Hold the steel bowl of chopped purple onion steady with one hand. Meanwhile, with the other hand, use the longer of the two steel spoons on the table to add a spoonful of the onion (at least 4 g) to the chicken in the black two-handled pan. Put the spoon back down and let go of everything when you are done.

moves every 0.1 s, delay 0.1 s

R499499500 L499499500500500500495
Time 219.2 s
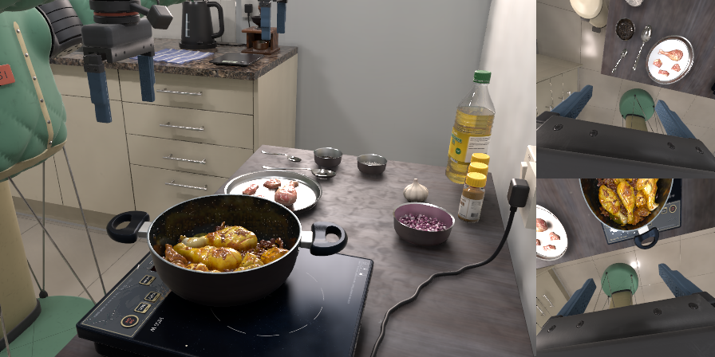C524 R446553430500600500468500405110e358516341 L505542556500600500468500405110e455506671

R500500503 L503499499500500499500
R503501507500500499494 L509500498499501497488
R507504513499500497500 L520502495497502494500
R512507521498500496492 L532505493496503491484
R517511530498501495500 L542508492495504488500e509505492
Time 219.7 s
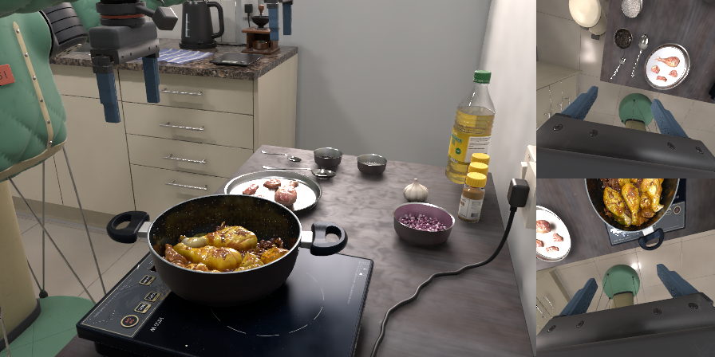C524 R448554434502600499468500405098e362516342 L511543554506600497466499406083e456507670

R522514537498501493493 L547509491494504486484e509506492
R525515542497501492500 L549508490493504485500e509508492
R526516545497501492492 L550507489493504485485e511510490
R527516546497501492500 L551506489493504484500e511510490
R527516546498501491493 L551507489493504484487e511512491
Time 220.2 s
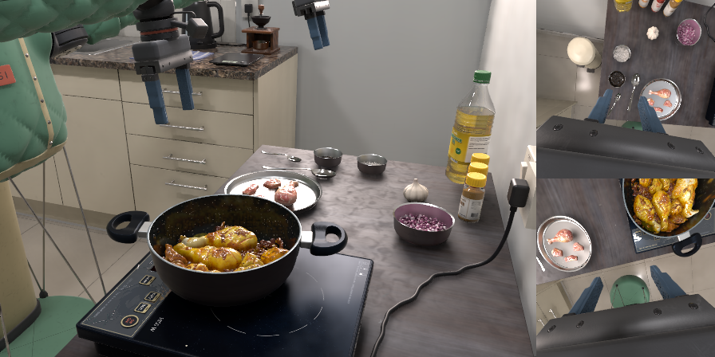C524 R462563456514599493466499406083e382515352 L538548549529594485459498409046e459510667

R526516545498500491500 L547506489494504485500e511511490
R527516546497500491493 L544505489494504486495e512510488
R528516546497501491500 L535503491495503488500
R527516545497501492493e544502539 L522502495497502492500
R526516545498501492500e542505541 L511499497498501495500
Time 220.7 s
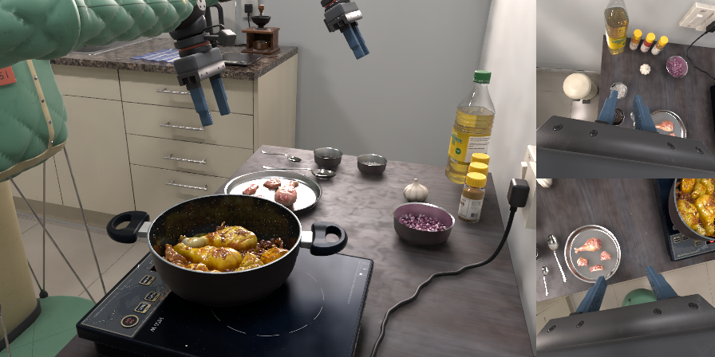C524 R477572480529595488464499407062e408514370 L560552544548584474453500412028e463515664

R526515545498501491493e541506545
R527516545497501491500e540508547
R527516545497500491493e538510549 L498498499
R527516545497500491500e535510549
R528515545497501491493e533510551
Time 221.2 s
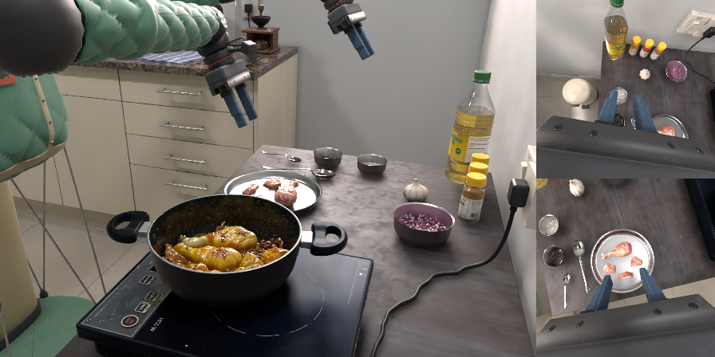C524 R492582505542589482463499407048e428515393 L562552544550582472452500412028e463515664

R527515544497501491500e530512551
R527516545497501492494e528513553
R526516542498501492500e524512551
R525517539498501492497
R521519531498500493500
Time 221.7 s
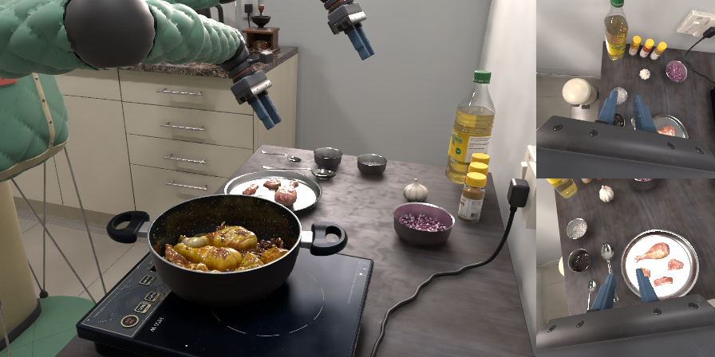C524 R507591529554581477461500408032e443519420 L562552544550582472452500412028e463515664

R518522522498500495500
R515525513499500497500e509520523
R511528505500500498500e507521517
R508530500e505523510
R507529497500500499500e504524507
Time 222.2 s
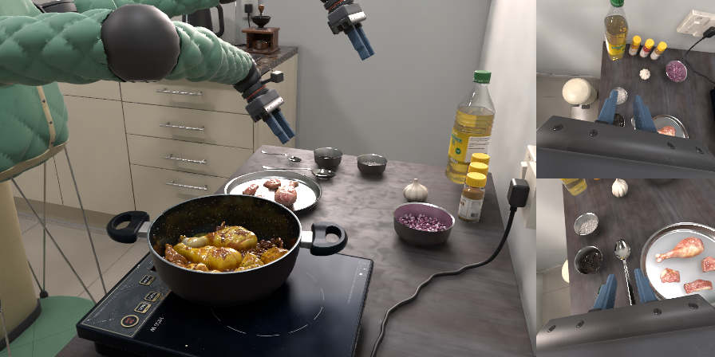C524 R516605538559577475460500408032e449527435 L562552544550582472452500412028e463515664

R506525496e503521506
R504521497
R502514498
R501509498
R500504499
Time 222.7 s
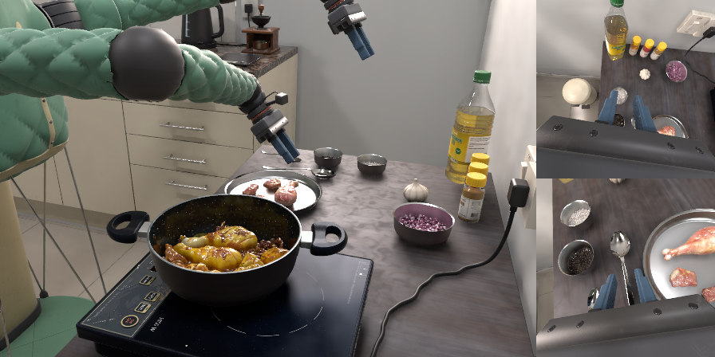C524 R519617537559576474460500408032e450535436 L562552544550582472452500412028e463515664

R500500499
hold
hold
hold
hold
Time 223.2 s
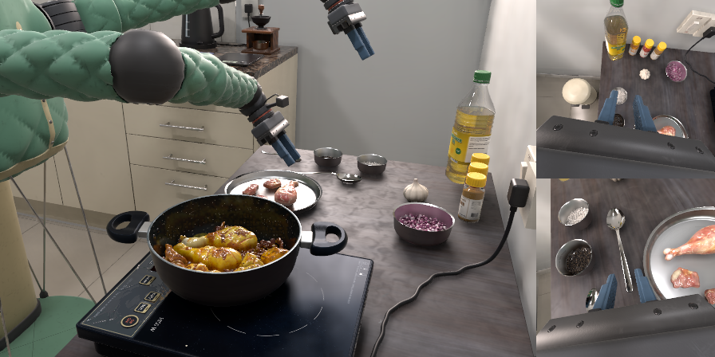C524 R519618536559576474460500408032e450536436 L562552544550582472452500412028e463515664

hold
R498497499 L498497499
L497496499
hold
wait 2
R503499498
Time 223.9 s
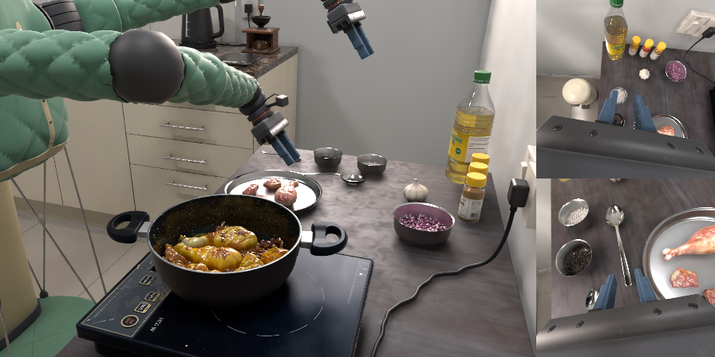C524 R519618536559576474460500408032e450536436 L562552544550582472452500412028e463515664

R509500495
R518499491e501505503
R525498488e501505503
R529498487e501506503
R527499487e501507503
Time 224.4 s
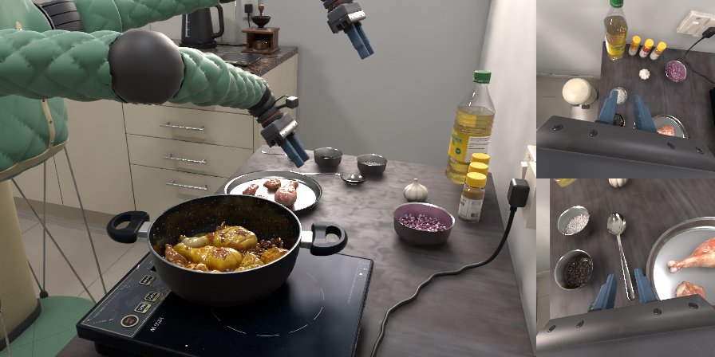C524 R526618533559576474460500408032e450536435 L562552544550582472452500412028e463515664

R520498490500499500500
R512498494
R506497497
hold
hold
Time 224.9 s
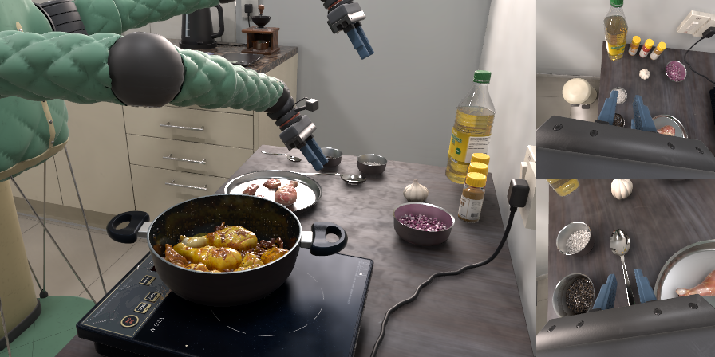C524 R536618529559577475461500408032e450537435 L562552544550582472452500412028e463515664

hold
R499500499
R500502499
R501504499
R501504499501499499500
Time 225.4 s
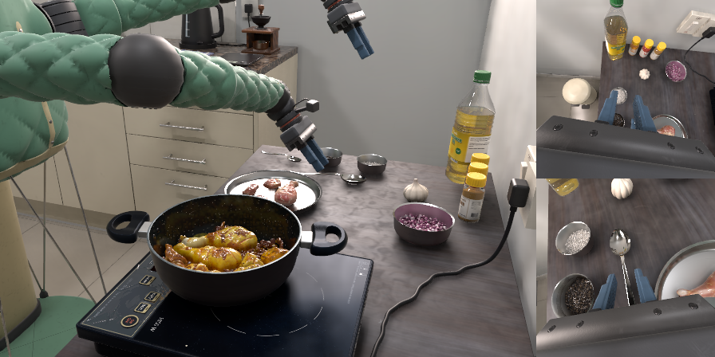C524 R537619529559577475461500408032e450537435 L562552544550582472452500412028e463515664

R501503499
R501503499
R501504500
R500504499
R499504499
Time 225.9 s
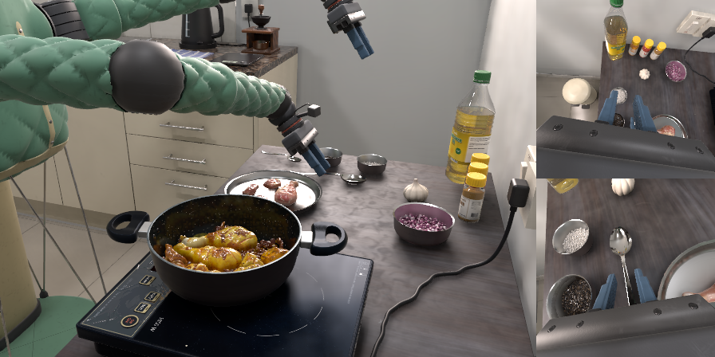C524 R538622529560576476462501408032e450539435 L562552544550582472452500412028e463515664

R498504499
R498504500e503505507
R499504500e501505506
R499504500
R499504499
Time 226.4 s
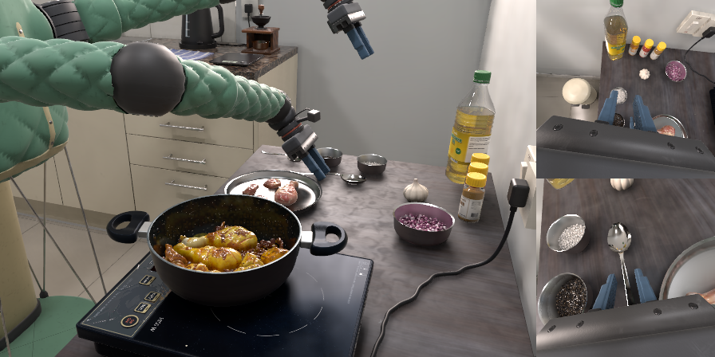C524 R538625529560576476462501408032e450540435 L562552544550582472452500412028e463515664

R499498499
hold
hold
hold
hold
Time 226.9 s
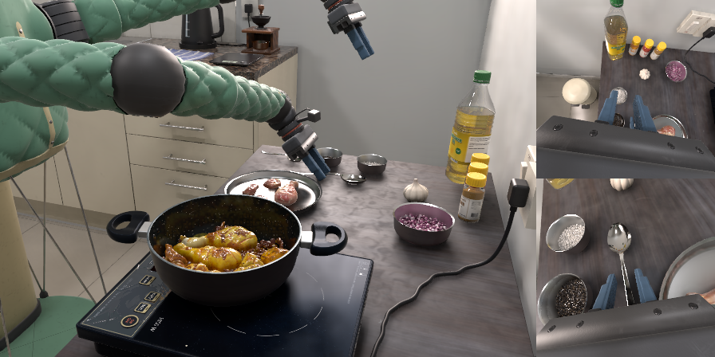C524 R538625529560576476462501408032e450541435 L562552544550582472452500412028e463515664

hold
R498497500500499501468 L499499499
R498496500
L499499499
R499497499
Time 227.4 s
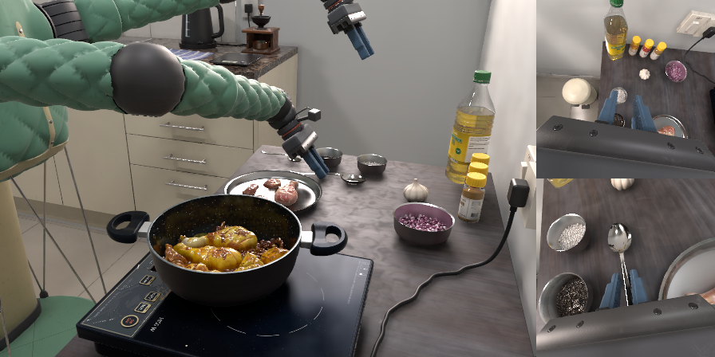C524 R538624529559577476463500407009e450540435 L562552544550582472452500412028e463515664

R499495499
R499491500
R498486500
R498482499 L499498499
R499476498e500492501 L500500495
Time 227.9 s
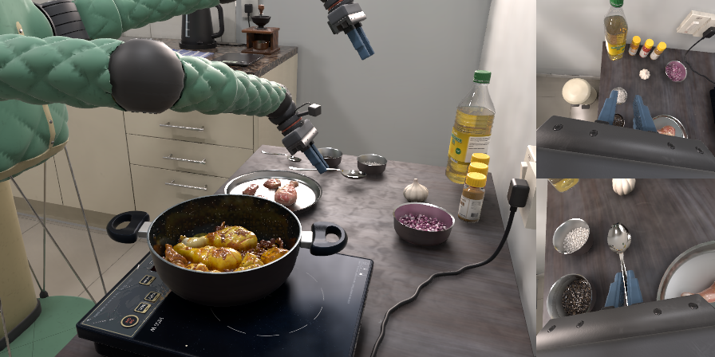C524 R538620529559577476463500407008e450539435 L562552544550582472452500412028e463515664

R500472497e500487502 L501502490
R500472492502499501500 L502505482499500500500
R500475485504498502500 L504508475498500500500
R502477475506497503500 L507510466498500499500
R503482468508496504500e488501466 L509513460497500499500e522503467
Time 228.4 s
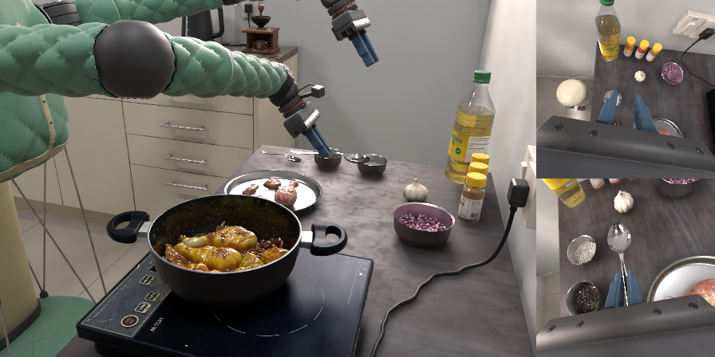C524 R538608524558579481465503407008e448532429 L564556535550581471452498412028e467516659

R503487461509495504500e485504460 L510515456497499500500
R503488457511494505500e482509456 L510515455497499500500
R503489455511493506500e480514456 L509515454496500499500
R503489455511493506500e479514459 L510515455496500499500
R503489455511494505500e478515461 L510515455496499500500
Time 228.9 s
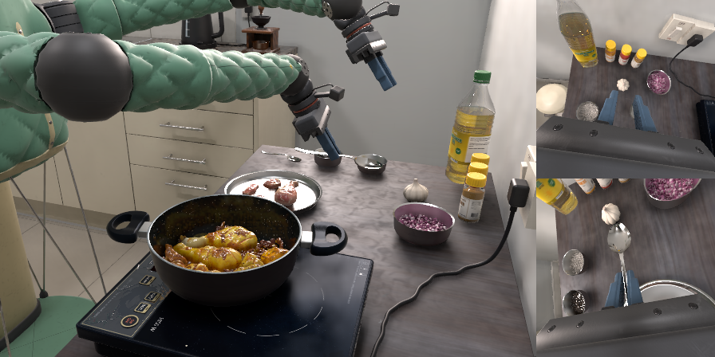C524 R541602503551586501474517405008e438532405 L571565512551579467453493412028e477517642

R503488455512494505500e478518464 L510516454497499500500
R503490455512494506500e479519469 L510515455497500499500
R503489454511494506500e481518474 L510517455497500499500
R503488456511494505500e483519478 L510517459496499499500
R503488456511494505500e484521481 L509518463
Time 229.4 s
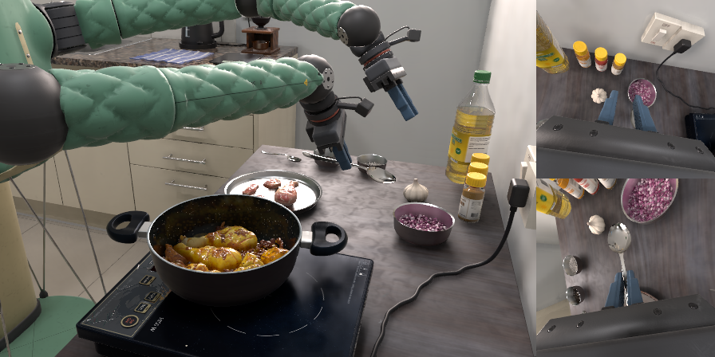C524 R543596478540588525482535408008e425538384 L577574487551577463454488412028e486521621

R504489458512495506500e490522488 L508520470498500499500
R505491462512496506500e493523493 L506523475498500499500
R507493471512498507500e500521501 L505528484
R510494479512501508500 L505527490
R514498490512504509500 L504533495
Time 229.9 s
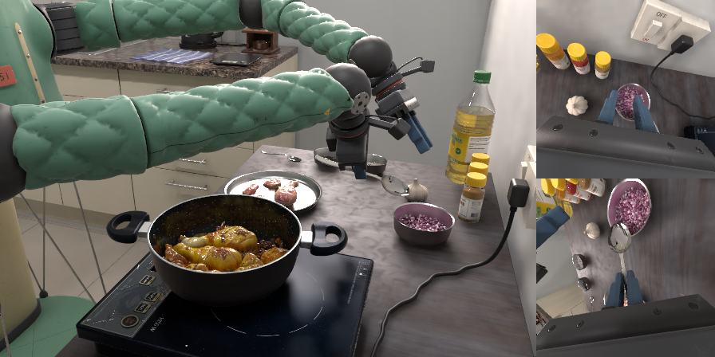C524 R546592459528584547482552417008e417546376 L581588474552576460454486412028e490528607

R516501499512506509500 L505531497
R517503504511507509500 L504531497e504521481
R517502506511507509500 L504528496
R514502505510506508500 L502523497
R511501504508505506500 L501519498500500500500
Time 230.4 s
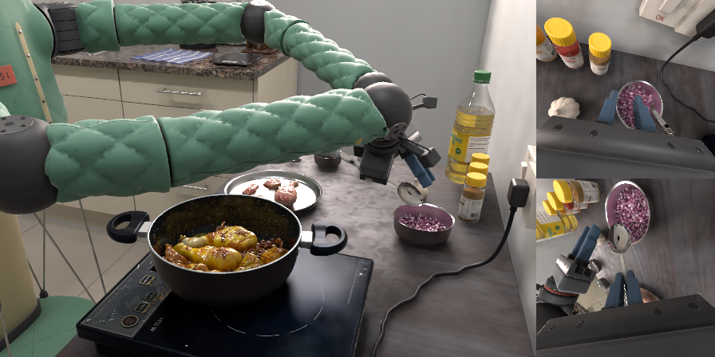C524 R555594458519576562464564432008e423553383 L584605471552576460454486412028e492537601

R508500503505504504500 L501513499
R504499502503502502500 L500507499
R501498500502501501500 L499502499
hold
L499498500
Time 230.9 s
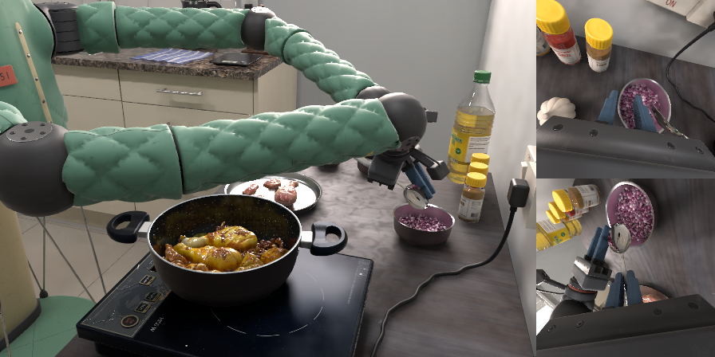C524 R559594459518573566457567439008e426556387 L585611471552576460454485412028e492541600

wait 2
R499498500
L499499500
L501501500
L502502500
L502503500
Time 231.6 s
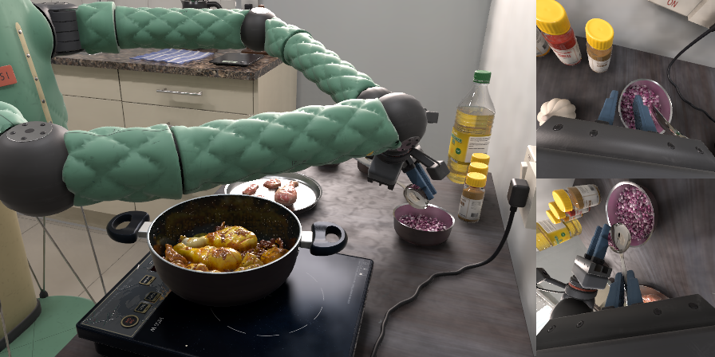C524 R559594460518573566457567439008e426556388 L586611471552576460454486412028e492542599

L502503500
L502503500
L500503500
L499504500
L499504500
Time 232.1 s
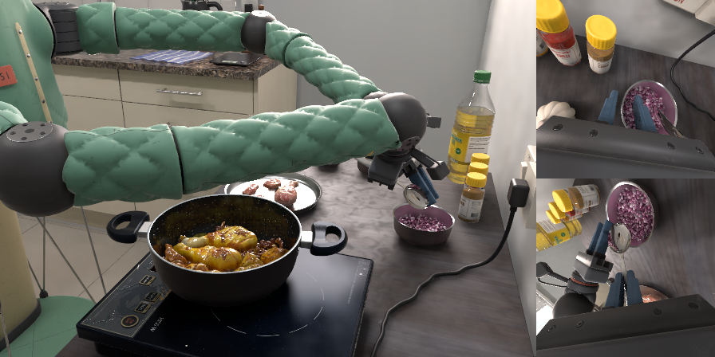C524 R559594460518573566457567439008e426556388 L587614471552576460454485412028e492543598

L499503500e501508488
L499503500e501508488
L498503499e501509488
L498504500e501509488
L499503500
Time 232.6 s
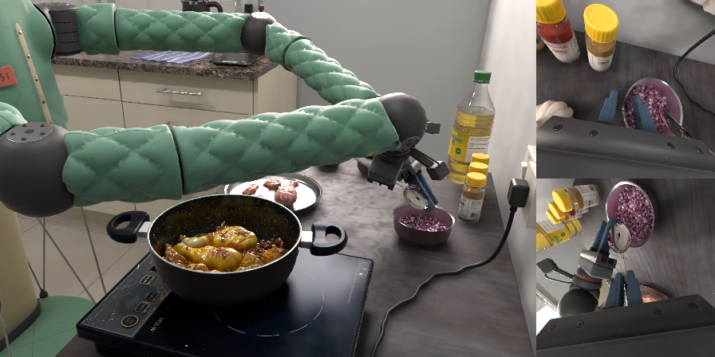C524 R559594460518573566457567439008e426557388 L587617471552576460454486412028e492544598

L499503500
L498505500
hold
L498500500
L498499500500500500472
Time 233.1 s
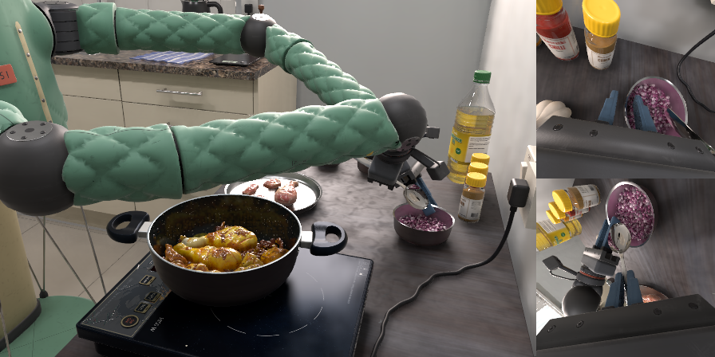C524 R559594459518573566457567439008e426556388 L588619471552576460454485412028e492545597

hold
hold
hold
R498498500
L498499500
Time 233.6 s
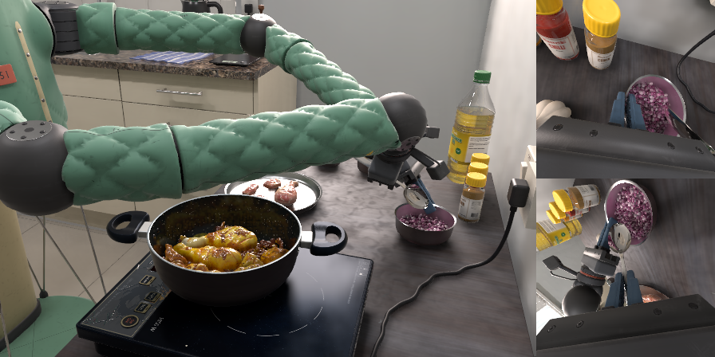C524 R559594459518573566457567439008e426556388 L588619471552576460454485412006e492546597

hold
hold
hold
hold
hold
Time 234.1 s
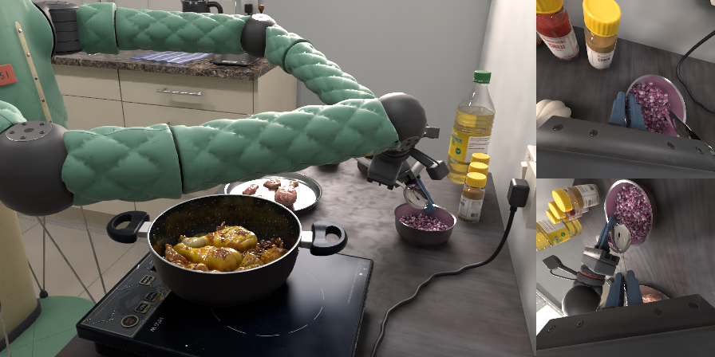C524 R559594460518573566457567439008e426556387 L588619471552576460454485412006e492546597

hold
R500501501
R502505503
R503511506
R504515508499501500500
R504518508
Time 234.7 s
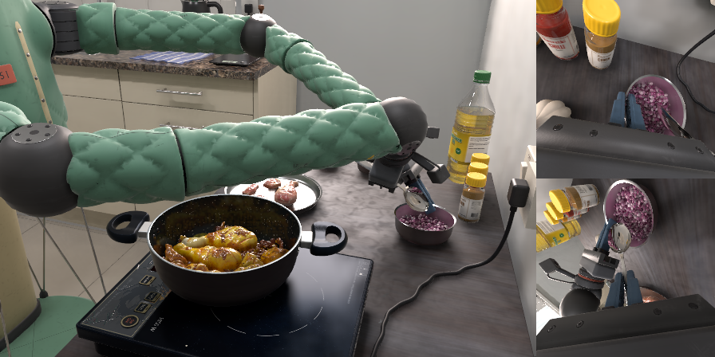C524 R560597461518573566457567439008e427558389 L587619471552576460454485412006e492546597

R504519507
R504518505500500499500
R503514503
R502511499499499498500e509507515
R501509495497498497500
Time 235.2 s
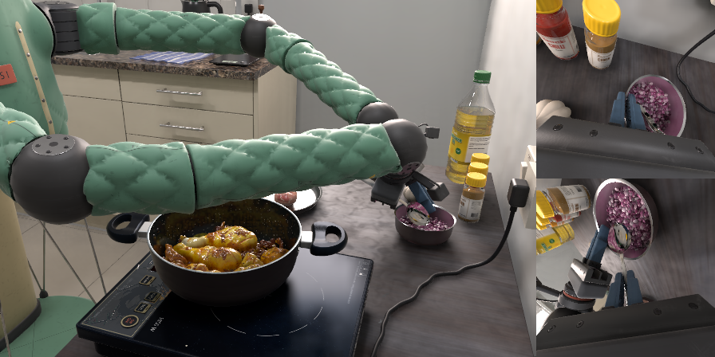C524 R563607464519573566457566439008e429563394 L587619471551576460454485413006e492546597

R502506492496497496500
R503504490495497496500
R503503489493496496500
R503503490492495495500
R502502491491494495500
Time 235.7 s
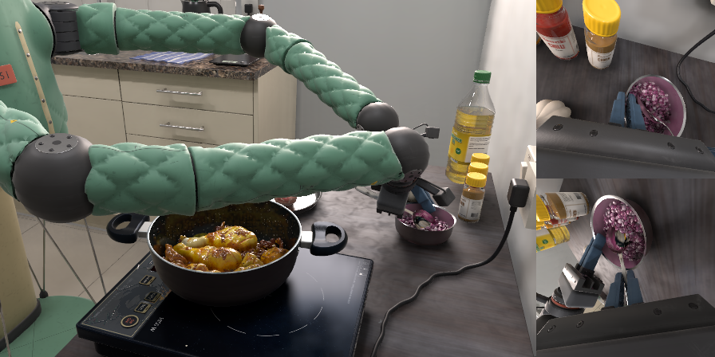C524 R565611460520576561466564431008e430562394 L587619471551576460454485413006e492546597

R502501491490494495500
R501500492488494495500
R500500494487494495500
R499499496488494496500
R499498497488494496500
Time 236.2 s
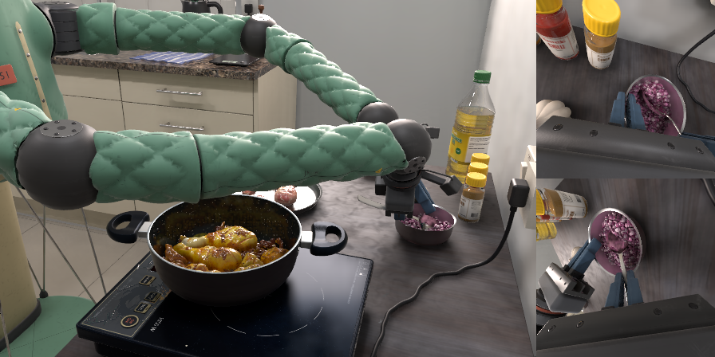C524 R566613456521585548480552417008e431558395 L587619471551576460454485413006e492546597

R499498498487494496500
R498498498487494496500e509490513
R498497498488493495500
R498497498488493495500
R498497499488494495500
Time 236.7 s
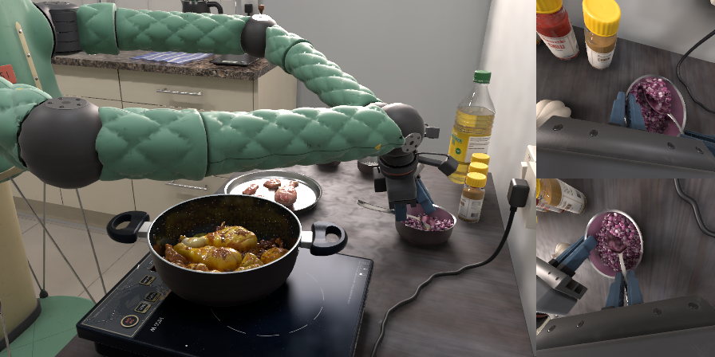C524 R566613455523592531494533406008e433551396 L587619471551576460454485412006e492546597

R498496500488495494500
R496497500488495493500
R496496500489496492500
R496497500490496491500e502496502
R496497501491496491500e502495502
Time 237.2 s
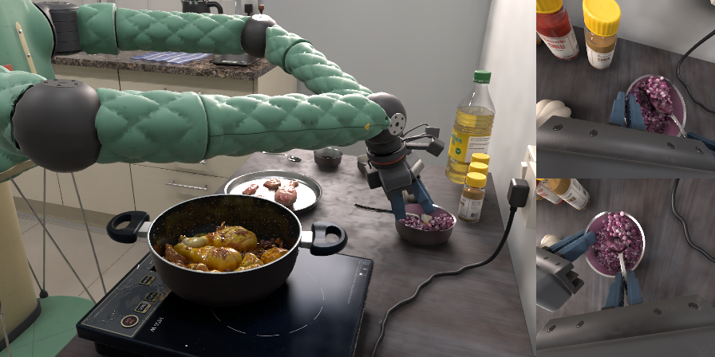C524 R565612455532594513506511401008e432544395 L587619471551576460454485412006e492546597

R496495501492497490500
R496495501493498488500
R496495501495499487500
R496495501497499486500
R496496501497499486500
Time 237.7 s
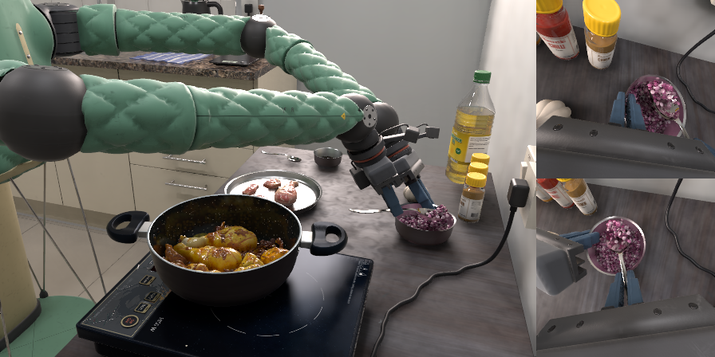C524 R564611456550587501511495401008e429539390 L587619471551576460454485412006e492546597

R497496501497499486500
R498496503498499487500e498507497
R498496501498500489500
R498496501498500492500
R498497501499500494500
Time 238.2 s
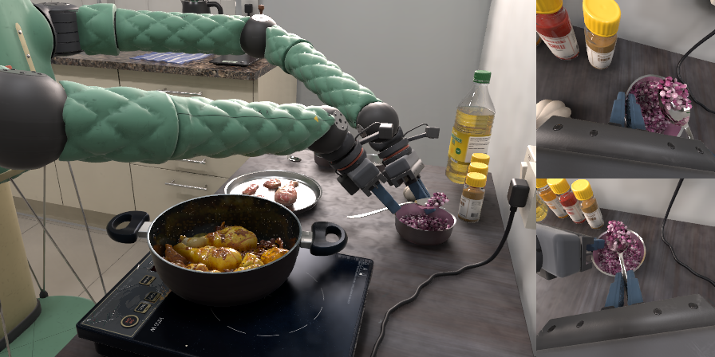C524 R563609456569572498510488401008e425540384 L587619471552576460454485412006e492546597

hold
hold
hold
hold
hold
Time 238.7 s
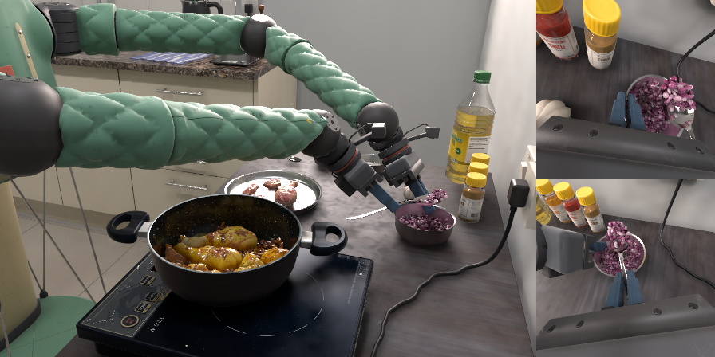C524 R563609457573569497509486401008e424541383 L587619471552576460454485412006e492546597

R498496498
R498494497500500499500
R497489497
R496486498500500498500
R495481498500500497500
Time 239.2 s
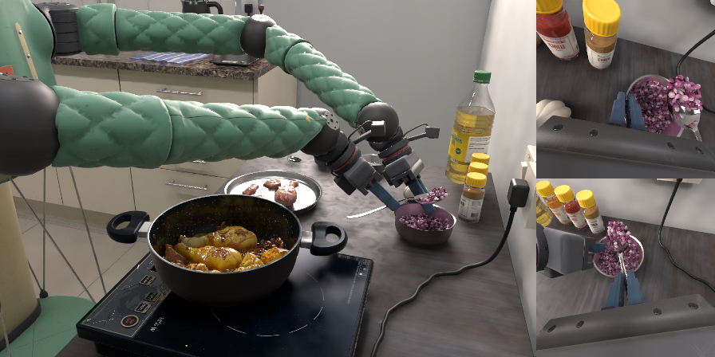C524 R562607456573568497509486401008e423540382 L587619471551576460454485412006e492546597

R494478498500500497500e498495498
R493473497500500497500e497492497
R491470496499500496500e496492495
R489470494499501496500e493494493
R486472493500501497500e491494491
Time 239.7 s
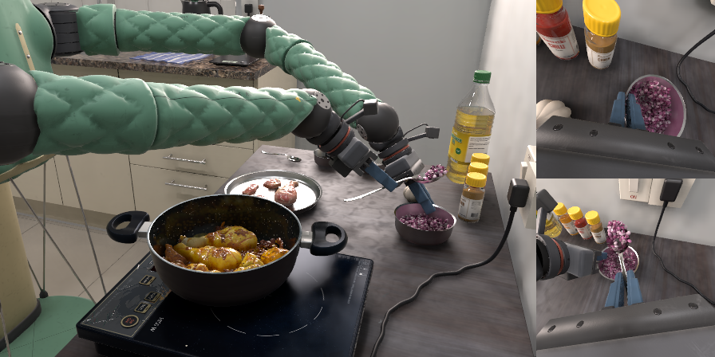C524 R560595454577564497508485401008e419535378 L587619471551576460454485412006e492546597

R481477491501501497500e489496489
R479476489500502497500e487493487
R473485487500502499500
R469487486500502499500
R464492483501503500500
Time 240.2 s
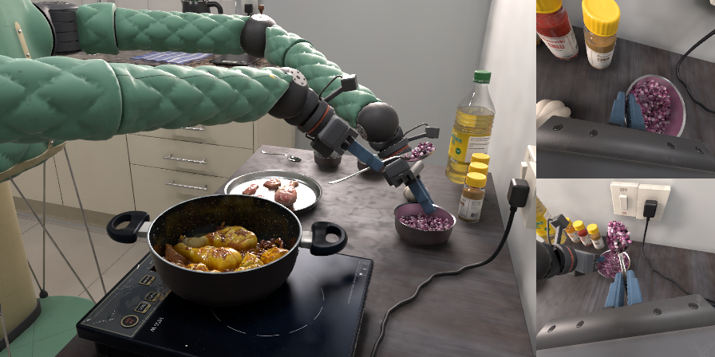C524 R550584449580560495505485401008e411530370 L587619471551576460454485413006e492546597

R462495483501504500500
R461496481500504500500e476500481
R459497481500504500500
R460497482501504501500
R459498482501504501500
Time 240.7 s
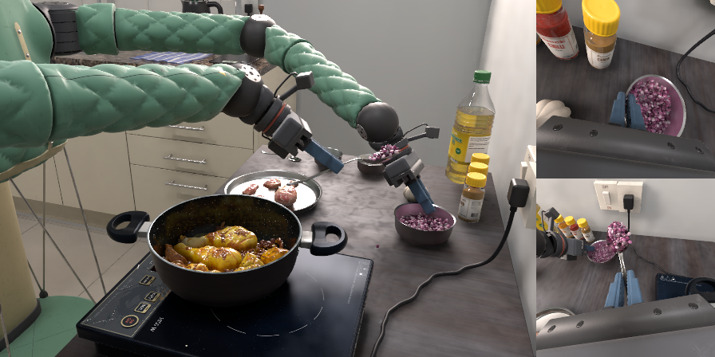C524 R530581440580560490498486401008e396529358 L587619471551576460454485413006e492546597

R460498482500504501500e473501483
R459498481500504501500e472500484
R459497481500504501500e471502484 L499499501
R459497481500504501500e470505484
R460497482501503500500e469502486
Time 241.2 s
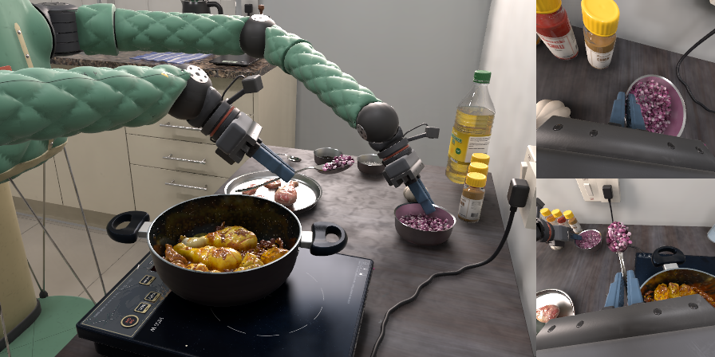C524 R508581429578561485491487401008e378530347 L587619471551576460454485413006e492546597

R461499483501503501500e468503486
R463498484502504502500e469504487
R465496485503504502500e470503489
R468497486505503504500
R471497489507502505500
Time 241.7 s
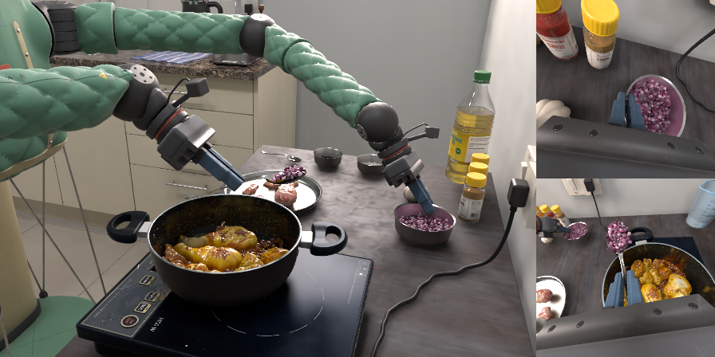C524 R488580420575563482485490402008e359530340 L587619471551576460454485413006e492546597

R476497491509502506500
R480497493509501507500
R488497497507501505500
hold
R500498501500500500500
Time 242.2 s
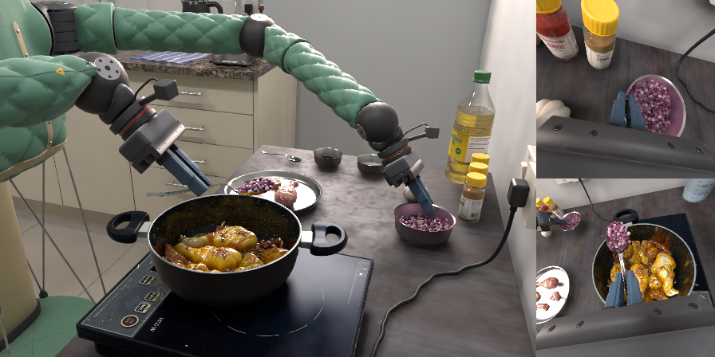C524 R476579415568573490483502402008e345530336 L587619471552576460454485412006e492546597

hold
R499498501
R496498500503500502500
R491498498509500506500
R487496496514501509500
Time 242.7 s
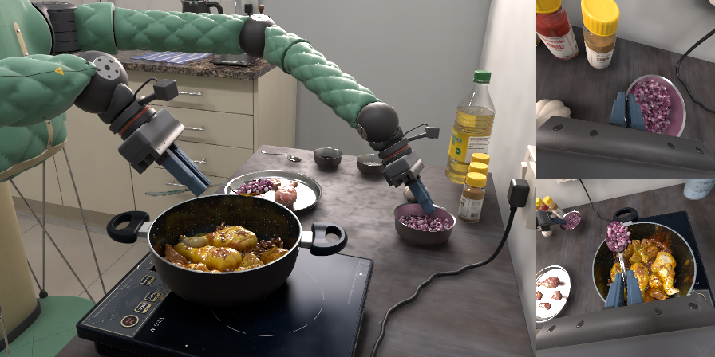C524 R476579415567574491483504402008e344530336 L587619471551576460454485413006e492546597

R487496496516501510500e488499498
R489496496516501509500e490499499 L499499501
R491497497517502508500
R493497498517503507500
R495496499517503505500
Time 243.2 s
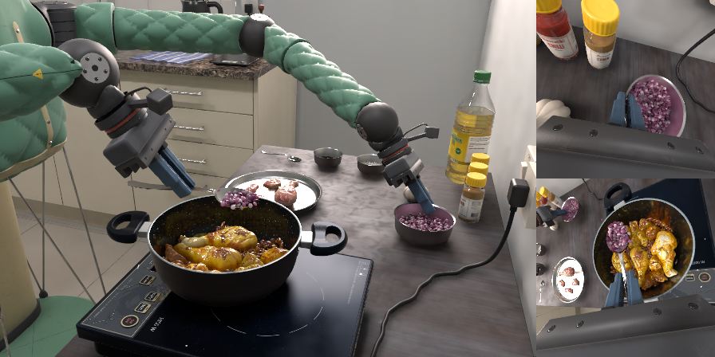C524 R470579412554583512478528407008e335530334 L587619471552576460454485412006e492546597

R496498500516504504500
R497498501517506503500
R498497502518507503500
R499498502517507502500
R500497503517507501500
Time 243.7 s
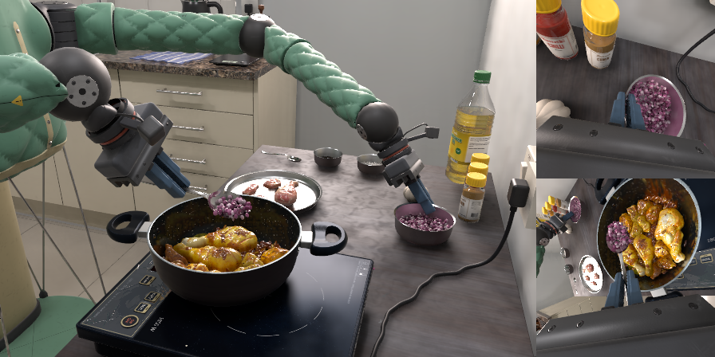C524 R468578412550580534467554422008e329534334 L587619471552576460454485412006e492546597

R500497502518508501500e493506499
R500497502517508501500
R500497502517508501500
R500498501517508501500
R500497500517507501500
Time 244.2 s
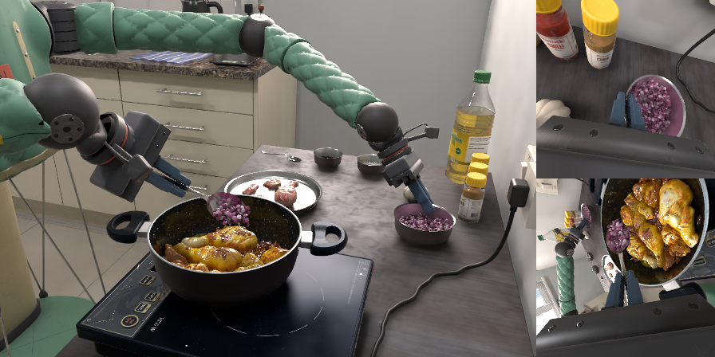C524 R468577412554567551456574449008e323537333 L587619471552576460454485412006e492546597

R500497501517507501500
R500497501517508501500
R500497500517508501500
R500497500518508501500
R500498500518508501500
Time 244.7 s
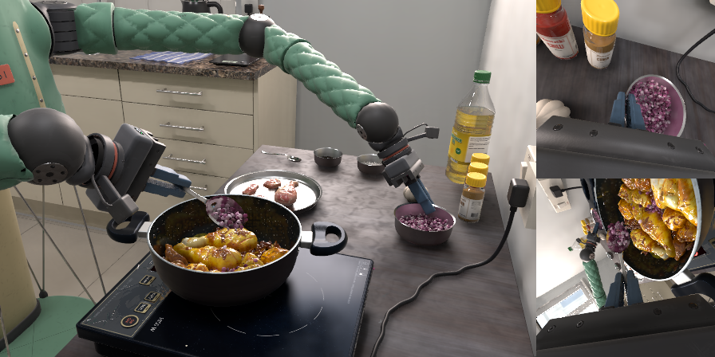C524 R469577412561551561449584481008e317542333 L587619471551576460454485413006e492546597

R500498500517507501500
R500498499515506501500
R500498499513506501500
R500498500511506501500
R500498500509504500500
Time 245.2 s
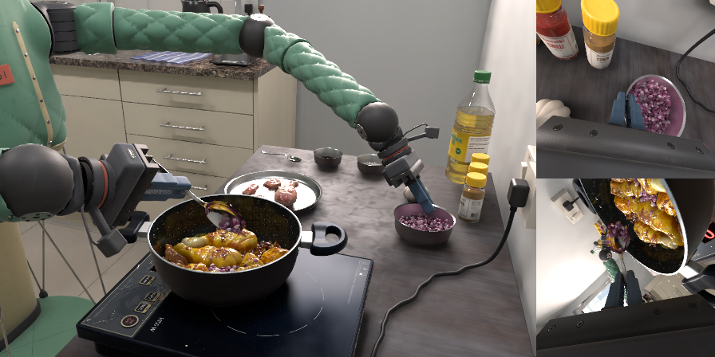C524 R469576411568533566446583513008e313546333 L587619470551576460454485413006e492546597

R499498500507503500500
R499498501504502500500
R499497501502501500500
Re508499500
hold
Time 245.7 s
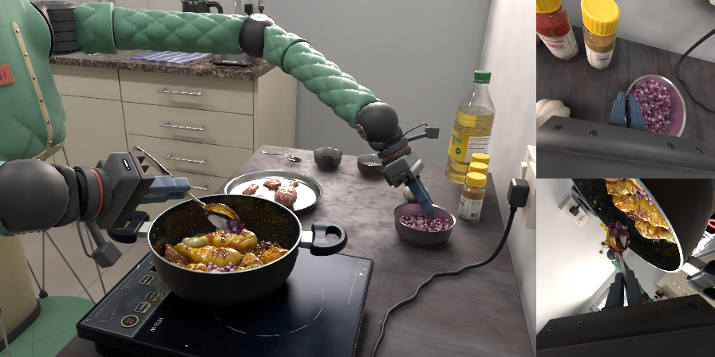C524 R469576410571526565447581525008e311548333 L587619470552576460454485413006e492546597

hold
R499498502500500500500
hold
hold
R500498503
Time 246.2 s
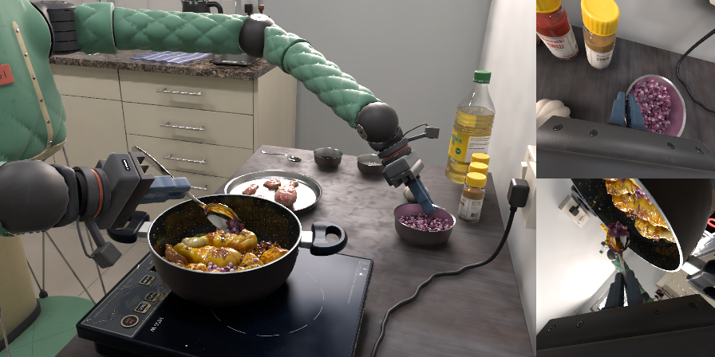C524 R469576410571526565447581526008e311547333 L587619470551576460454485413006e492546597

R500498504
hold
hold
R499497501502502500500
R500497501504504500500
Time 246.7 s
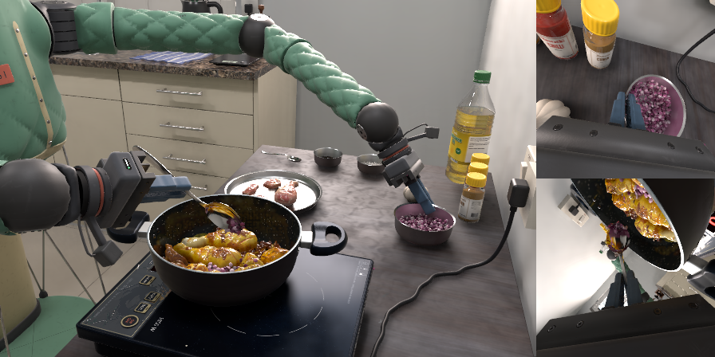C524 R469576411571526565447581526008e311547333 L587619470551576460454485413006e492546597

R500496502506507500500
R501495503509510500500e502510501
R501493502511512500500e499515501
R501493503512513500500
R502492502513513500500
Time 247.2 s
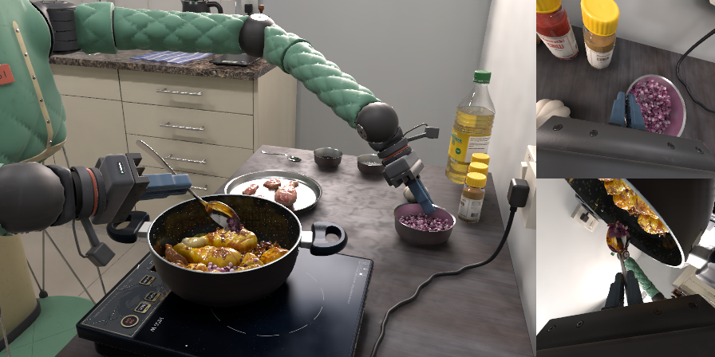C524 R470575411580518558451576543008e309549334 L587619470551576460454485413006e492546597

R502491503513513500500
R502492503512513500500e508498499
R502492503512514500500
R502493502512513500500
R501494501510511500500
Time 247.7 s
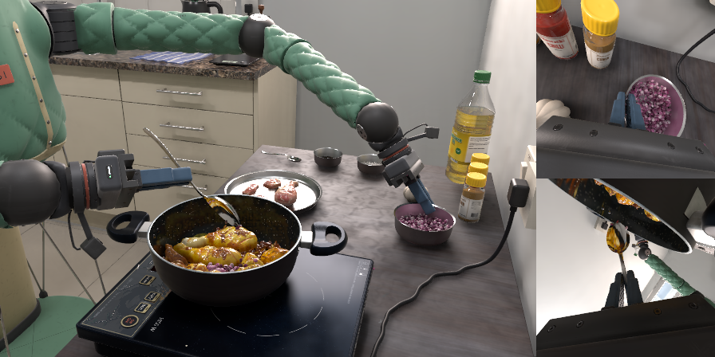C524 R471571411592507539465562570008e309548333 L587619470551576460454485413006e492547597

R500495501507508500500
R500496502505505500500
hold
hold
hold
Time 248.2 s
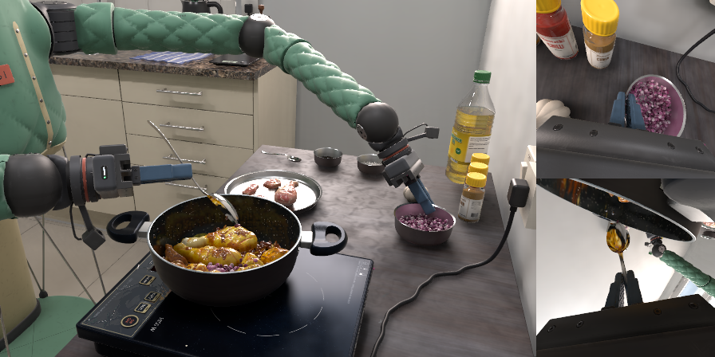C524 R472570412596503528475552581008e311549333 L587619470551576460454485413006e492546597

hold
hold
R499498501498499499500 L500499502500500499523
R499498501497497499500 L501499502
R499497501495495500500
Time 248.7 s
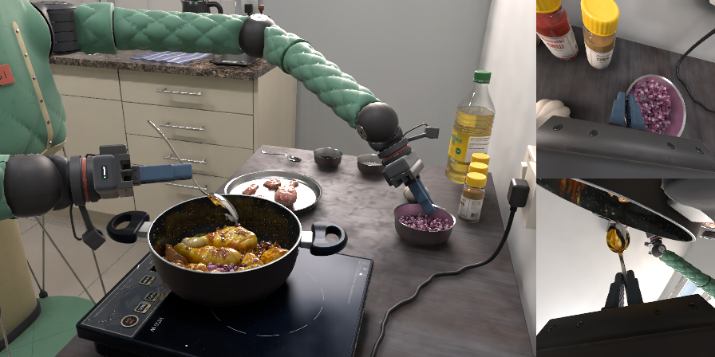C524 R472570412596503528475553581008e311549333 L587619470552576460454485413006e492547597

R499496501492492500500
R498496501489489499500 L499495502
R497496501488487499500 L499491502
R497496501487487500500 L499486501
R497497501487486500500 L498481502
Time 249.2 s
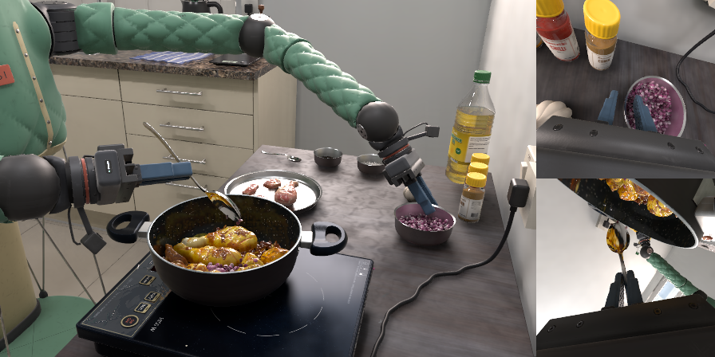C524 R471569411590507543463565567008e309548333 L588618471552575460454485412029e492546598

R497496502487486500500e507510500 L497475507e499490499
R497498501486486500500 L496470513501500500500
R497497502486487499500 L493466520
R497497504486487499500 L489466528502500501500
R498496506485488498500 L487464536503500501500e494483528
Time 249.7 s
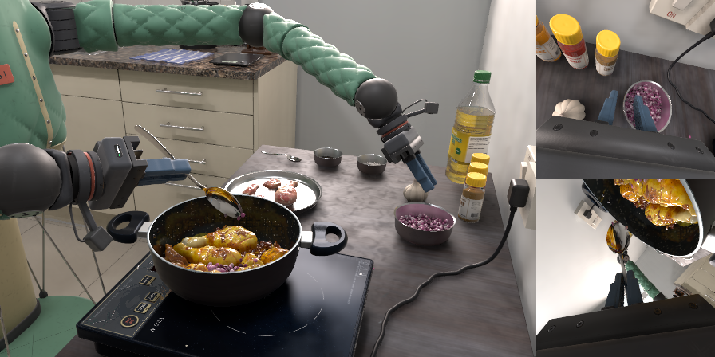C524 R470569411577520560450578538008e309549334 L586605475552576461454486412029e491539604

R499495507484489497500 L486465542503501500500e492482533
R500496509484490496500 L485466545503501500500e490482535
R500496512484491496500 L484465546503500500500e489485535
R500497513484492495500 L484465546503500501500e487486535
R501496513483492495500 L484466546503501501500e486486534
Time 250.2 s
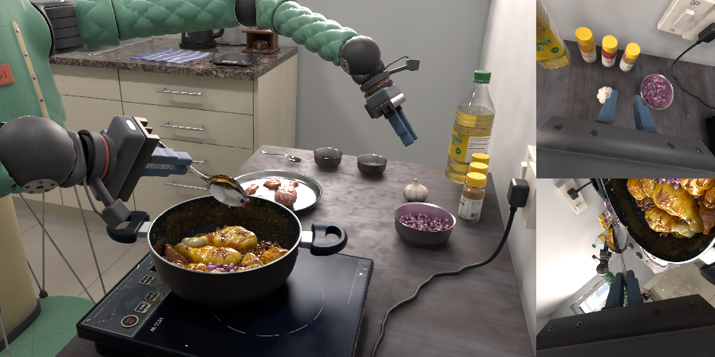C524 R470568415566534567451587504008e315548333 L579587497552578464453491412029e486528625

R503498515483492496500 L484466546503501501500e485488533
R505500519484493496500 L484465546504500500500e484488532
R509504525485495497500 L484467545504500500500e484489529
R513507532485496498500 L484465546503501501500e482489530
R517511539485497499500 L485467546503501501500
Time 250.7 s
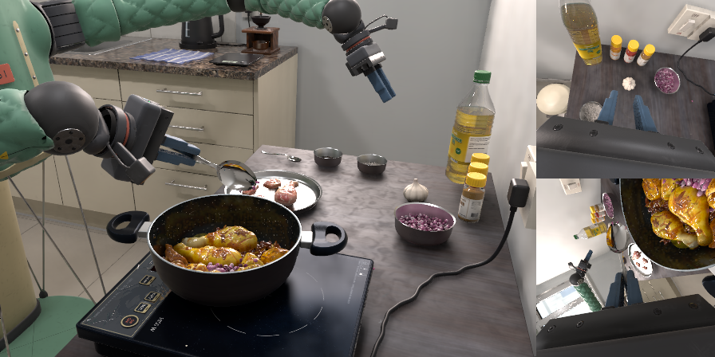C524 R472569424561549563459587472008e325545333 L570570520552580469453496412029e476520646

R520513543485499499500 L486469543503500500500
R522514546485500500500e565491512 L487472537503500500500
R522515546486500500500e566491515 L490477529
R522515545486500500500 L492483520
R522515544486500500500 L495489513501500501500
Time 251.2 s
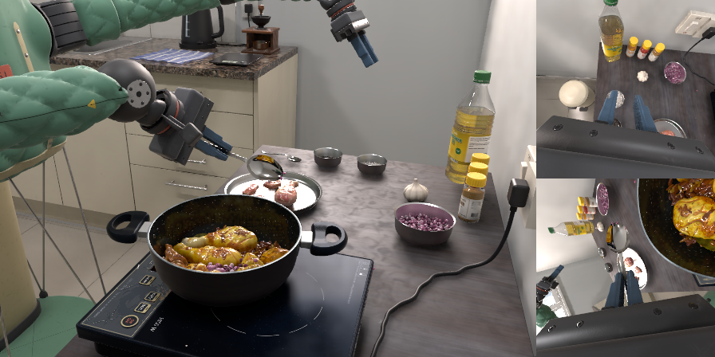C524 R483576446559564549460576449008e354541338 L564555541551581472452500412029e465517662

R522515545485500500500
R522515545485500499500e567496531
R521513544486499499500e564493535 L498499500
R521513545486499500500e563493538
R521514544486500500500e562495543
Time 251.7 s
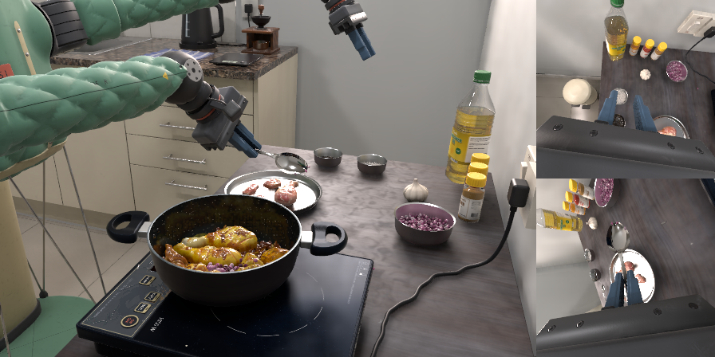C524 R496585470559574531461560430008e388538352 L563553544550582473452500412029e463516664

R521514543486500499500e559494547
R521514544485500499500
R521513544485500500500
R521513544486500500500e551494557
R521513544486499500500e547495559
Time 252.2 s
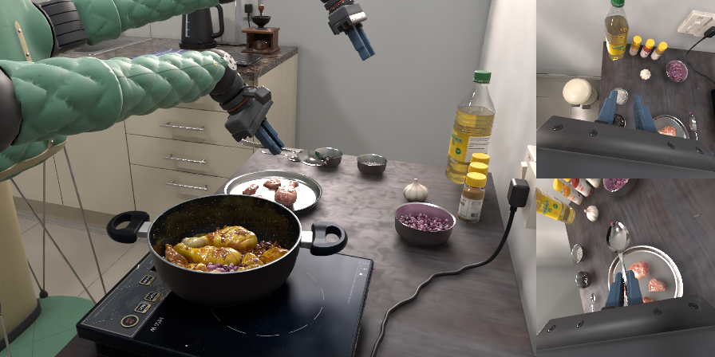C524 R508593493559580510461539417008e418534377 L563553544550582473452500412029e463516664

R521513544486499499500e544496562
R521512543486500499500e540496565
R522513544486500499500e538499570
R521513542486500500500e532502567
R518514537488499500500e526505562
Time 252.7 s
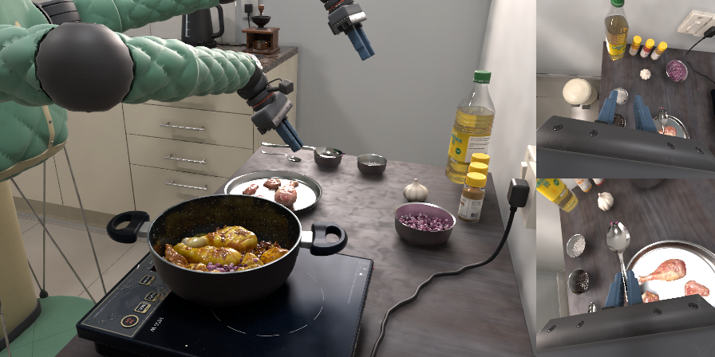C524 R521602517559580490462517409008e440530409 L563553544550582473452500412029e463516664

R514517531490499500500e520508554
R510519522493500499500
R506522514495500499500
R503523507
R501522502
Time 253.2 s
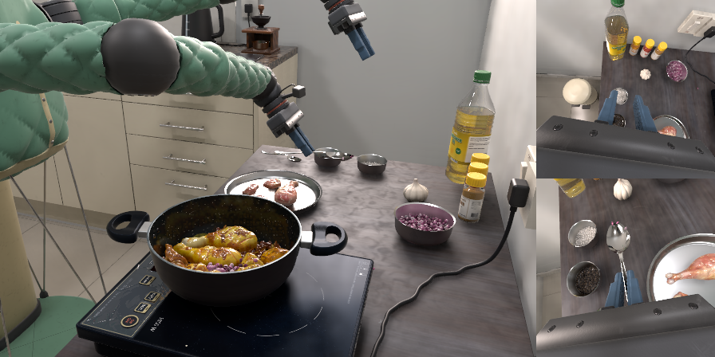C524 R529612532559577476462501407008e449532433 L563553544550582473452500412029e464515664

R499519500500500500500e502516507
R498515499e502512508 Le504501495
R499509499
R499506499
R498505499
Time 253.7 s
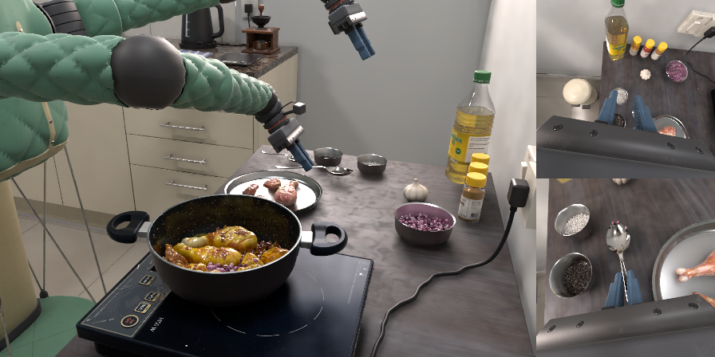C524 R529622533560577476463500407008e450538436 L563552544551582473452500412029e463515664

R499502499500500500519
R499500500
hold
hold
hold
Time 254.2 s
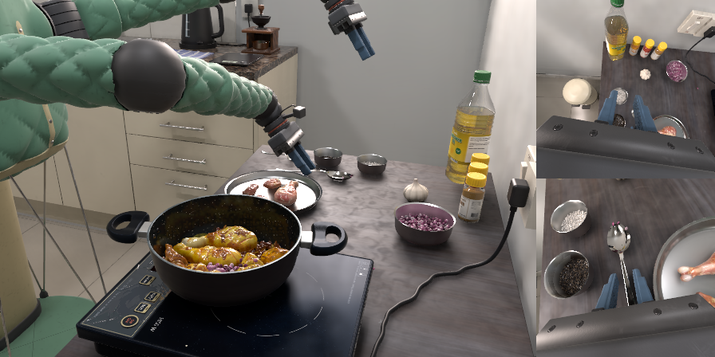C524 R529624533559577476462500407027e450539436 L563553544550582473452500412029e463515664

hold
R499498499
hold
R498498497
hold
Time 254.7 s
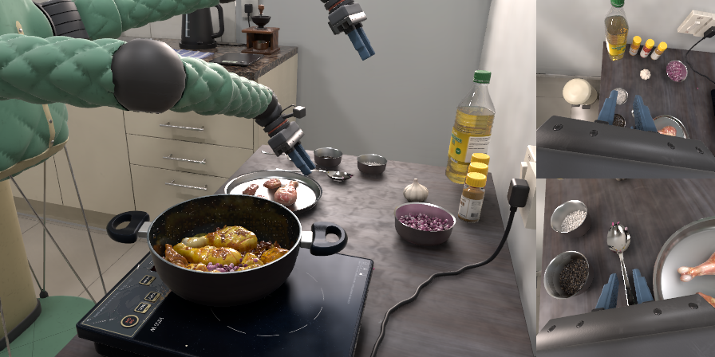C524 R529624533559577476463500407027e450539436 L563553544550582473452500412029e463515664

R499498498
hold
R499499499
hold
R498497499
R497493500
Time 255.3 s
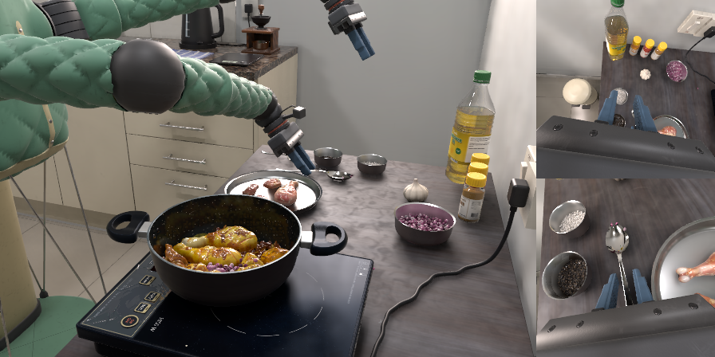C524 R529624532559577476463500407027e450539435 L563553544550582473452500412029e463515664

R497488501
R496482501
R494475501e500491501
R493468502e500485502
R493461503e499481501
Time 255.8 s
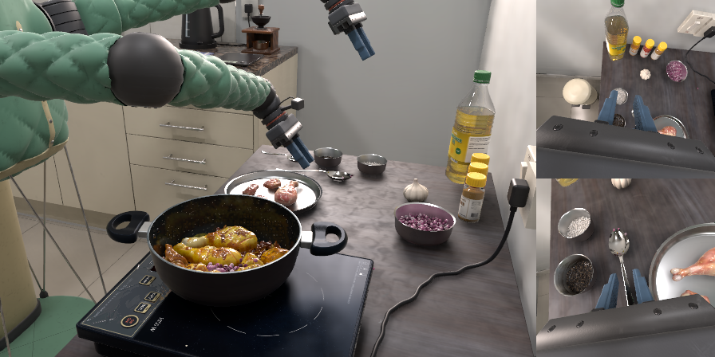C524 R528617533559577476463500407027e450536434 L563553544550582473452500412029e463515664

R491458503e499483501
R491458502e498483499
R492462502e499485502
R494470502e499488502
R496478501e500494503
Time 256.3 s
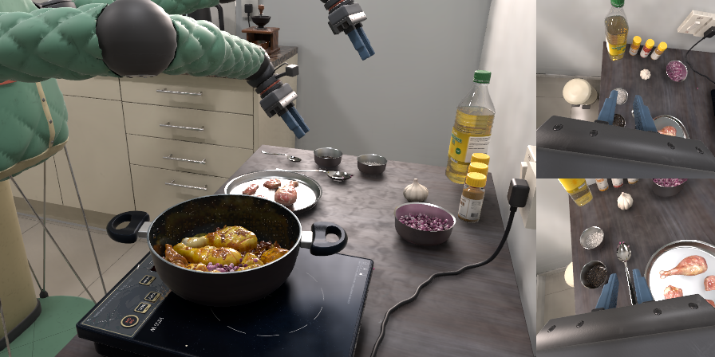C524 R524597534560577476463500407027e448523433 L563553544550582473452500412029e463515664

R497488500e501500504
Re501502503
hold
R499498499
hold
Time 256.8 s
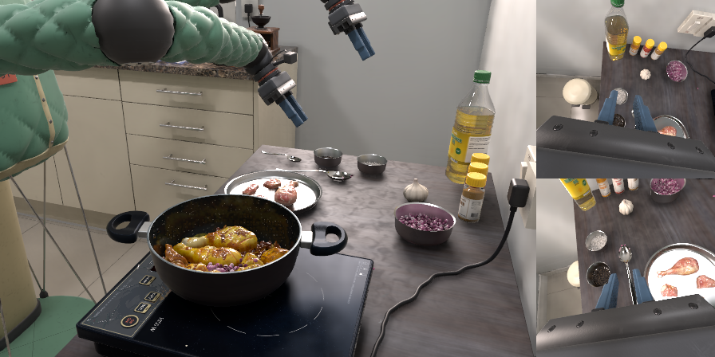C524 R523592535559577476463500407027e447520433 L563553544550582473452500412029e463515664

hold
hold
hold
hold
hold
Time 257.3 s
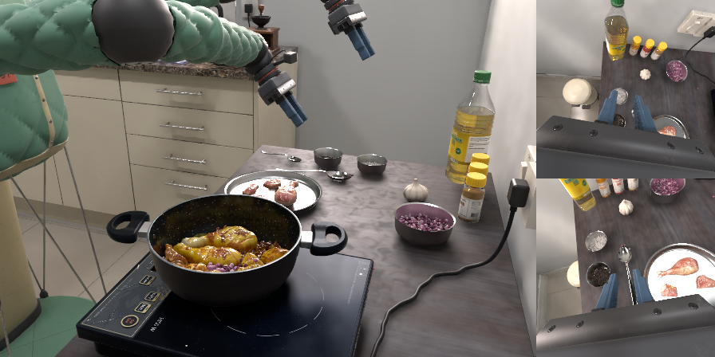C524 R523591535559577476463500407027e447520433 L563553544550582473452500412029e463515664

hold
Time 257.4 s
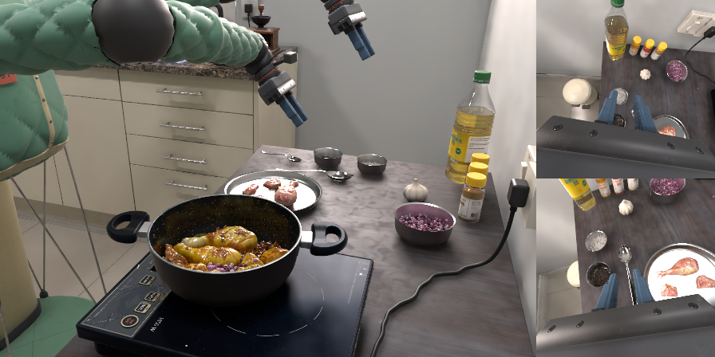C524 R523591535559577476463500407027e447520433 L563553544550582473452500412029e463515664

hold
hold
hold
hold
hold
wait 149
done
